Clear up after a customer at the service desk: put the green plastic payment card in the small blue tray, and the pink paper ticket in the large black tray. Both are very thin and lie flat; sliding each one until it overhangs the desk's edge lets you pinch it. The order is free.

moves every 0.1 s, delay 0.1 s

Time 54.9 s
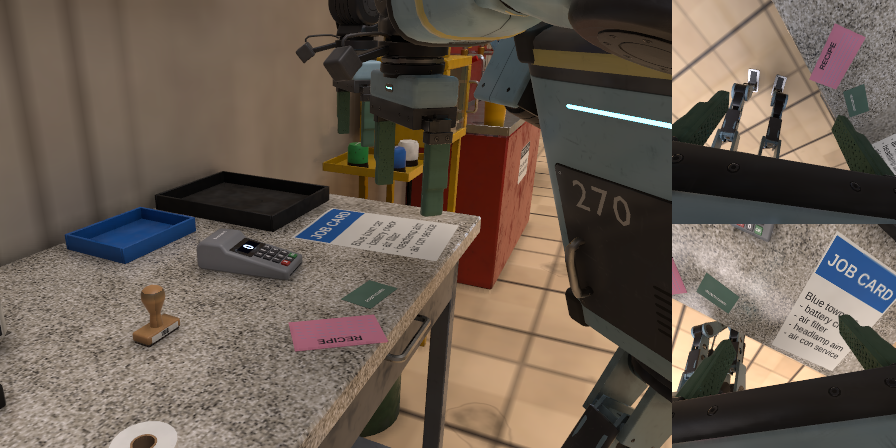C520 R508547488499600500468500595110e570479533 L520544396501600501468499595110e545493323

hold
R500496500e500502504 L501495500e499504500
R501487500500500501500e500503509 L501486501500500501500e498505501
R501478500500500502500e499500512 L501478501500500502500e501501503
R501476501e496497512 L501476501e504496505
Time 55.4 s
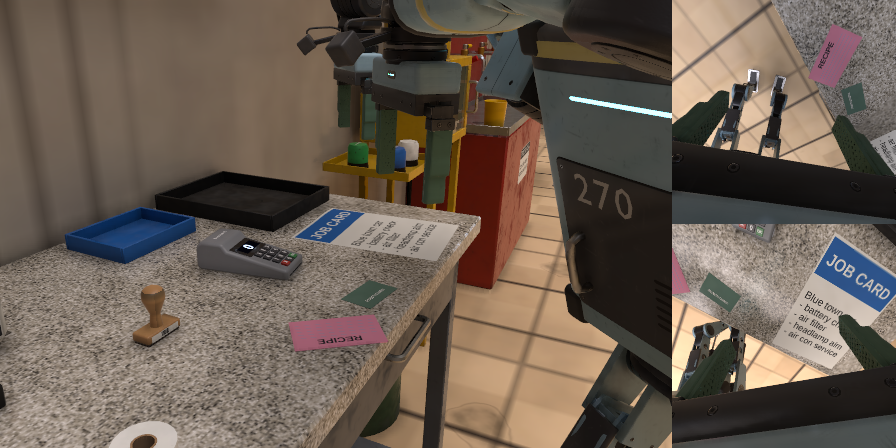C520 R508540488497600499468500595110e570480536 L521537396499600501468499595110e544494323

R500480500e493497511 L500480500e507494506
R499489500500500499500e489499509 L499490500500500499500e507498505
R498499500500500498500e489505505 L498500500500500498500e503507503
R498503500500500498500e492506502 Le499509501
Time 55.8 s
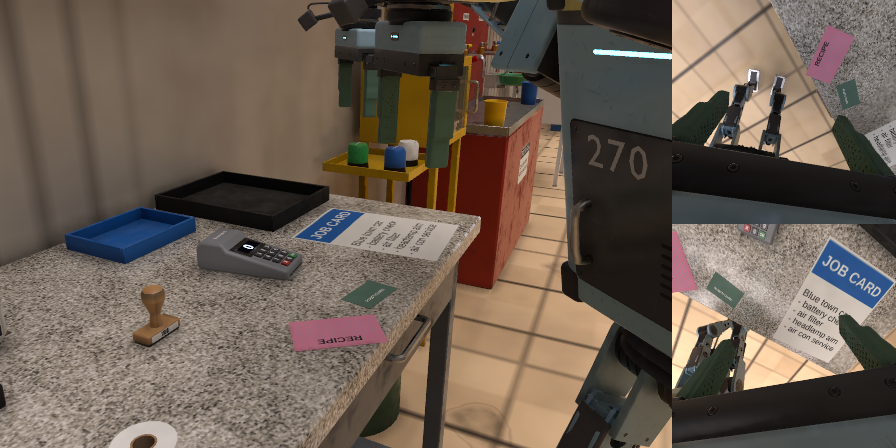C520 R508537488499600499469500595110e567480540 L520533396501600501468499595110e547493325

R500503499 L499504499500500499500
hold
hold
R502508501499497499460 L504497490e505491489
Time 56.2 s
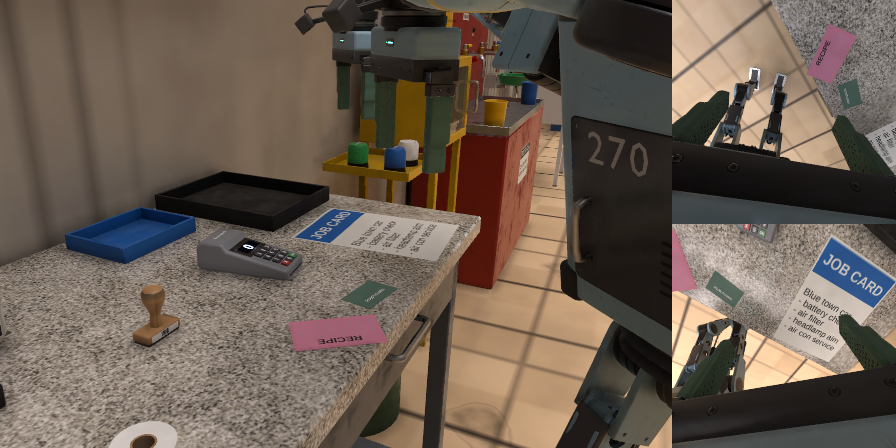C520 R508537488499600499468501595110e566481540 L521533395501600501468499595110e546495325

R502518501498494498460 L507495479e510485478
R504529501496490498460 L509493472e512489472
R507538501495487497460 L511492467
R507543500494485497460 L512492465
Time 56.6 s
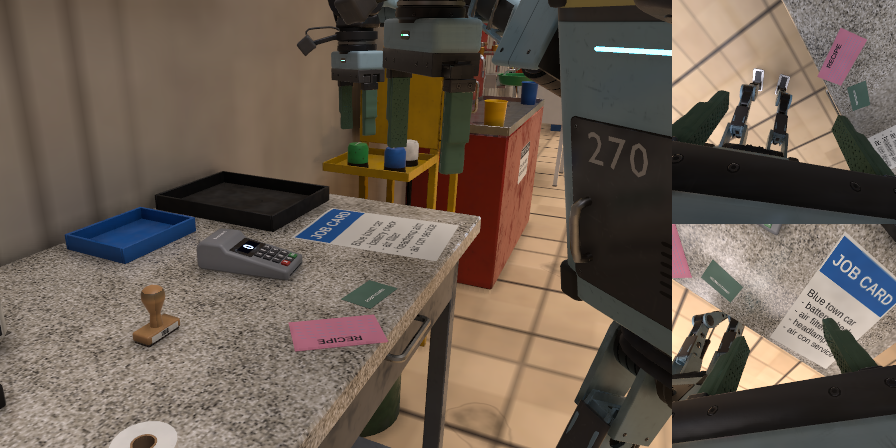C520 R510551489505600493452508588057e566486542 L525530382500600501468499595110e552490313

R505543497494484497466 L512491464
R502539489496483499500 L512491464
R499535482499482501500 L511492466e521493471
R496530474500483503500 L509494470e522487475
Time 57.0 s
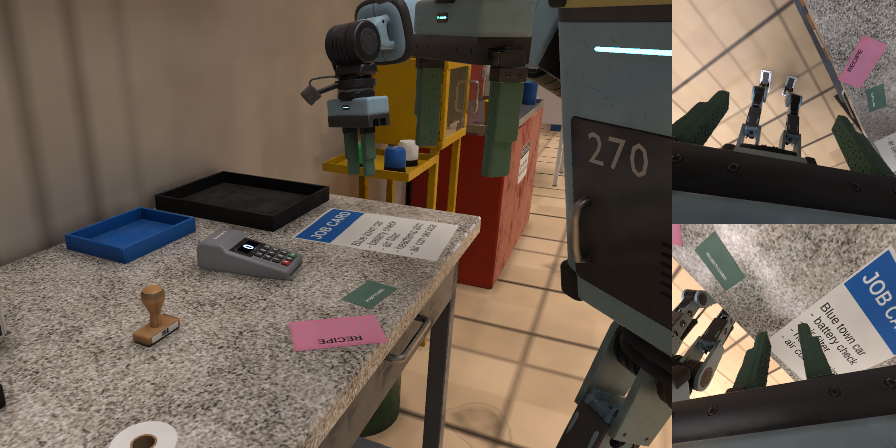C520 R511568483508599490431512571030e560496543 L530527367500600501468499595110e560489300

R494526469501483505500 L508495476e518490481
R492523466502483506500 L504497487
R490519464503483507500 L501498496
R488516463503484508500
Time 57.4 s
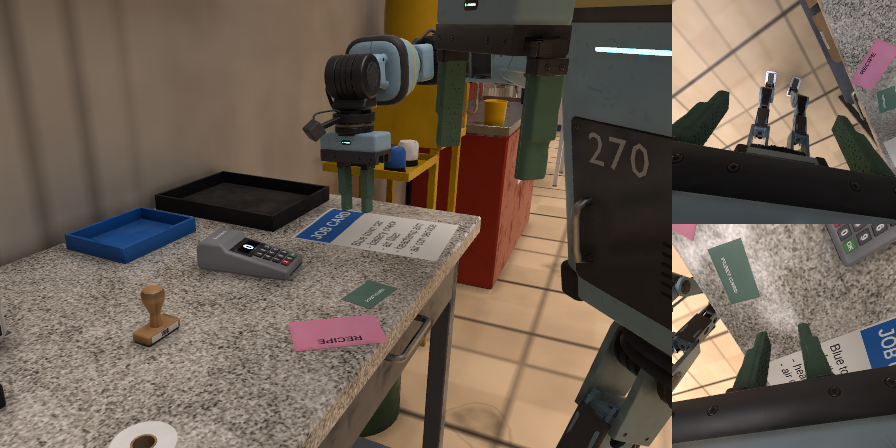C520 R507578467500600494414503552030e548525539 L532526362500600501468499595110e565487294

R488514460503485508500e471552467
R488512459504485509500
R488511458504485509500
R488512458503485508500e473524463
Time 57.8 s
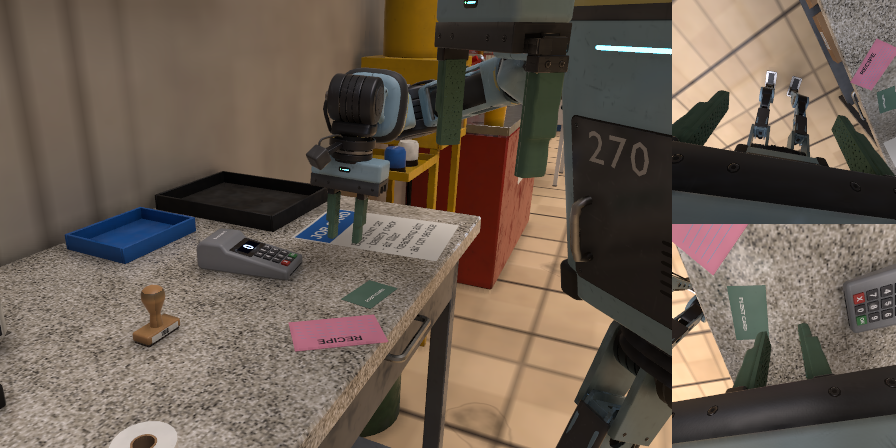C520 R503582451490599498406491533030e535545523 L532526362500600501468499595110e565487294

R487511457503485509500e474514464
R486511457504485509500e477513463
R487511457503485509500e481514462
R489515459503486508500
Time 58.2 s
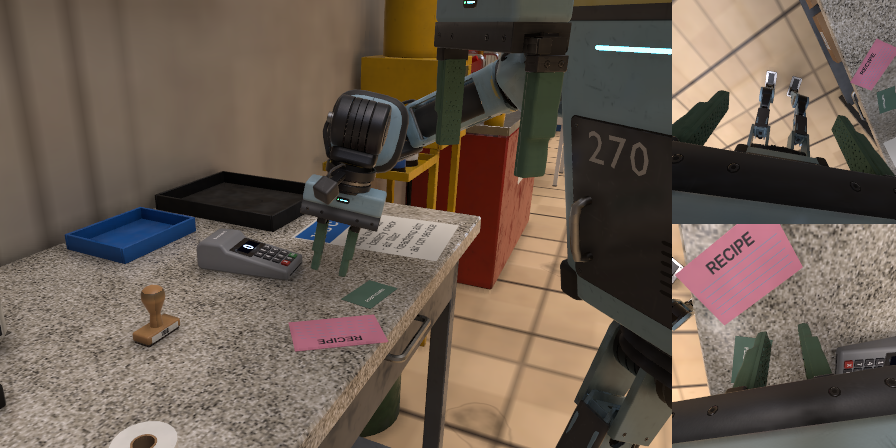C520 R496588429475597500403475507030e525552506 L532526362500600501468500595110e565487295

R489516463503487508500
R492517478501492505500
R498518492500497502500
R500512500
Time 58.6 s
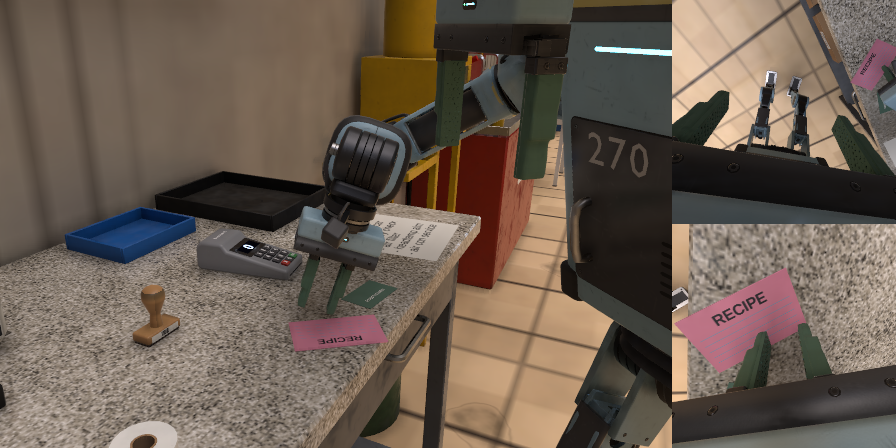C520 R494595421469595499405469497030e523556497 L532526362500600501468499595110e565487294

hold
R500500500
hold
hold
R499503498 L500500500
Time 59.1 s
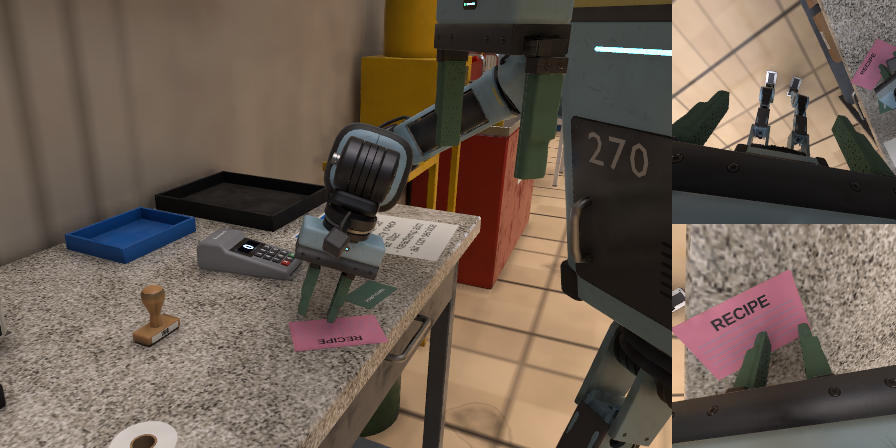C520 R494596421469595499405469497030e523557497 L532526362500600501468499595110e565487294

R499507496
R499510496
R499510497
R501506492
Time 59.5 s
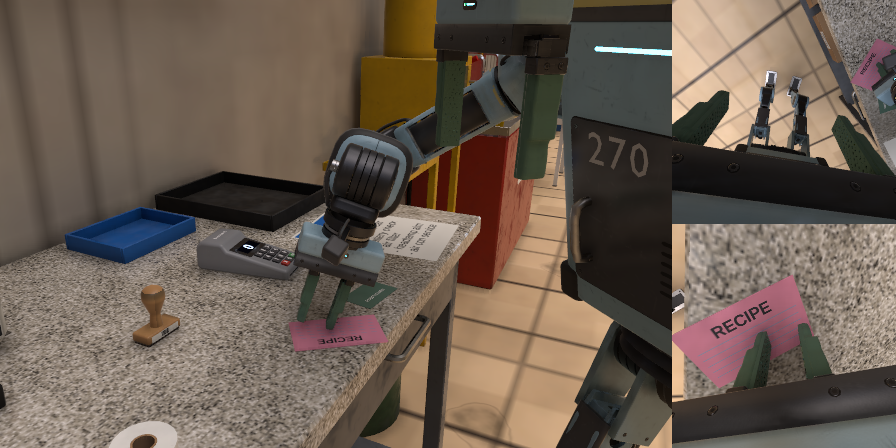C520 R493599419469595499405469497030e523558496 L532526362500600501468499595110e565487294

R502504485
R503504477
R502504473
R501504472
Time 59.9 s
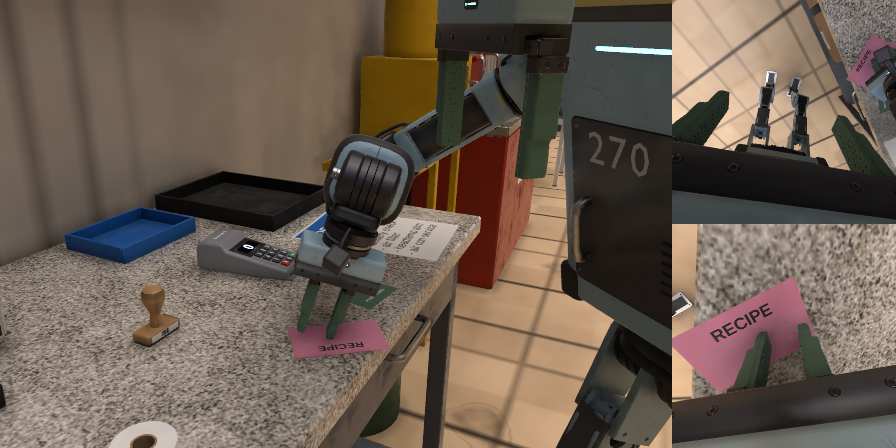C520 R494599412469595499405469497030e521560487 L532526362500600501468499595110e565487294

R500504471
R498504471
R496504472
R496504476
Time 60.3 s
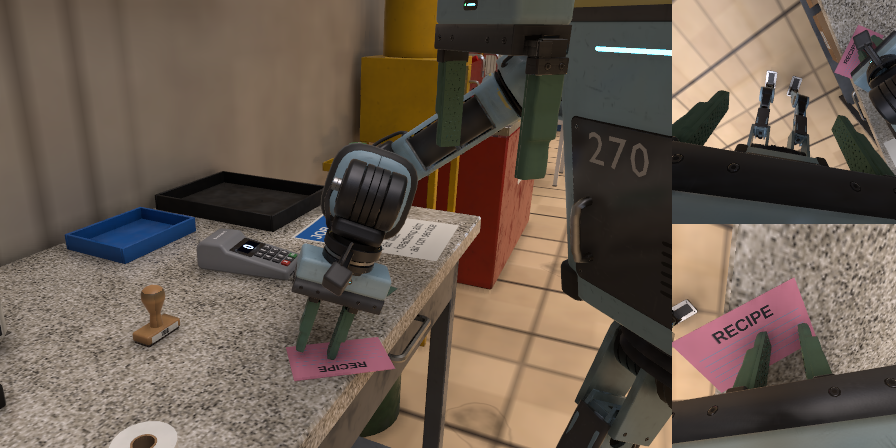C520 R494599400469595499405469497030e519561475 L532526362500600501468500595110e565487294

R498505481
R498504488
hold
hold
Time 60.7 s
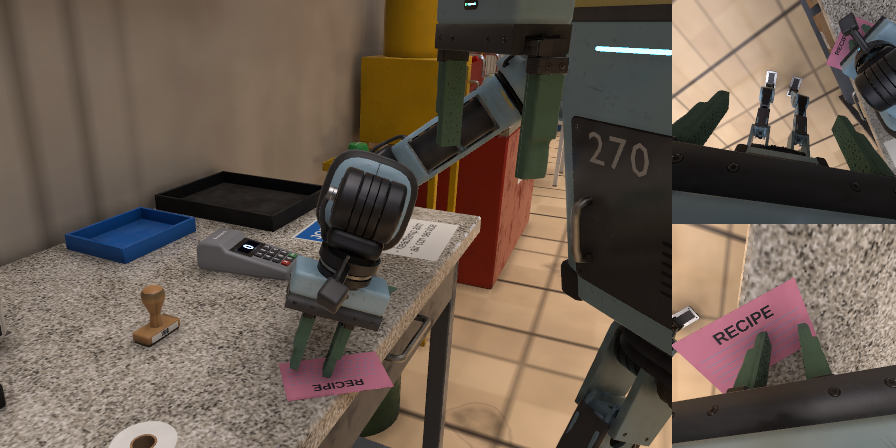C520 R493599393470595499405470497030e519561470 L532526362500600501468499595110e565487294

hold
R499496500
R500488500500500501500
R504483496499499506500
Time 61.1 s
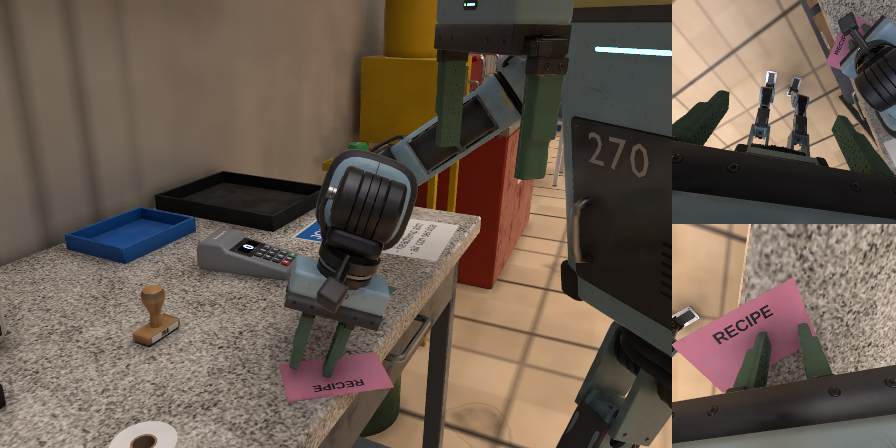C520 R494596393468595499405468497030e518561470 L531526362500600501468499595110e565487294

R509484493498497511500
R513491491499495514500
R514496490499495515500
R514498489498495516500
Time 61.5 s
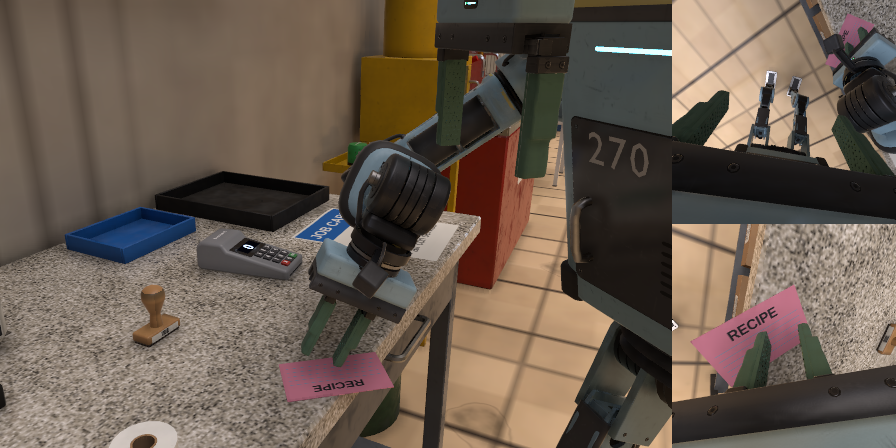C520 R499592389451587495413451492030e519561468 L532526362500600501468499595110e565487294

R514498490498494516500
R514498490498494516500
R513498491498495516500e501501494
R513500491498495516500e501501494
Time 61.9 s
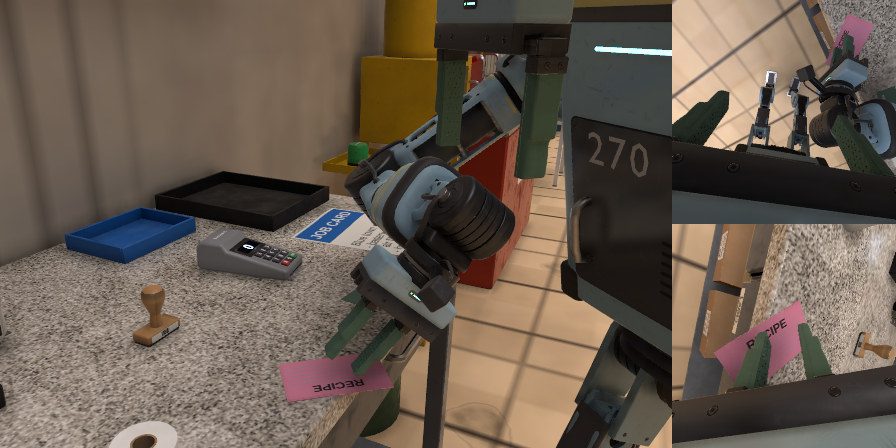C520 R505591384430570486431428487030e520562466 L532526362500600501468499595110e565487294

R512501491497495516500
R512503492497495515500
R510504494497494515500
R509506495497494515500
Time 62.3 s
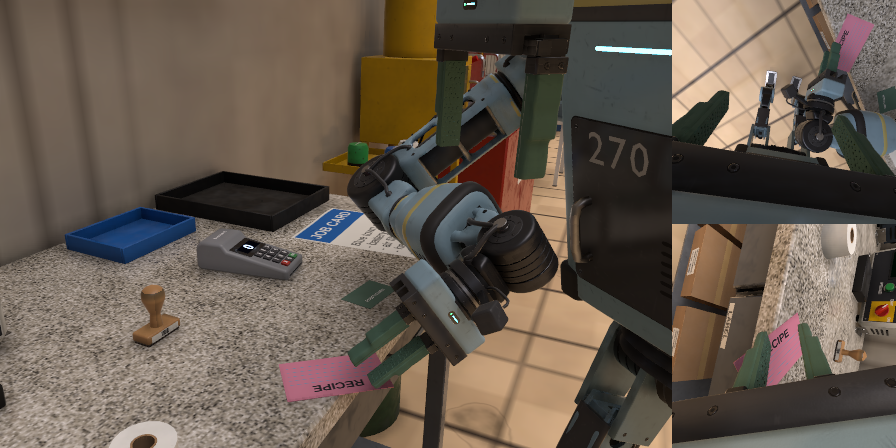C520 R510592381417550476452414486030e521564464 L532526362500600501468499595110e565487294

R508506496496495514500
R506505497497496510500
R504503498498498507500
R502502499
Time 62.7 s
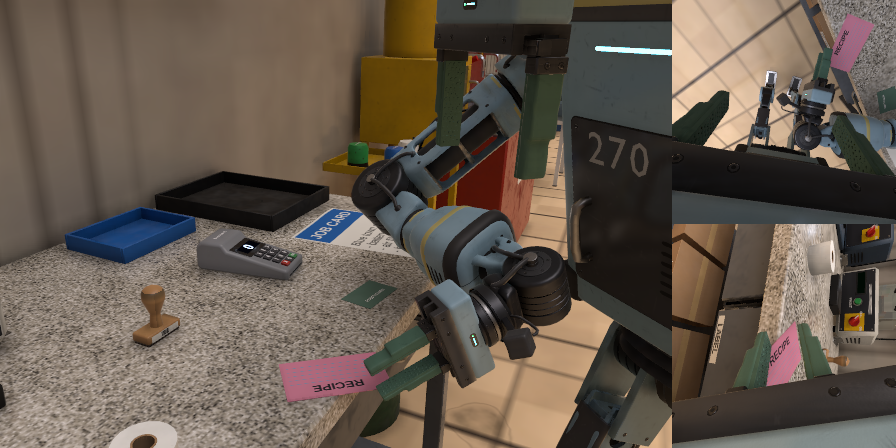C520 R513594380412537471465407488030e523566464 L532526362500600501468499595110e565487294

R501501500
hold
hold
R500502500499500503500
R501505501498500507500e501501498
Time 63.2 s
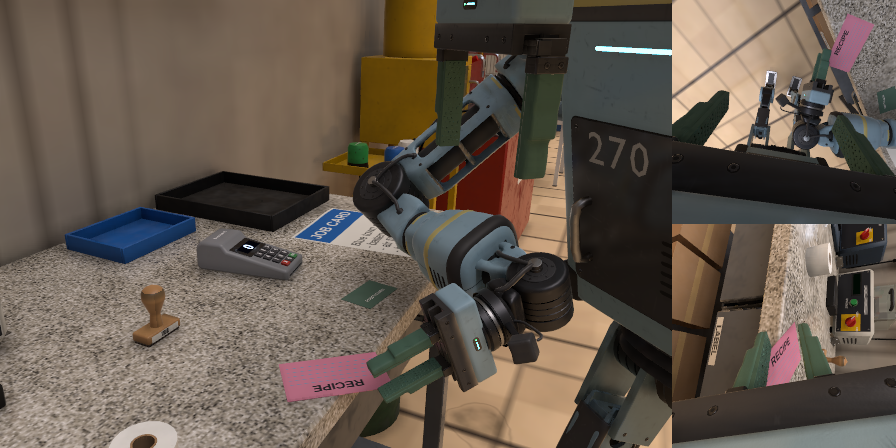C520 R513594380411534470468406489030e523567464 L532526362500600501468499595110e565487294

R502508501496499511500e504505497
R503509501495499515500e511512500
R505510501495499517500e520520503
R504509502494500517500e523522506
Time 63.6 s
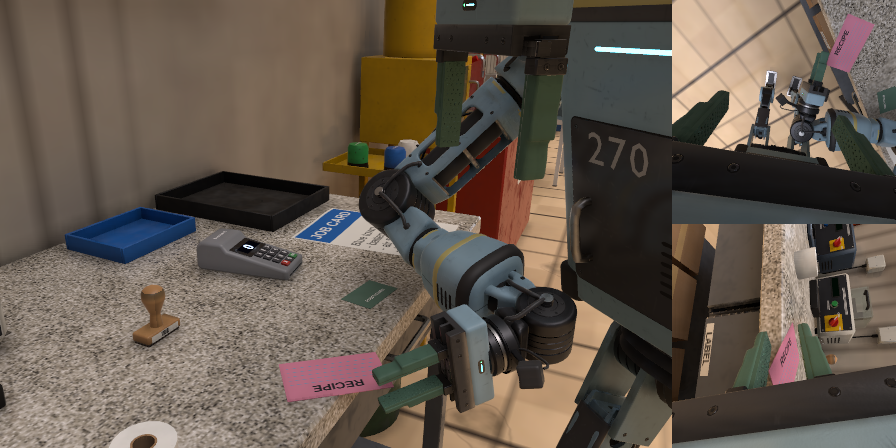C520 R514597380406514468487401495030e528572464 L532526362500600501468499595110e565487294

R499508507496500513500e518517512
R493505511498499508500e511509517
R488501514
R487500515
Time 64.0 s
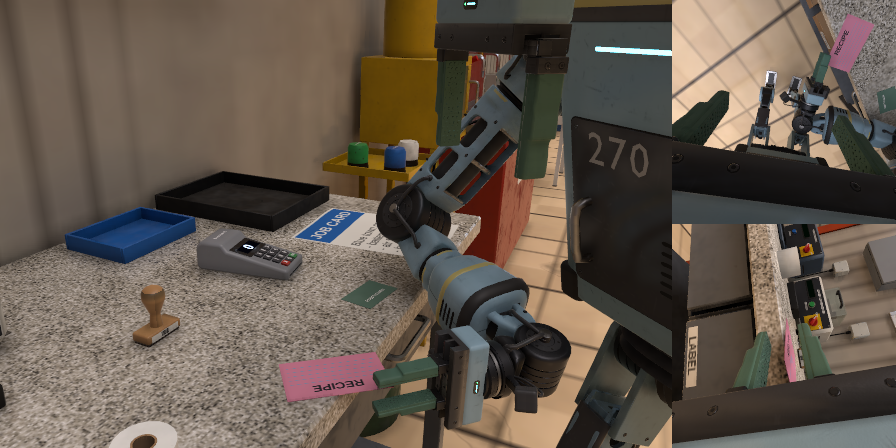C520 R511600385405499467501400500030e533576470 L532526362500600501468499595110e565487294

R487500514
R489500512
R493500506
hold
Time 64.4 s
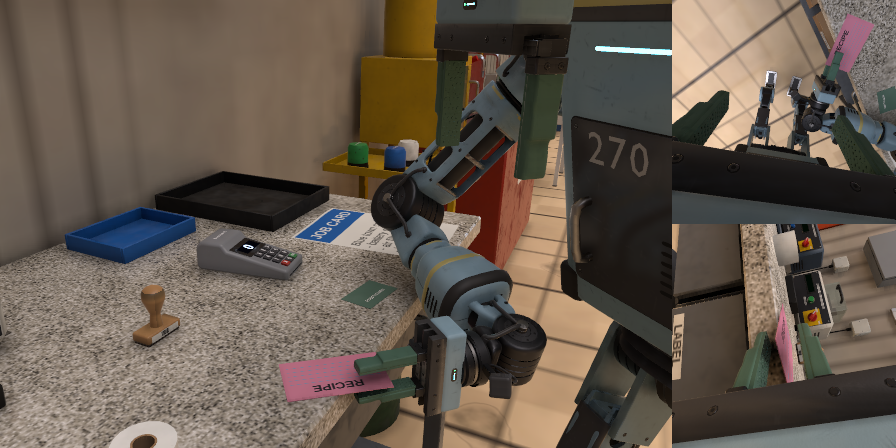C520 R507600389406500467500400500030e531574475 L532526362500600501468499595110e565487294

R500500500
hold
R500500500500501500470
hold
hold
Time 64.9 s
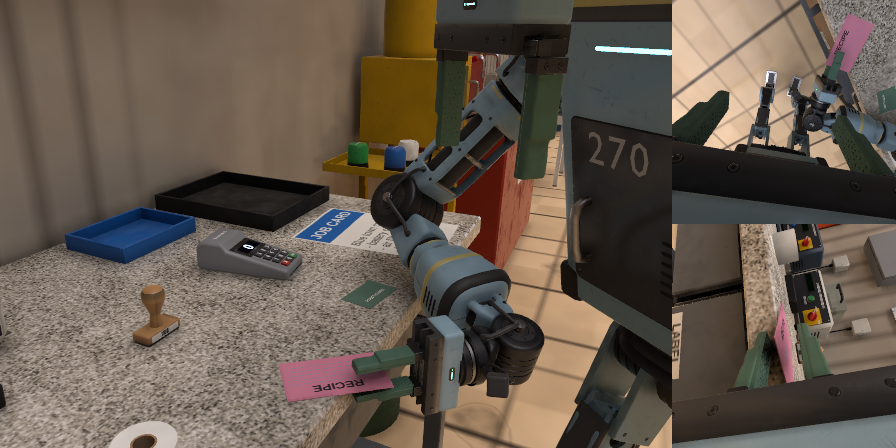C520 R507600389405500468501400500008e531574475 L532526362500600501468499595110e565487294

hold
R500499500
R500492500
R500484500
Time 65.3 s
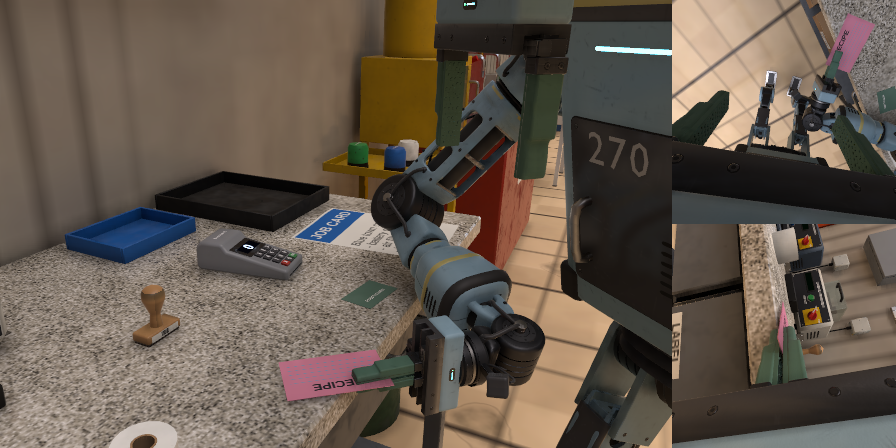C520 R507598389405500468501400500002e531574475 L532526362500600501468499595110e565487294

R500480500
R500482500e493493502
R500489500
hold
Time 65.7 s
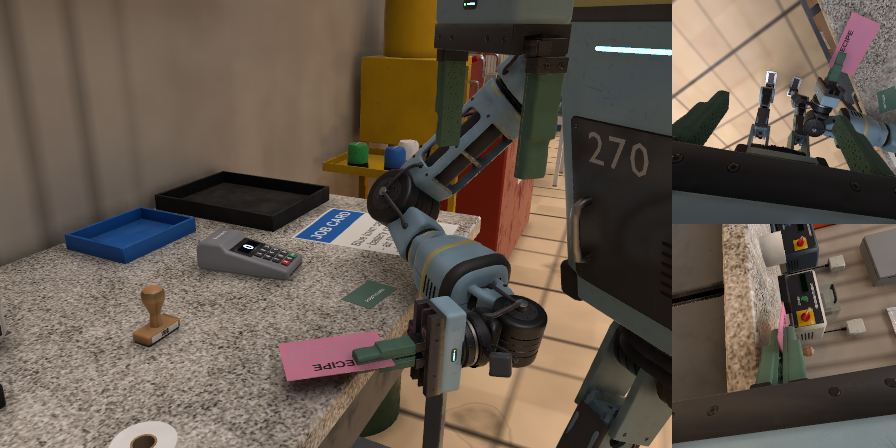C520 R507591389405500468500400500002e529571476 L532526362500600501468499595110e565487294

hold
hold
R496494504500500499500
R490487510500501497500
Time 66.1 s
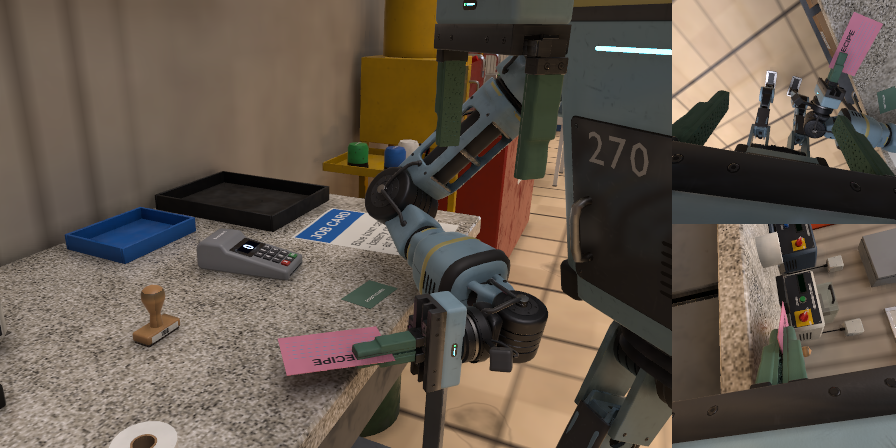C520 R506589391405501468499400500002e528571477 L532526362500600501468499595110e565487294

R483478517501503494500
R477471522501505493500
R474467525501505492500e486475524
R474465526502505491500e485472524
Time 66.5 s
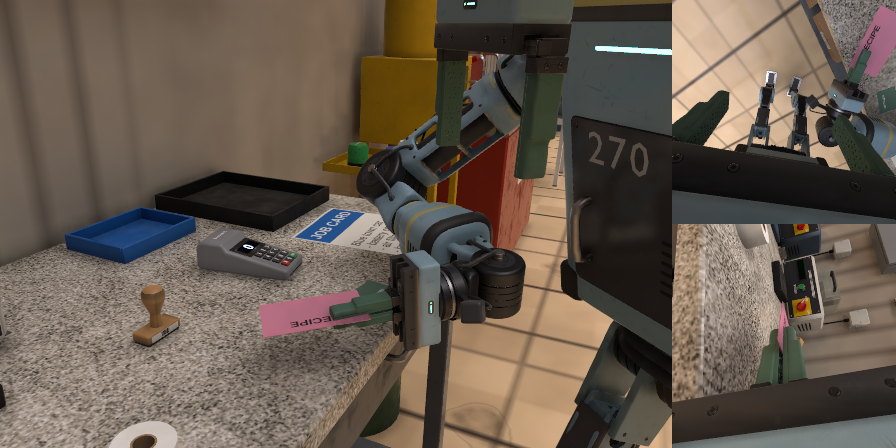C520 R497579399404511474489401498002e523563486 L532526362500600501468499595110e565487294

R474464527502505491500e488472524
R474466527501505491500e491473523
R473465528501506491500e492471523
R474467529502506491500
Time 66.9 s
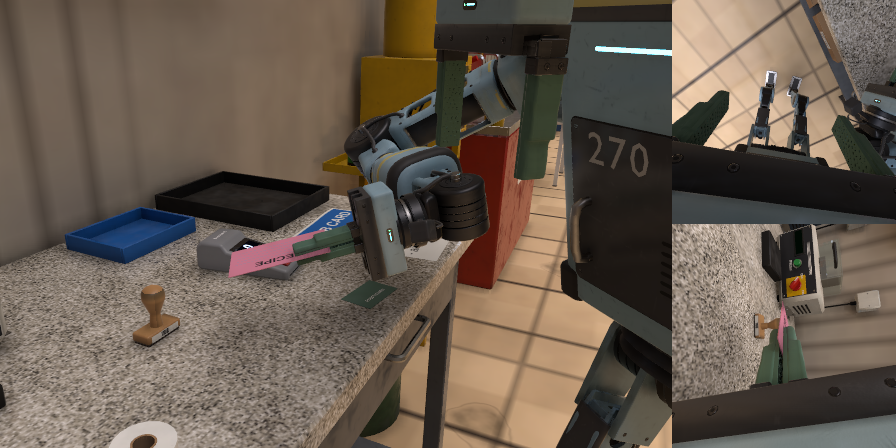C520 R484561413405527483473404497002e519550497 L532526362500600501468499595110e565487294

R475470533501506491500
R475474537501506491500
R477479541501507492500
R478483544500508492500
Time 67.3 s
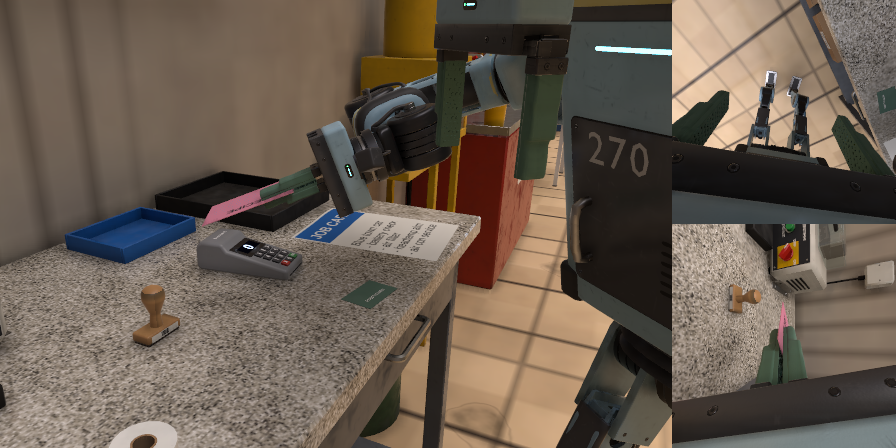C520 R473551430408539493461408499002e520538510 L532526362500600501468499595110e565487294

R479488547500508492500e515473533
R481492548500508492500
R483495549499508492500
R485499550499508493500
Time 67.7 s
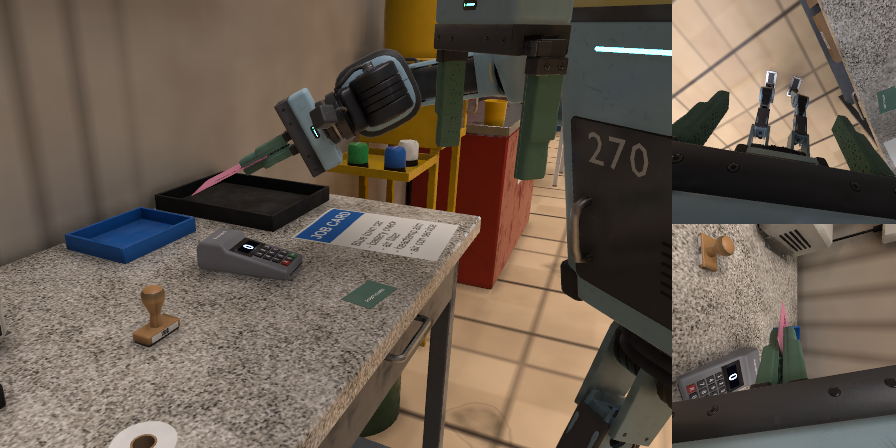C520 R465548451414550503450414505002e528527524 L532526362500600501468499595110e565487294

R486502551499508494500
R487505551499508494500
R489507552499508494500
R490509551499508494500
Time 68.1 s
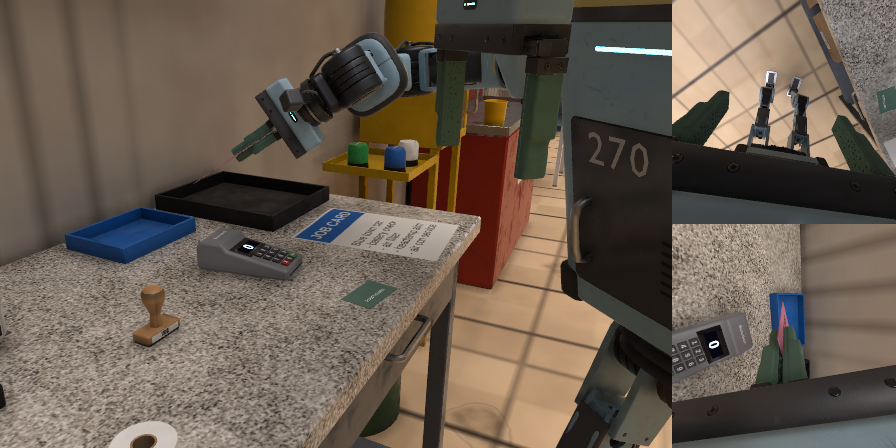C520 R459550471419557511444418511002e540520535 L532526362500600501468499595110e565487294

R491511551499508495500
R491512550498508495500
R492513550498508495500
R493514550499508495500
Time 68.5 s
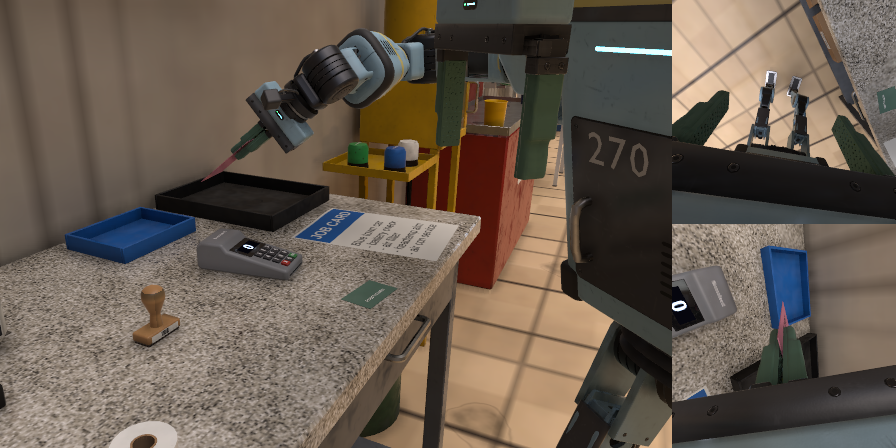C520 R455555494426564519439423520002e549515540 L532526362500600501468499595110e565487294

R493514551499508496500
R492514550499508496500
R492514550499508495500
R492514550499507495500
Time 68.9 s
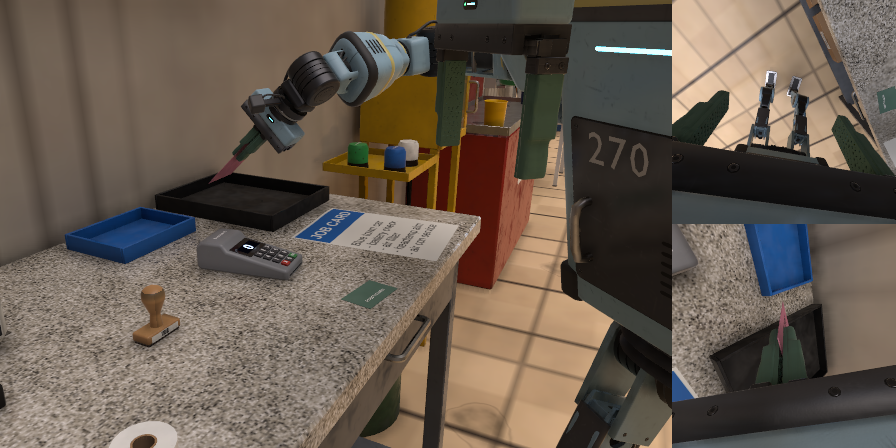C520 R451563519435570528436429530002e554512542 L532526362500600501468499595110e565487294

R493513550498507496500
R493514551498508496500
R493514549499508496500
R493512545499507496500
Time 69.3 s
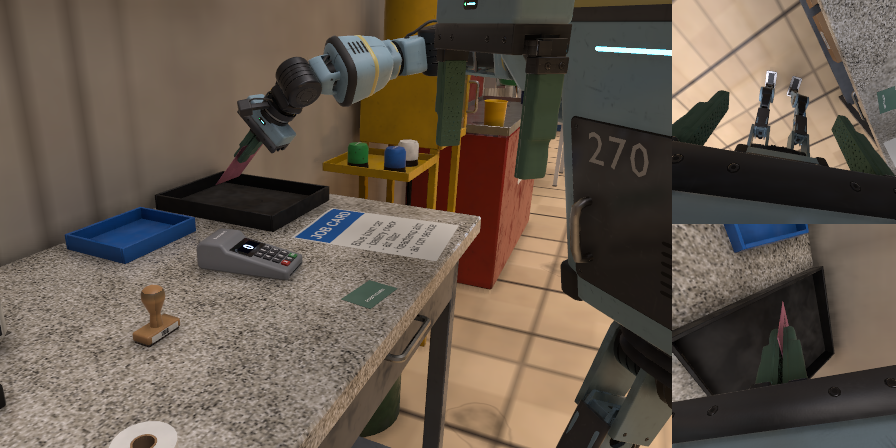C520 R448569539442575532436433538002e554512543 L532526362500600501468499595110e565487294

R495509535499505497500
R497506523500503498500
R498503511
R499501503500501500500
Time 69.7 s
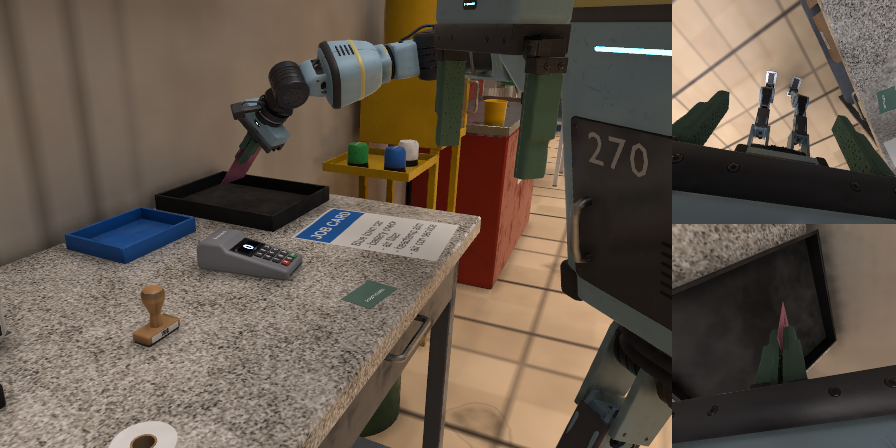C520 R447572550446577535435436542002e552514542 L532526362500600501468499595110e565487294

hold
hold
hold
R499505501
R498510503
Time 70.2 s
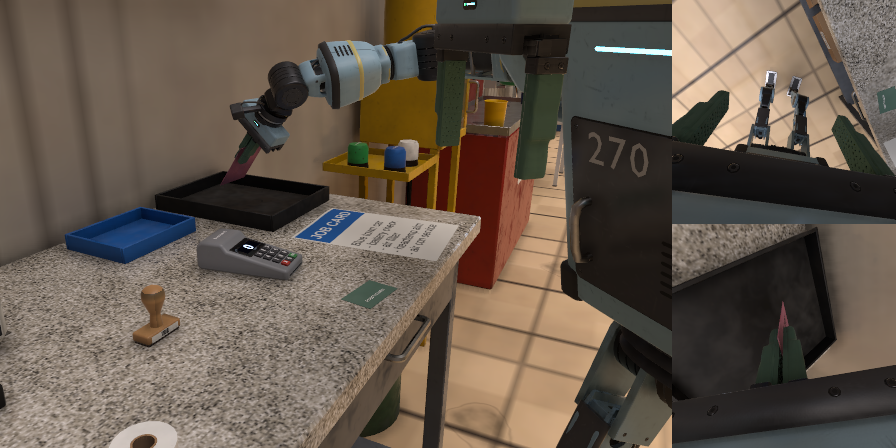C520 R446573550447577535436436543002e551514541 L532526362500600501468499595110e565487294

R497513504
R496513504
R496514504
R496514504
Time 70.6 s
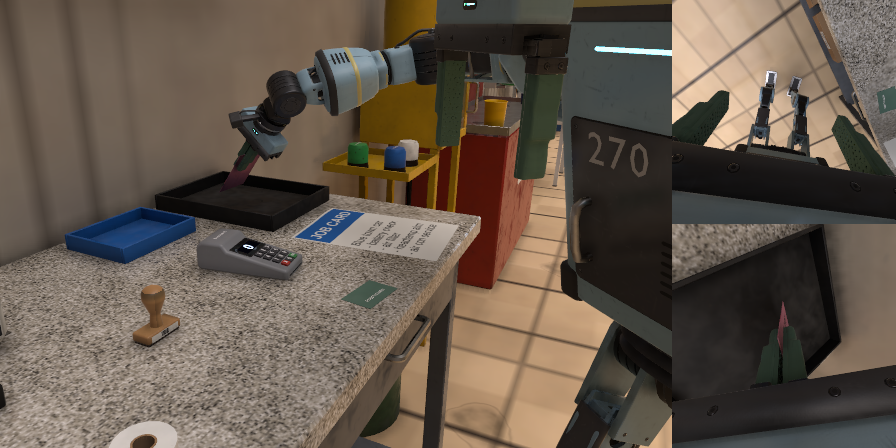C520 R445578551447577535436436543002e549517540 L532526362500600501468499595110e565487294

R496513504
R497512503
R499507502
hold
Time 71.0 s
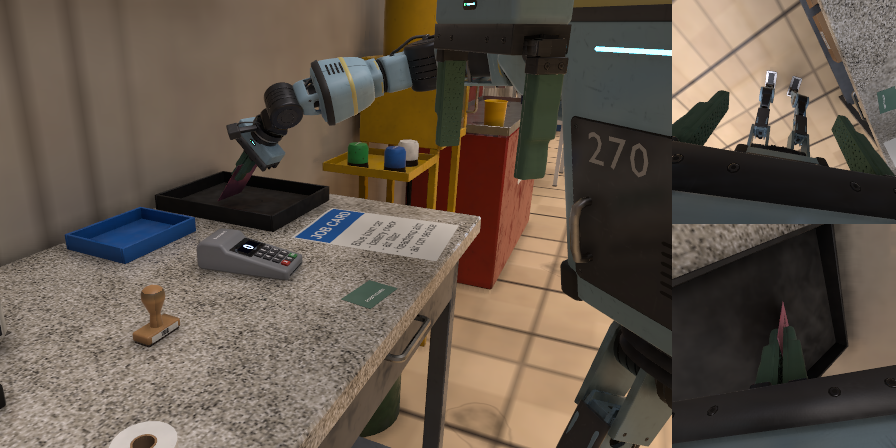C520 R444584553447577535436436543002e548519539 L532526362500600501468499595110e565487294

hold
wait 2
R499499500
hold
hold
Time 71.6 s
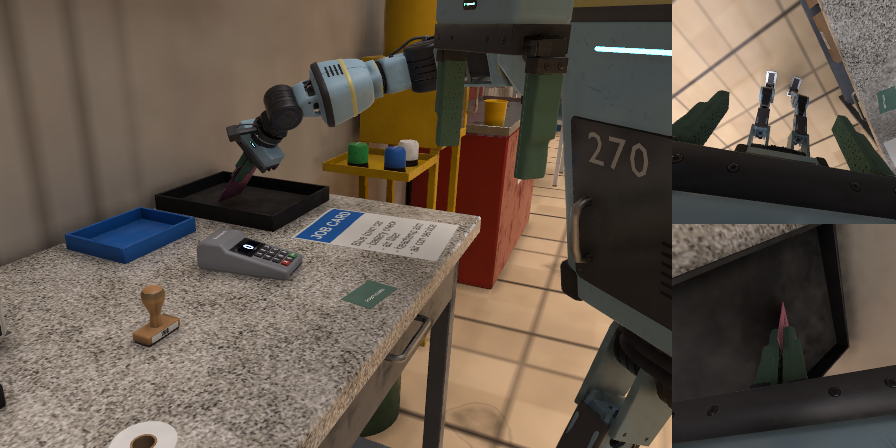C520 R443583553447577535436436542002e548519539 L532526362500600501468499595110e565487294

hold
R500500500500500500529
hold
hold
hold
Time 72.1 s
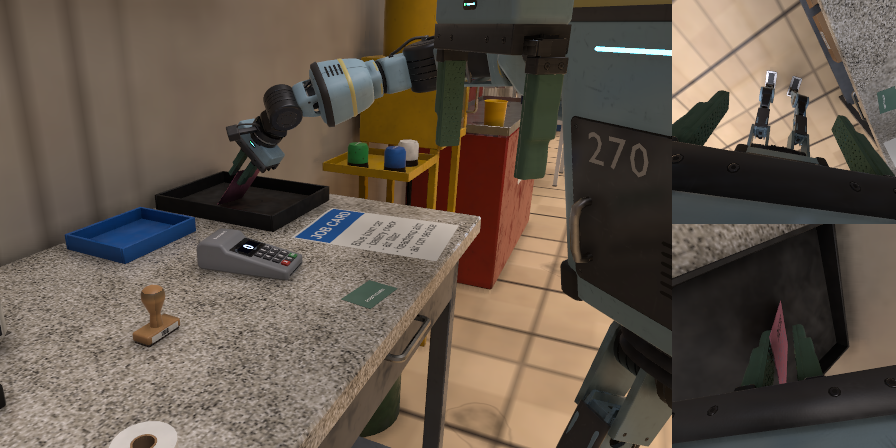C520 R443583553447577535436436542031e548519539 L532526362500600501468499595110e565487294

hold
hold
R502504499
R505510497
R508515495
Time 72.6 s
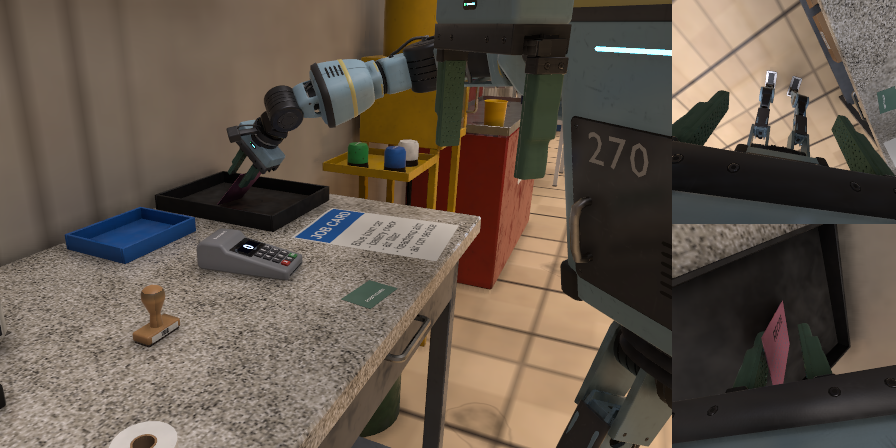C520 R444585552447577535436436542031e548519539 L532526362500600501468499595110e565487294

R509517493
R510517492
R512517492
R513513490
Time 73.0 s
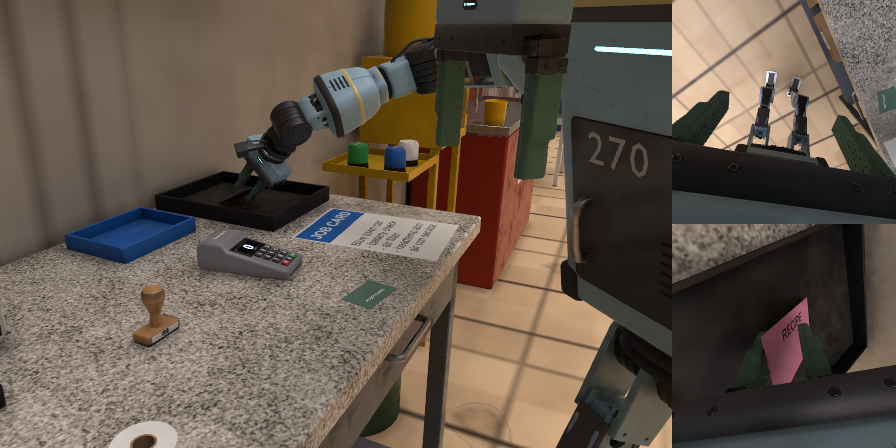C520 R450594549446577535436436542031e549519540 L532526362500600501468499595110e565487294

R515507488
R516503487
R515501488500500499500
R510500491
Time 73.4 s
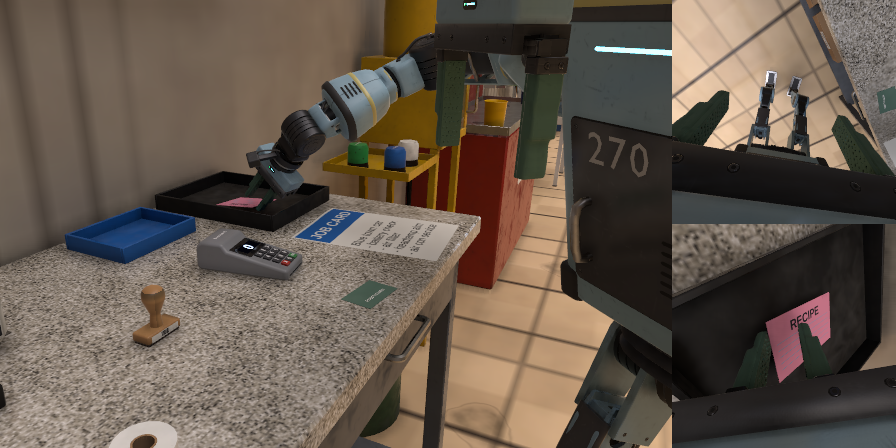C520 R456595543447577535436436542031e552516542 L532526362500600501468499595110e565487294

R505500496
hold
hold
hold
R504493497
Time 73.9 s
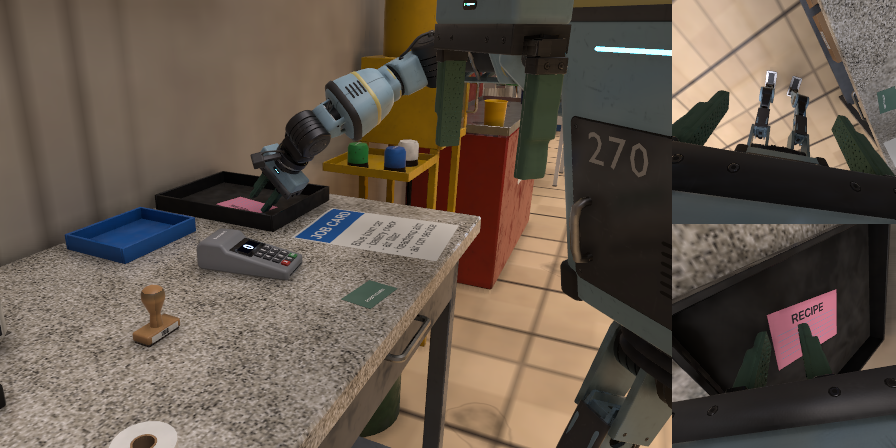C520 R457595543447577535435436542031e553516542 L532526362500600501468499595110e565487294

R509485493
R515475489
R520470484500499499500
R522472474499497498500
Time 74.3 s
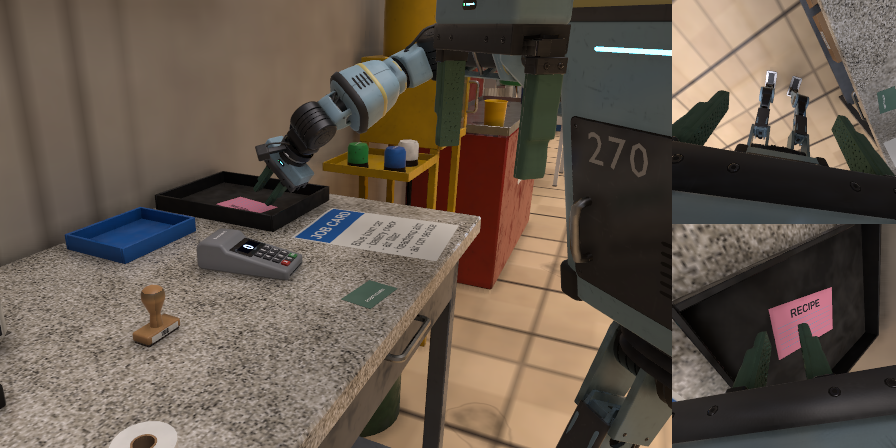C520 R462586539447577535435436542031e558508544 L532526362500600501468499595110e565487294

R523478465498495496500
R522486458498494494500
R521493453497492493500
R520497451497491493500
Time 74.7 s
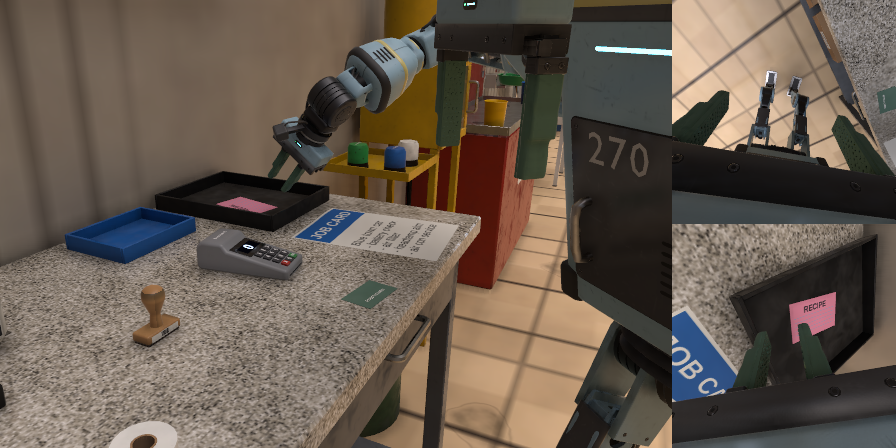C520 R472578523449581529428442538031e562504545 L532526362500600501468499595110e565487294

R520497451497491493500
R521499450497491493500
R521501450497490493500
R521503451497490493500
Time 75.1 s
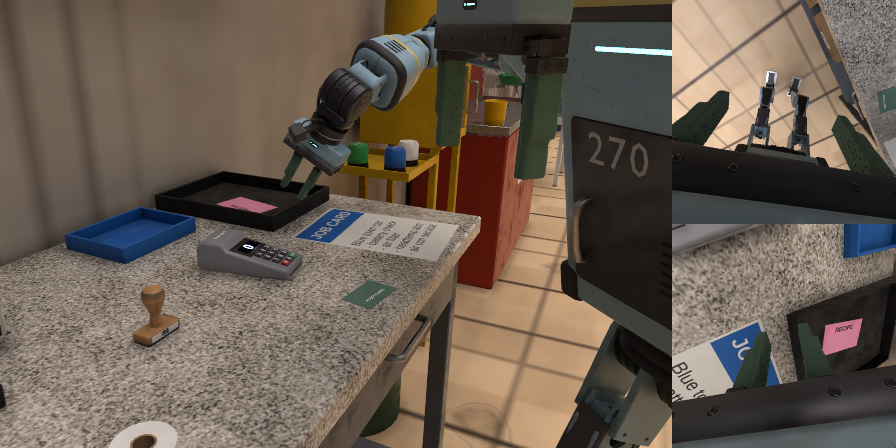C520 R482577499455588517417452529031e558507544 L532526362500600501468499595110e565487294

R521505452498490493500
R521507453498490494500
R522510453498489494500
R521512453499489494500
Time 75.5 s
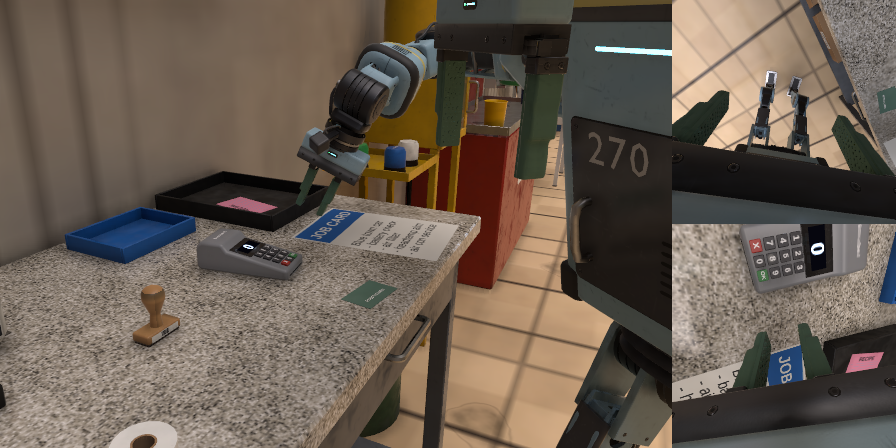C520 R492580478462592508409461516031e550516541 L532526362500600501468499595110e565487294

R521514453499489494500e474529483
R521516455499489495500e475529480
R520516456499489495500e475530477
R519520461500490495500e478529477
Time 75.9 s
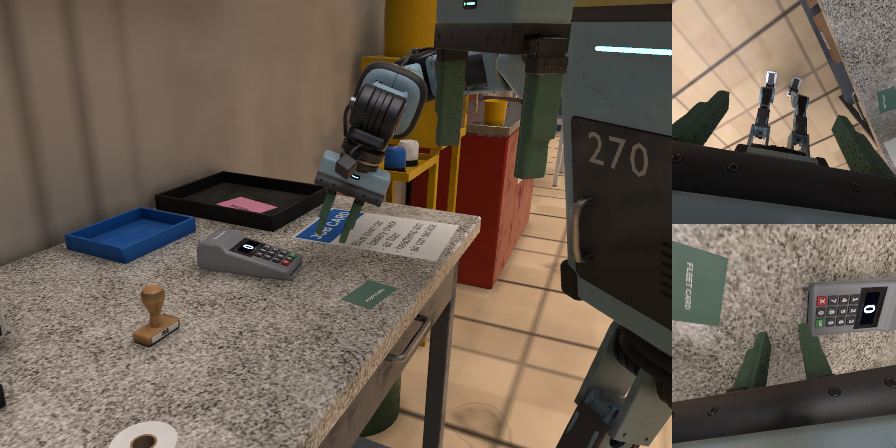C520 R501586457469595501405469501031e539530532 L532526362500600501468499595110e564487294

R515522467500491496500
R510522480
R504520494
R500511500
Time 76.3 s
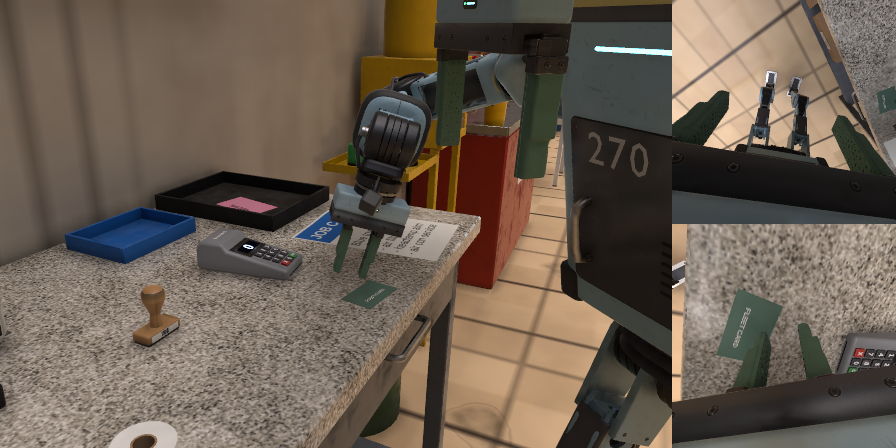C520 R506595448472596499404472493031e535539526 L532526362500600501468499595110e565487294

hold
hold
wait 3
R500500501
hold
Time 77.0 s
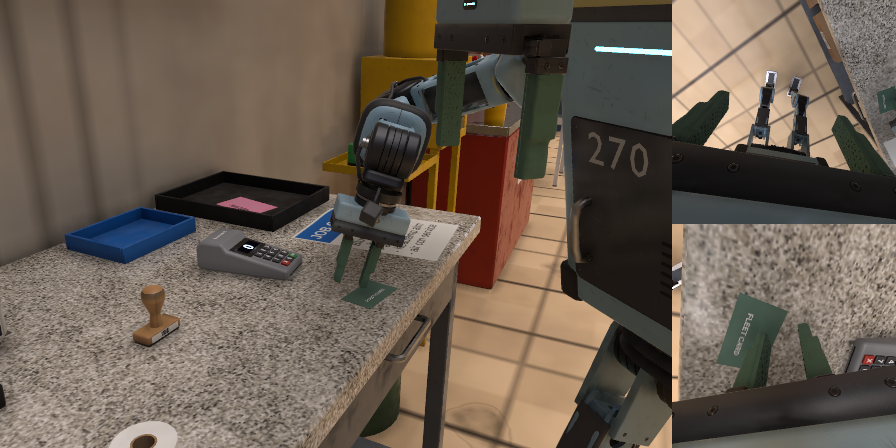C520 R506596448472596499404472493031e535539526 L532526362500600501468499595110e565487294

hold
hold
R501504501
R502509502
R501511502
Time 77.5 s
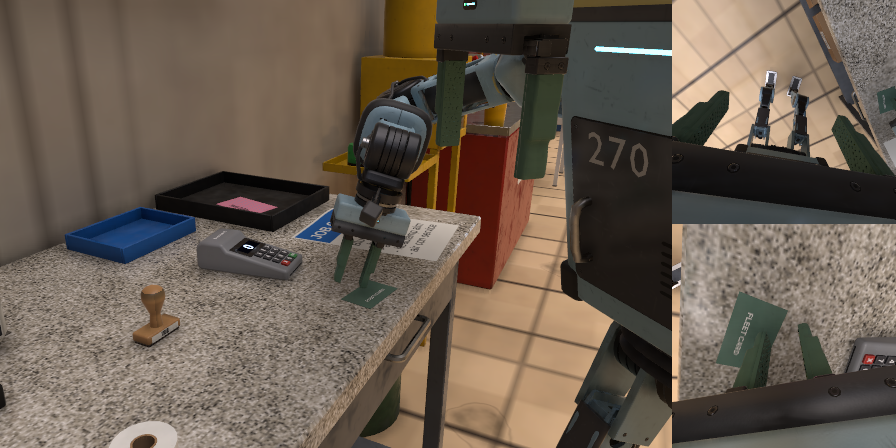C520 R506598449472596499404472493031e535539526 L532526362500600501468499595110e565487294

R501510500
R501506492
R501504482
R501505472
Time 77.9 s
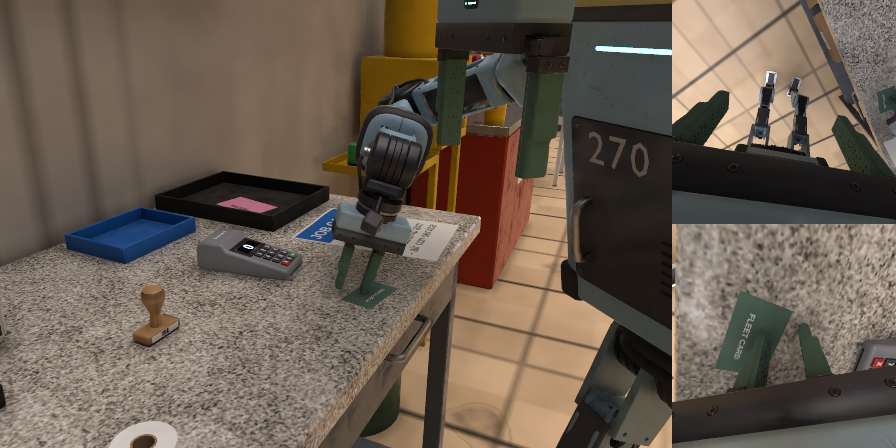C520 R507600446472596499404472493030e534542523 L532526362500600501468499595110e565487294

R501505467499500500500
R500505466
R498505467
R496505466
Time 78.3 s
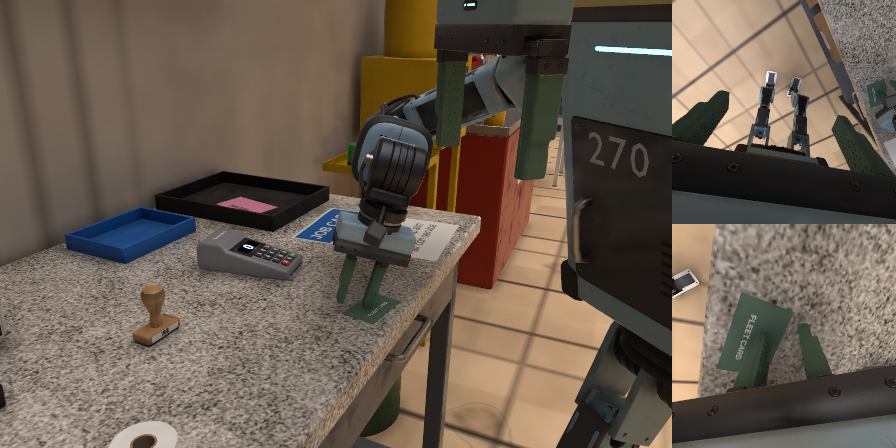C520 R507600434473596499404473493030e527550511 L532526362500600501468499595110e565487294

R494505467
R492506467
R492506467
R491506468
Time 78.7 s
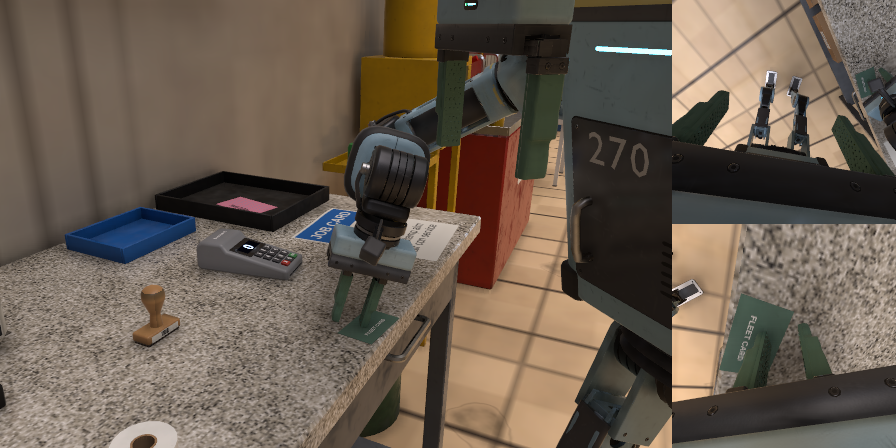C520 R504600418473596499404473493030e522555496 L532526362500600501468500595110e565487294

R490506468
R492506471
R494506478
R495506485
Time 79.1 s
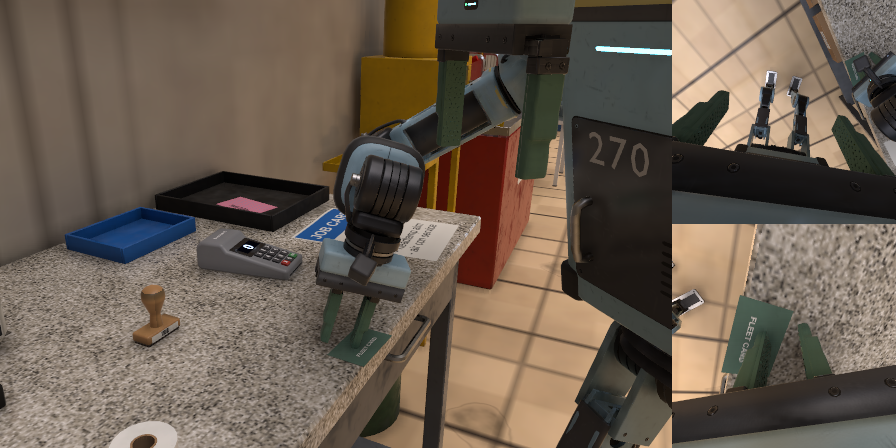C520 R502600408473596499404473493030e519557485 L532526362500600501468500595110e565487294

hold
R498505497499500501500
hold
R499505497
R502505496
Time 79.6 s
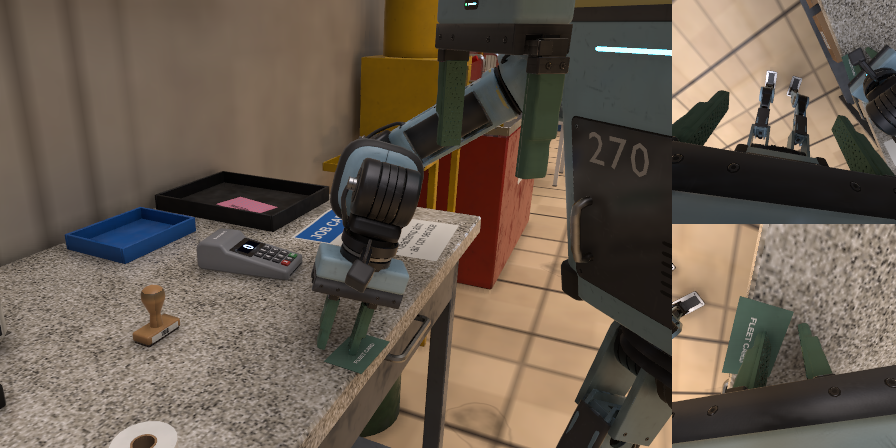C520 R501600406473596499404473493030e518557484 L532526362500600501468500595110e565487294

R504505494
R504505494
hold
hold
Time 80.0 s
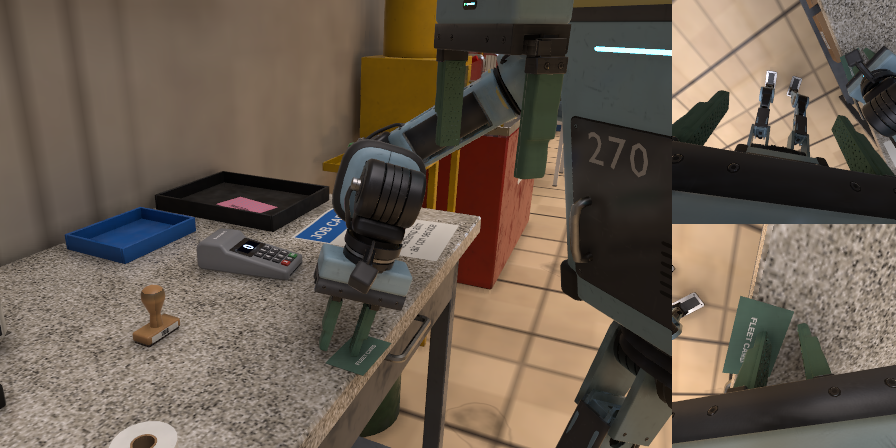C520 R502600405472596499404472493030e519558483 L532526362500600501468499595110e565487294

R502497497
R503489497499500501500e496494499
R505484498499498506500
R508485499498496511500
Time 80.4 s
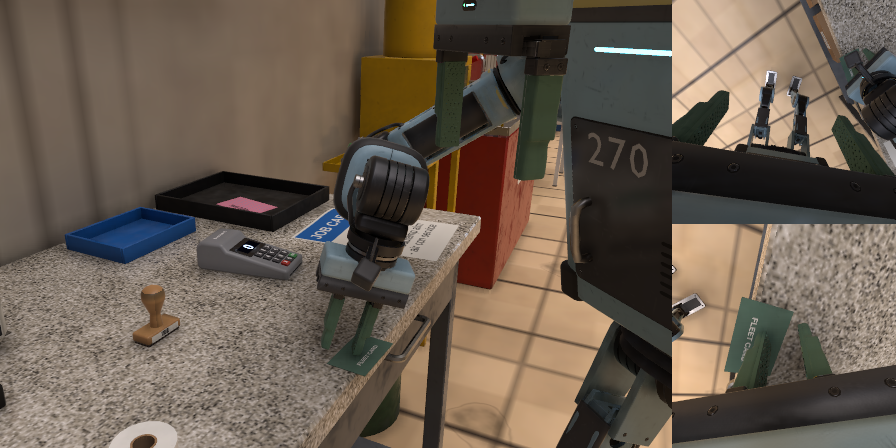C520 R503595404469595497405469492031e517556483 L532526362500600501468499595110e565487294

R511491499498496514500
R512495498498495516500
R512498498498495516500
R512499498498495516500
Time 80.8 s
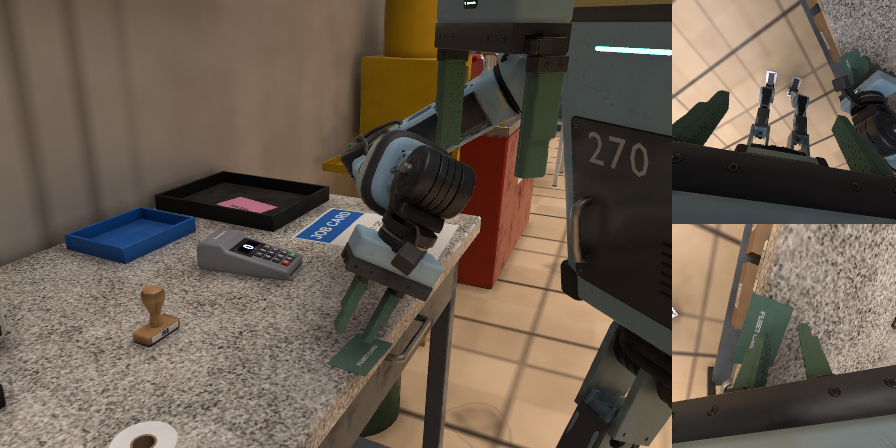C520 R508592404448585491416447487031e518557483 L532526362500600501468499595110e565487294

R511499498497495516500
R510500498497495516500
R509501498497495516500
R508502498496495516500
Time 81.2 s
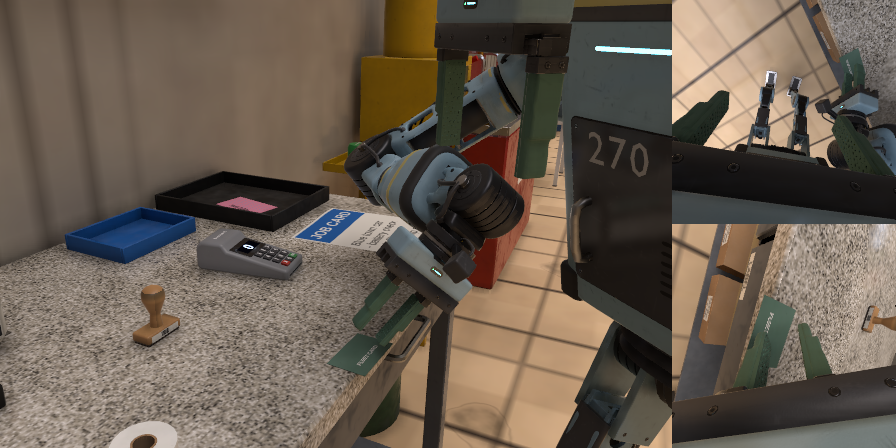C520 R513592403430569483433427484031e520560483 L532526362500600501468499595110e565487294

R507503499496495516500e504504502
R507504500496495516500e503504502
R506504499496495515500
R506505499496495514500
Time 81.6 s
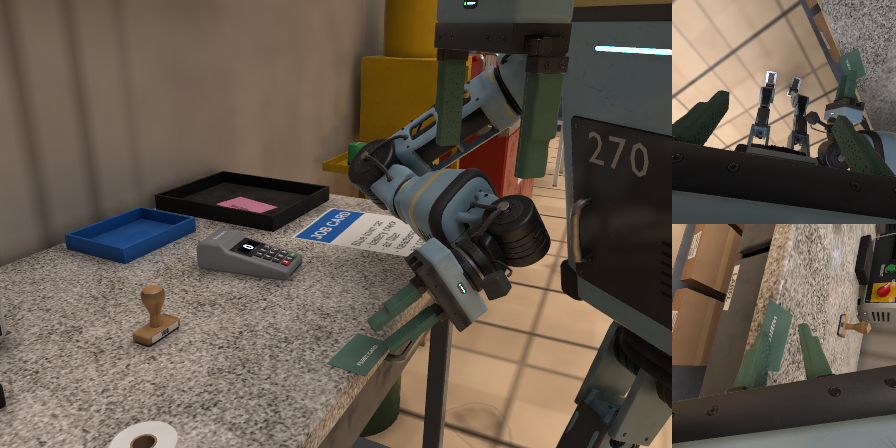C520 R516593402417549473454413485031e522563484 L532526362500600501468499595110e564487294

R504503499496496511500
R503502500498498507500
R501502500499499504500
hold
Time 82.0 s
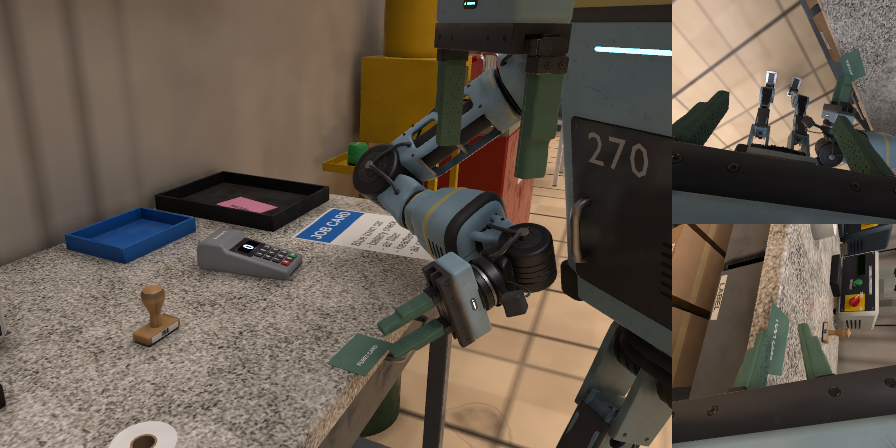C520 R518594402413537468465407487031e524564485 L532526362500600501468499595110e565487294

hold
hold
R501502500499500503500
R502504500498499506500e507507503
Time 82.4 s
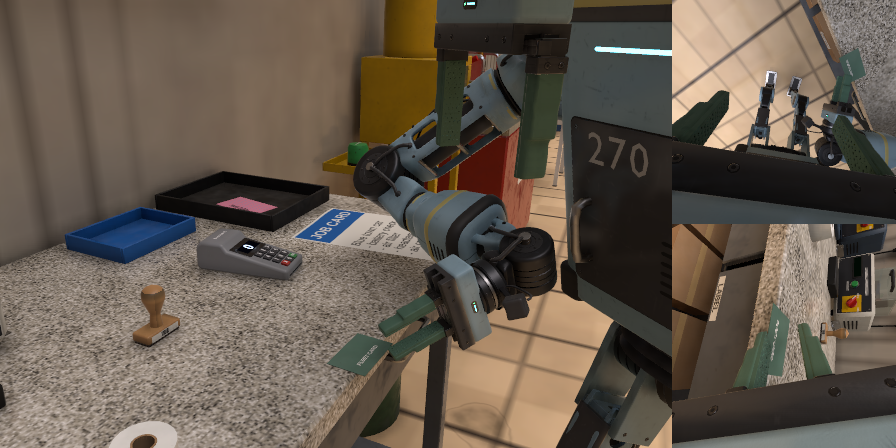C520 R518595402412535467467406488031e524564485 L532526362500600501468499595110e565487294

R503506500496498510500e514512507
R504508501494498514500e518516508
R505510501494498516500e519516506
R505510501494497516500e514513503
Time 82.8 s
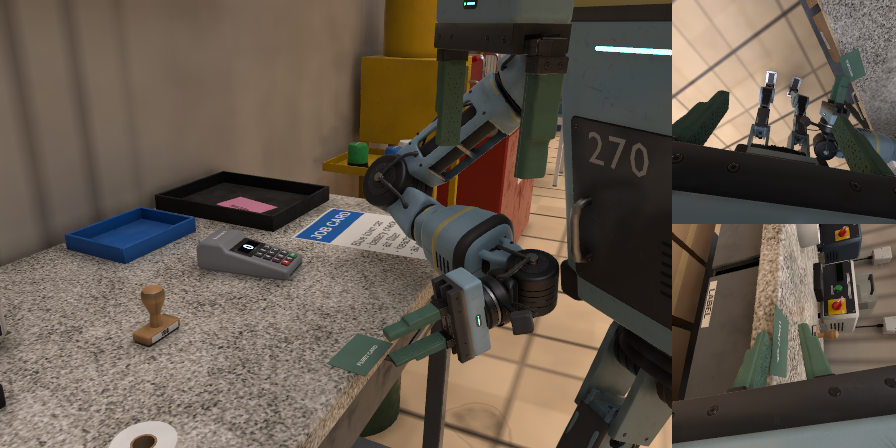C520 R519598402409518464483402494031e531571488 L532526362500600501468499595110e565487294

R500507505495497513500
R495506509497498508500
R490502510498499504500
R490501510
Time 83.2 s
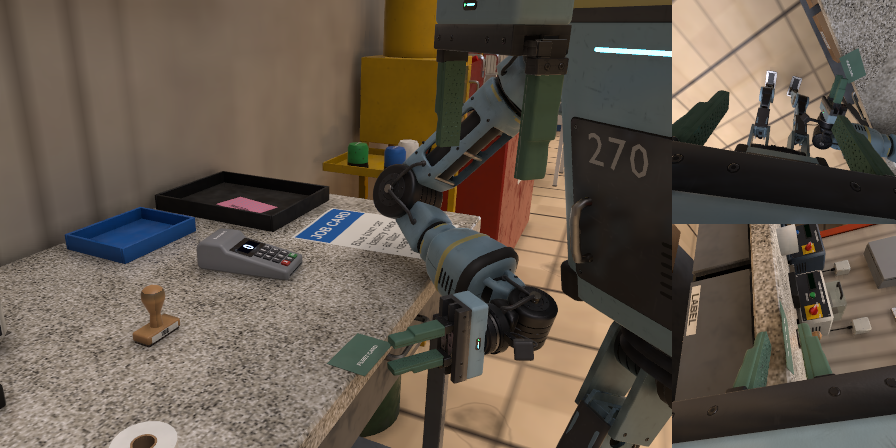C520 R519600405408500460500400500031e533571490 L532526362500600501468499595110e565487294

R493500507
hold
R500500500
hold
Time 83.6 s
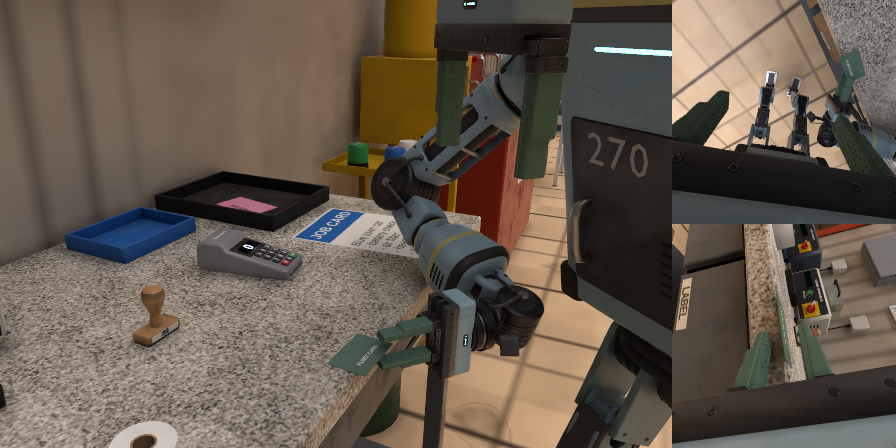C520 R516600407408500460500400500031e532570492 L532526362500600501468499595110e564487294

hold
hold
hold
R501501499
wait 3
R500500500500500500470
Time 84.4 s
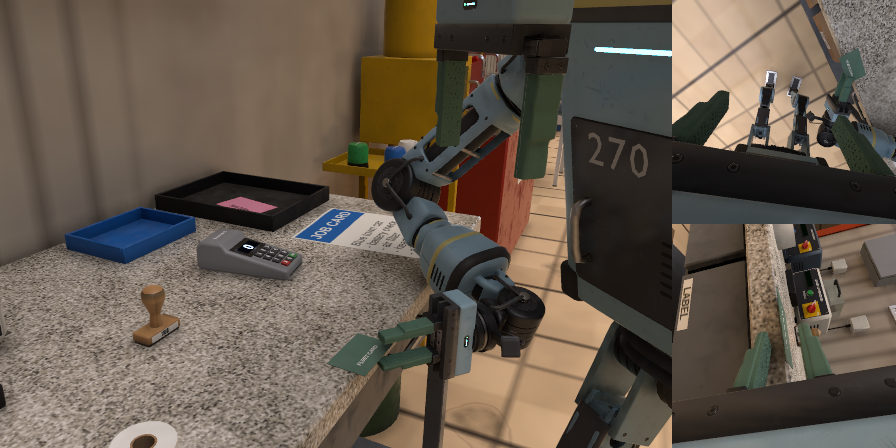C520 R516601407408500460500400500030e532570492 L532526362500600501468499595110e564487294

hold
hold
hold
hold
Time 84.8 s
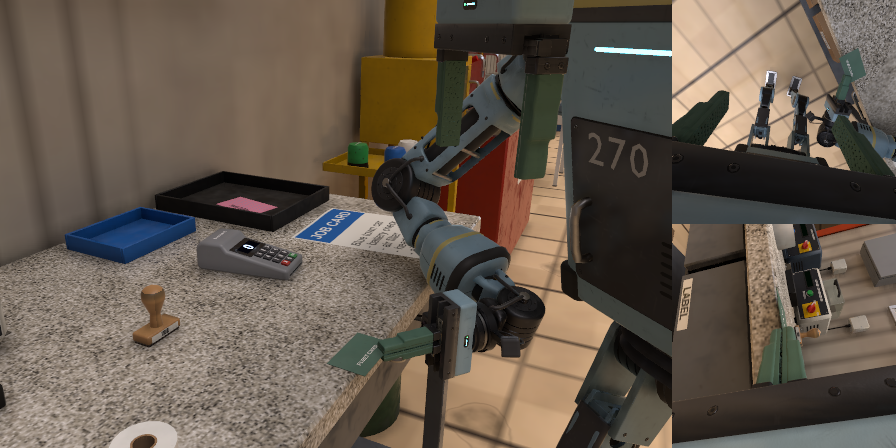C520 R516600407408500460500400500000e532570492 L532526362500600501468499595110e564487294

hold
R500496500
R500488500
R499482500
R500480500e494493501
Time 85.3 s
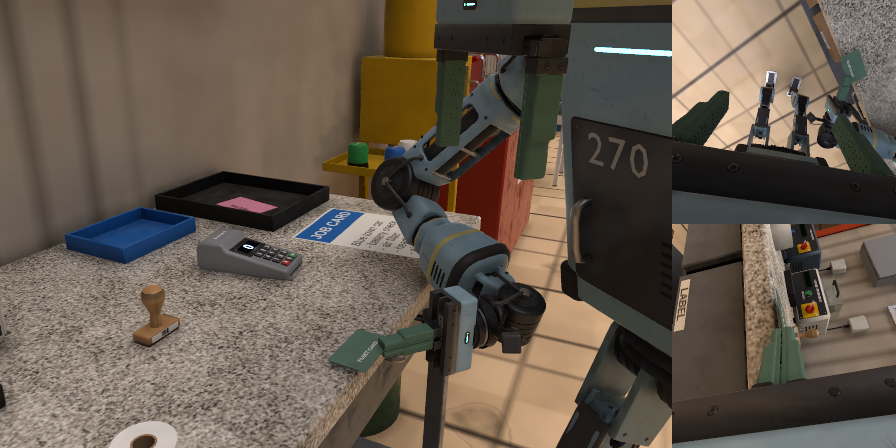C520 R516597407408500460500400500000e531569493 L532526362500600501468499595110e564487294

R500484499
hold
R500499500
hold
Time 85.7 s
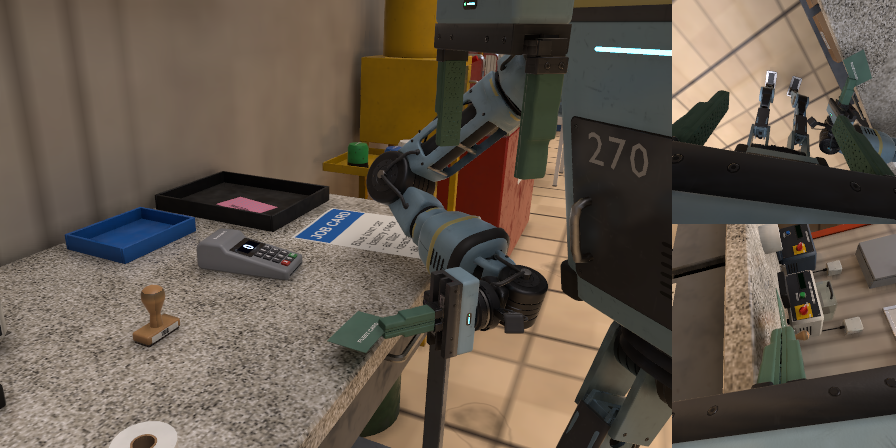C520 R516592407408500460500400500000e530567493 L532526362500600501468499595110e565487294

hold
R494493502500502499500
R487484504501504498500
R478474506501506496500
R471467508501508493500e487481507
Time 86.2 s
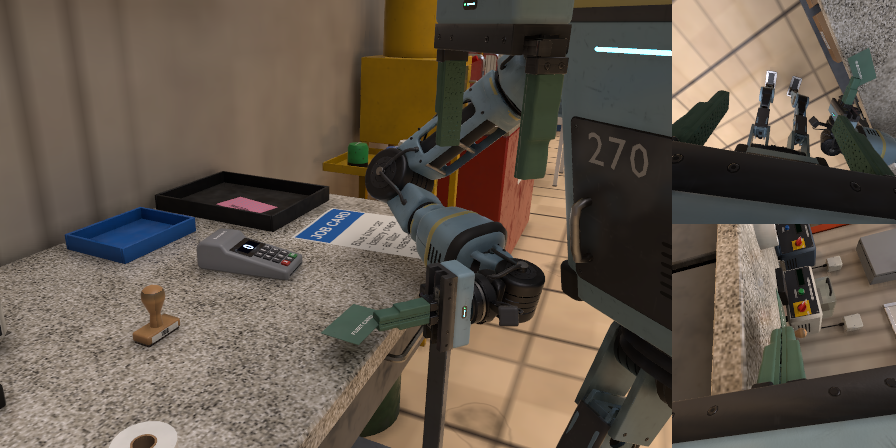C520 R513587408407502464498400499000e528564495 L532526362500600501468499595110e565487294

R467461510501509493500e484477505
R467460510501510493500e484477504
R467461510501510492500e485478502
R467460510501510492500e485477501
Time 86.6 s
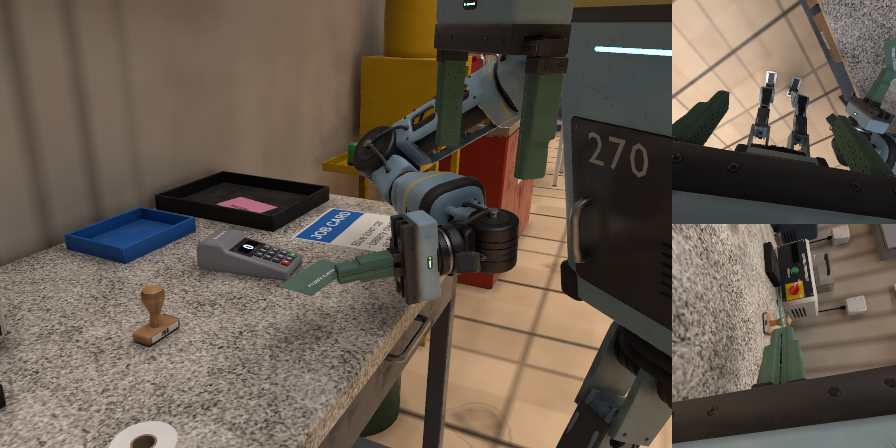C520 R496568413403515479485401499000e521554497 L532526362500600501468499595110e565487294

R466463513501510493500e487476503
R464466517501510493500
R462471522501510491500
R461477526500510491500
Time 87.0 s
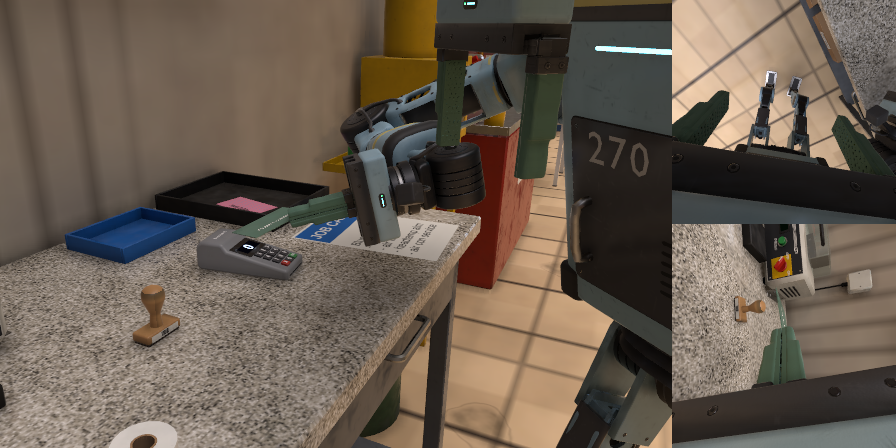C520 R482555419404526492474403500000e517543500 L532526362500600501468499595110e565487294

R460483530499510491500
R460489533499510491500
R461494536499509492500
R462499537499508492500e506484519
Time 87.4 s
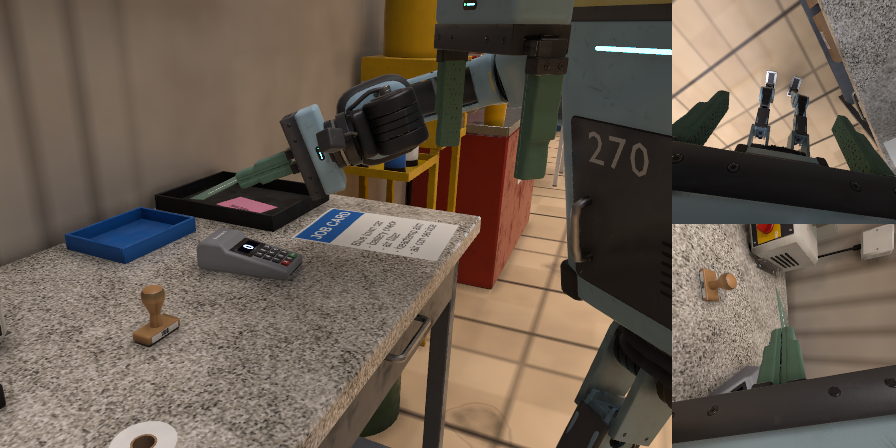C520 R462548434409540507460408506000e518536507 L532526362500600501468499595110e565487294

R463503539499508492500e507486518
R464506540498508493500e508490516
R466510539498507493500e508493513
R467513540498507493500e506495511
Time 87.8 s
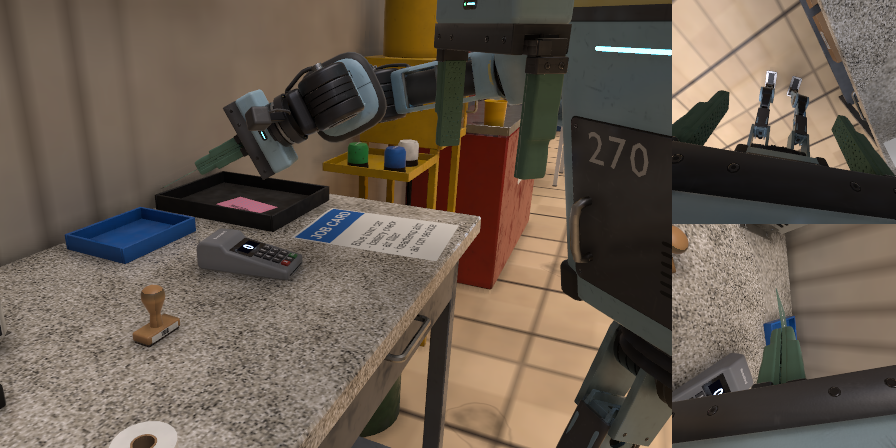C520 R446551451416551517451414513000e521531514 L532526362500600501468499595110e565487294

R468515540498507493500e505496509
R469517540498506494500
R468515540498506494500
R469518540498506493500
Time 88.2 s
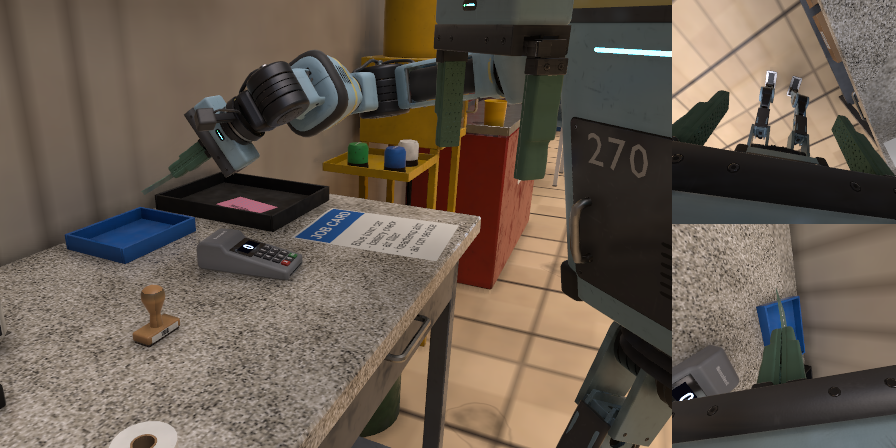C520 R433557467422559523445419520000e522530517 L532526362500600501468499595110e565487294

R469517540498506494500
R470517539498506494500
R469517539498506494500
R469517539498506494500
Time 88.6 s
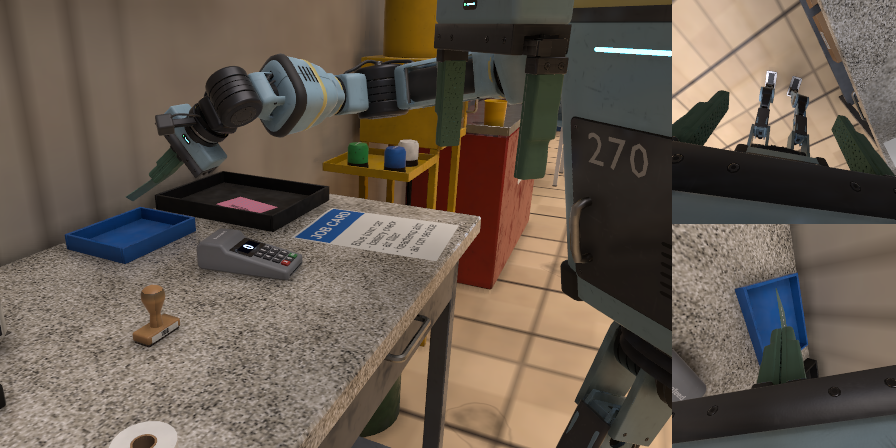C520 R417566487433568528438427529000e520530513 L532526362500600501468499595110e564487294

R472516536499505495500
R474515533499505495500
R478511527499504496500
R483508519499503497500
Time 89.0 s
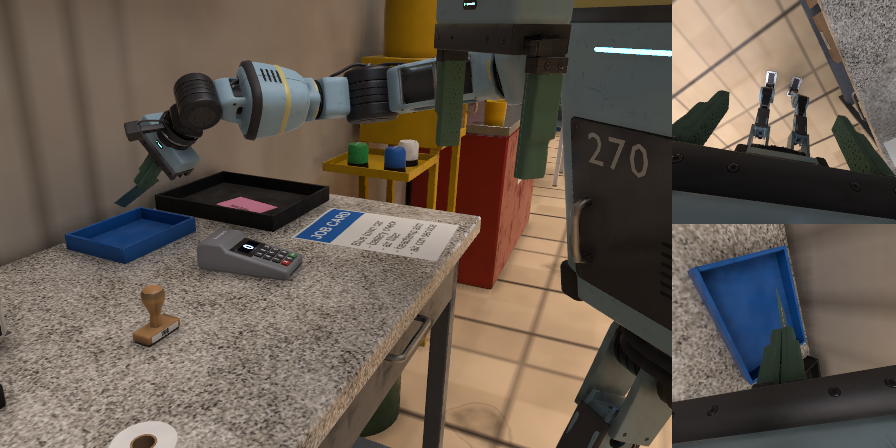C520 R407572501440574531435432535000e514530504 L532526362500600501468500595110e564487294

R491505510
R497502503
hold
hold
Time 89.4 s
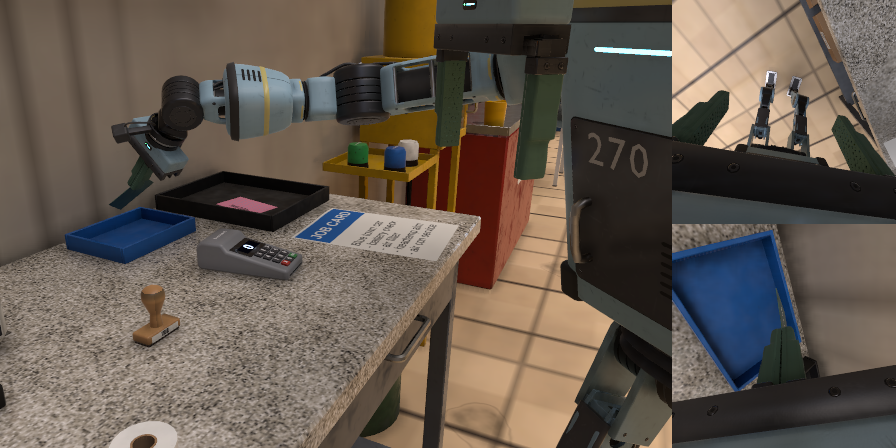C520 R403574505442575532435434537000e512530500 L532526362500600501468499595110e564487294

hold
hold
R499507501
R499514502
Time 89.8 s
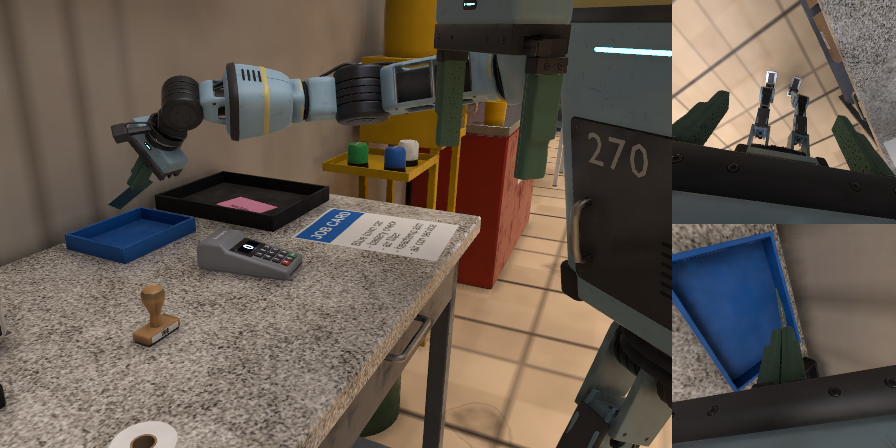C520 R403575505442575532435434537000e512530499 L532526362500600501468499595110e565487294

R499518503
R498518504
R498518504
R499516503
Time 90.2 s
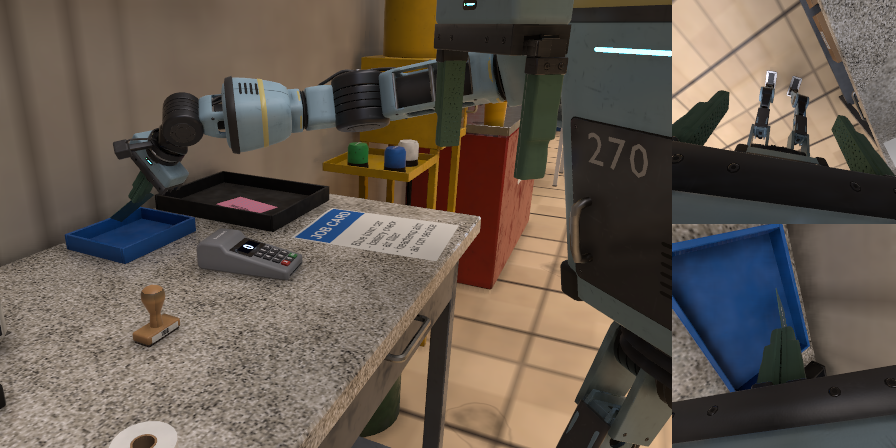C520 R402584506442575532434434537000e511533496 L532526362500600501468499595110e564487294

R500509502
hold
hold
R500500500500500500530
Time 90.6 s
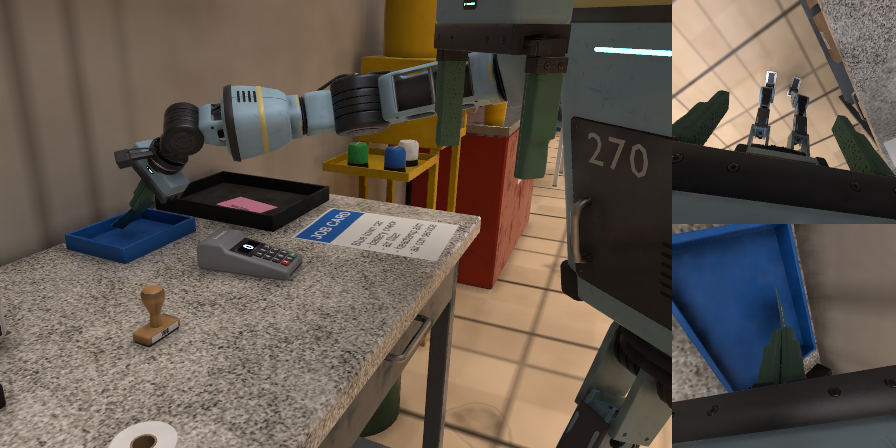C520 R402585507442575532434434537000e511534495 L532526362500600501468499595110e564487294

hold
hold
hold
R500501499
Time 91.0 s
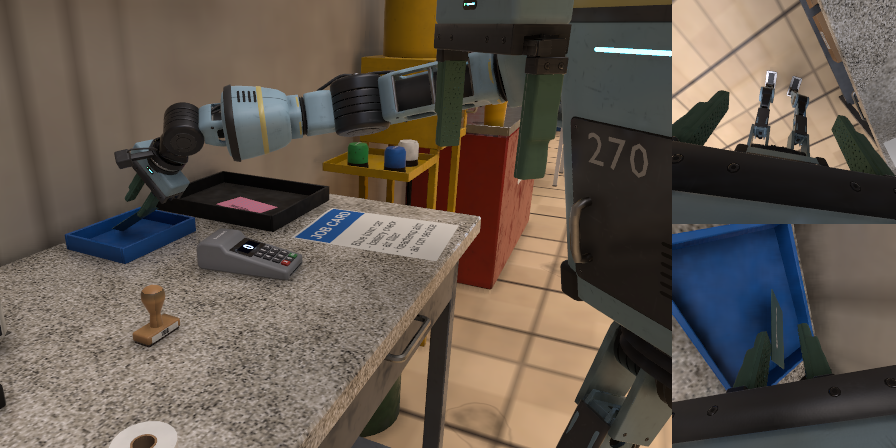C520 R402585507442575532434434537030e511534495 L532526362500600501468499595110e564487294

R503506498
R505511496
R508513494e504504507
R510510490e506503510
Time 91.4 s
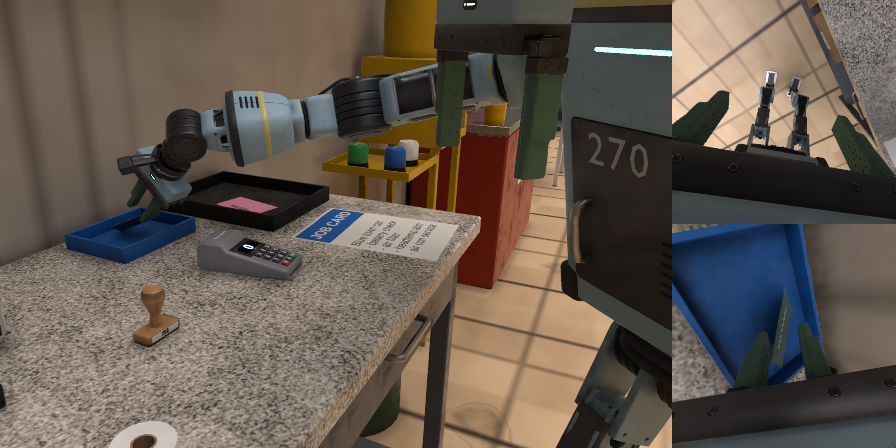C520 R405590504442575532435434536030e512535497 L532526362500600501468499595110e565487294

R512500488e507501515
R514489486500500499500
R518476487
R521467487
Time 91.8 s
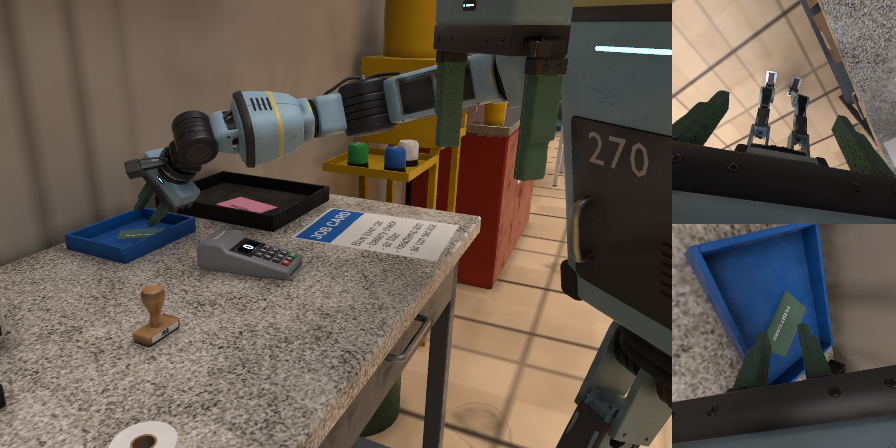C520 R412583498442575532435434537030e516534505 L531526362500600501468499595110e565487294

R521463488
R519461489
R515460491
R512460493
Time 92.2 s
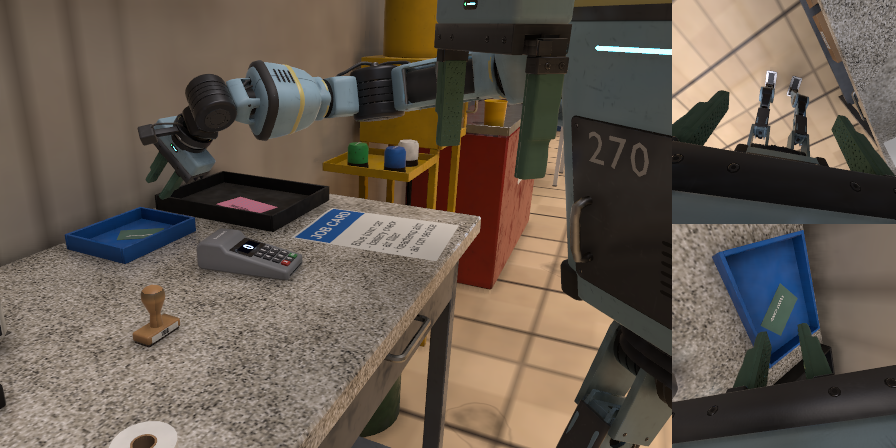C520 R419568494442575532435434537030e520529514 L532526362500600501468499595110e565487294

R508468495
R505480497
R503491499
R500496500
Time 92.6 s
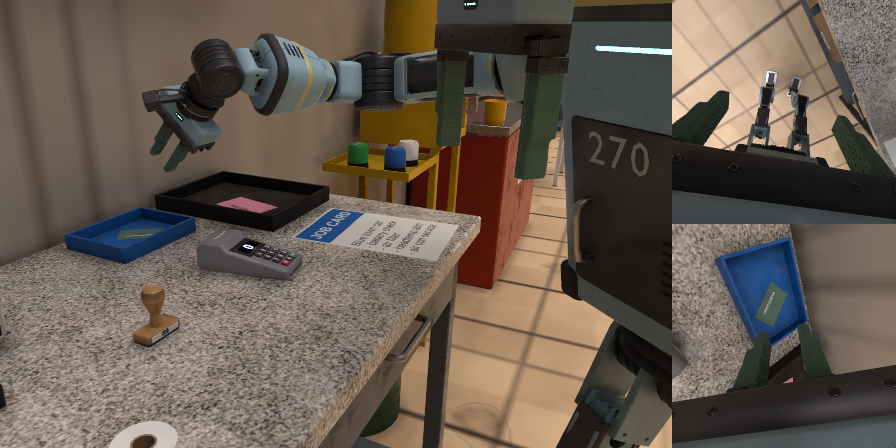C520 R422558493442575532435434537030e520526515 L532526362500600501468499595110e565487294

hold
hold
hold
hold
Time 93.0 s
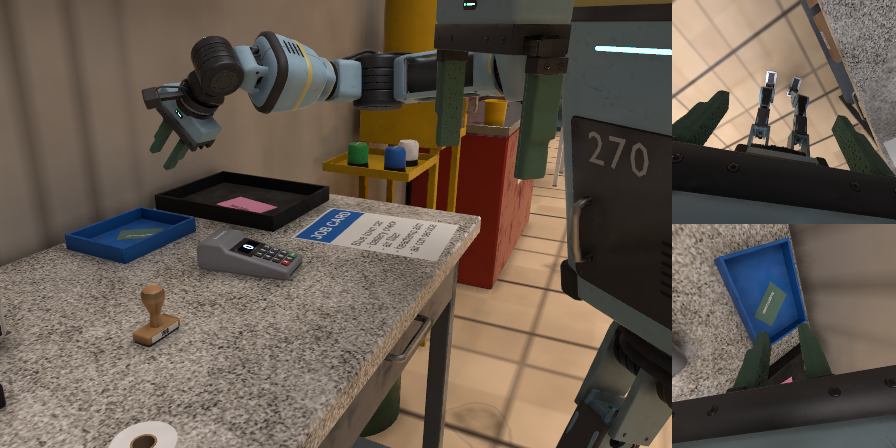C520 R422558493442575532435434537030e520526515 L532526362500600501468499595110e565487294

hold
hold
hold
hold
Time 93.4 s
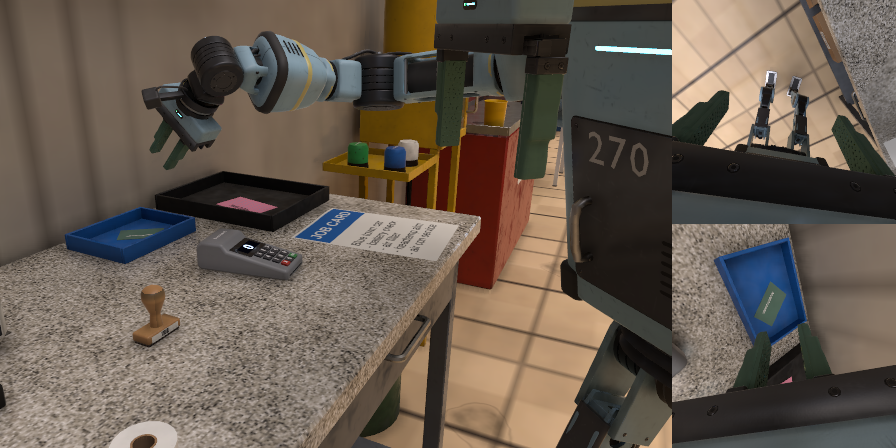C520 R422558493442575532435434537030e520526515 L532526362500600501468499595110e565487294

hold
hold
hold
hold
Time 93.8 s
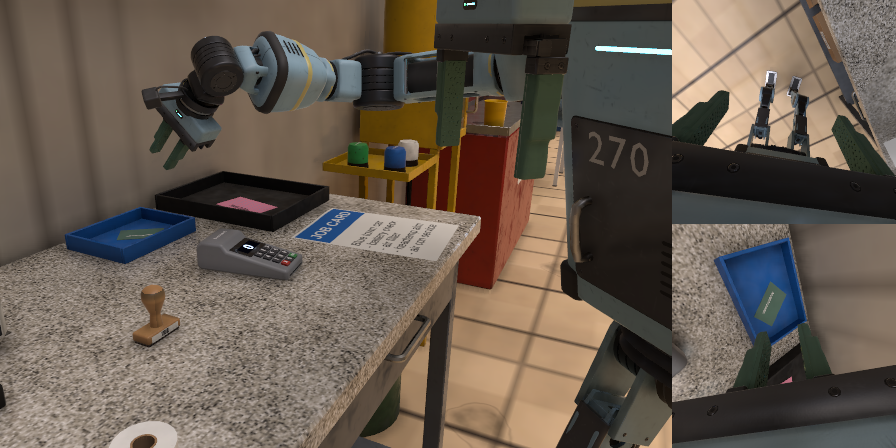C520 R422558493442575532435434537030e520526515 L532526362500600501468499595110e565487294

done
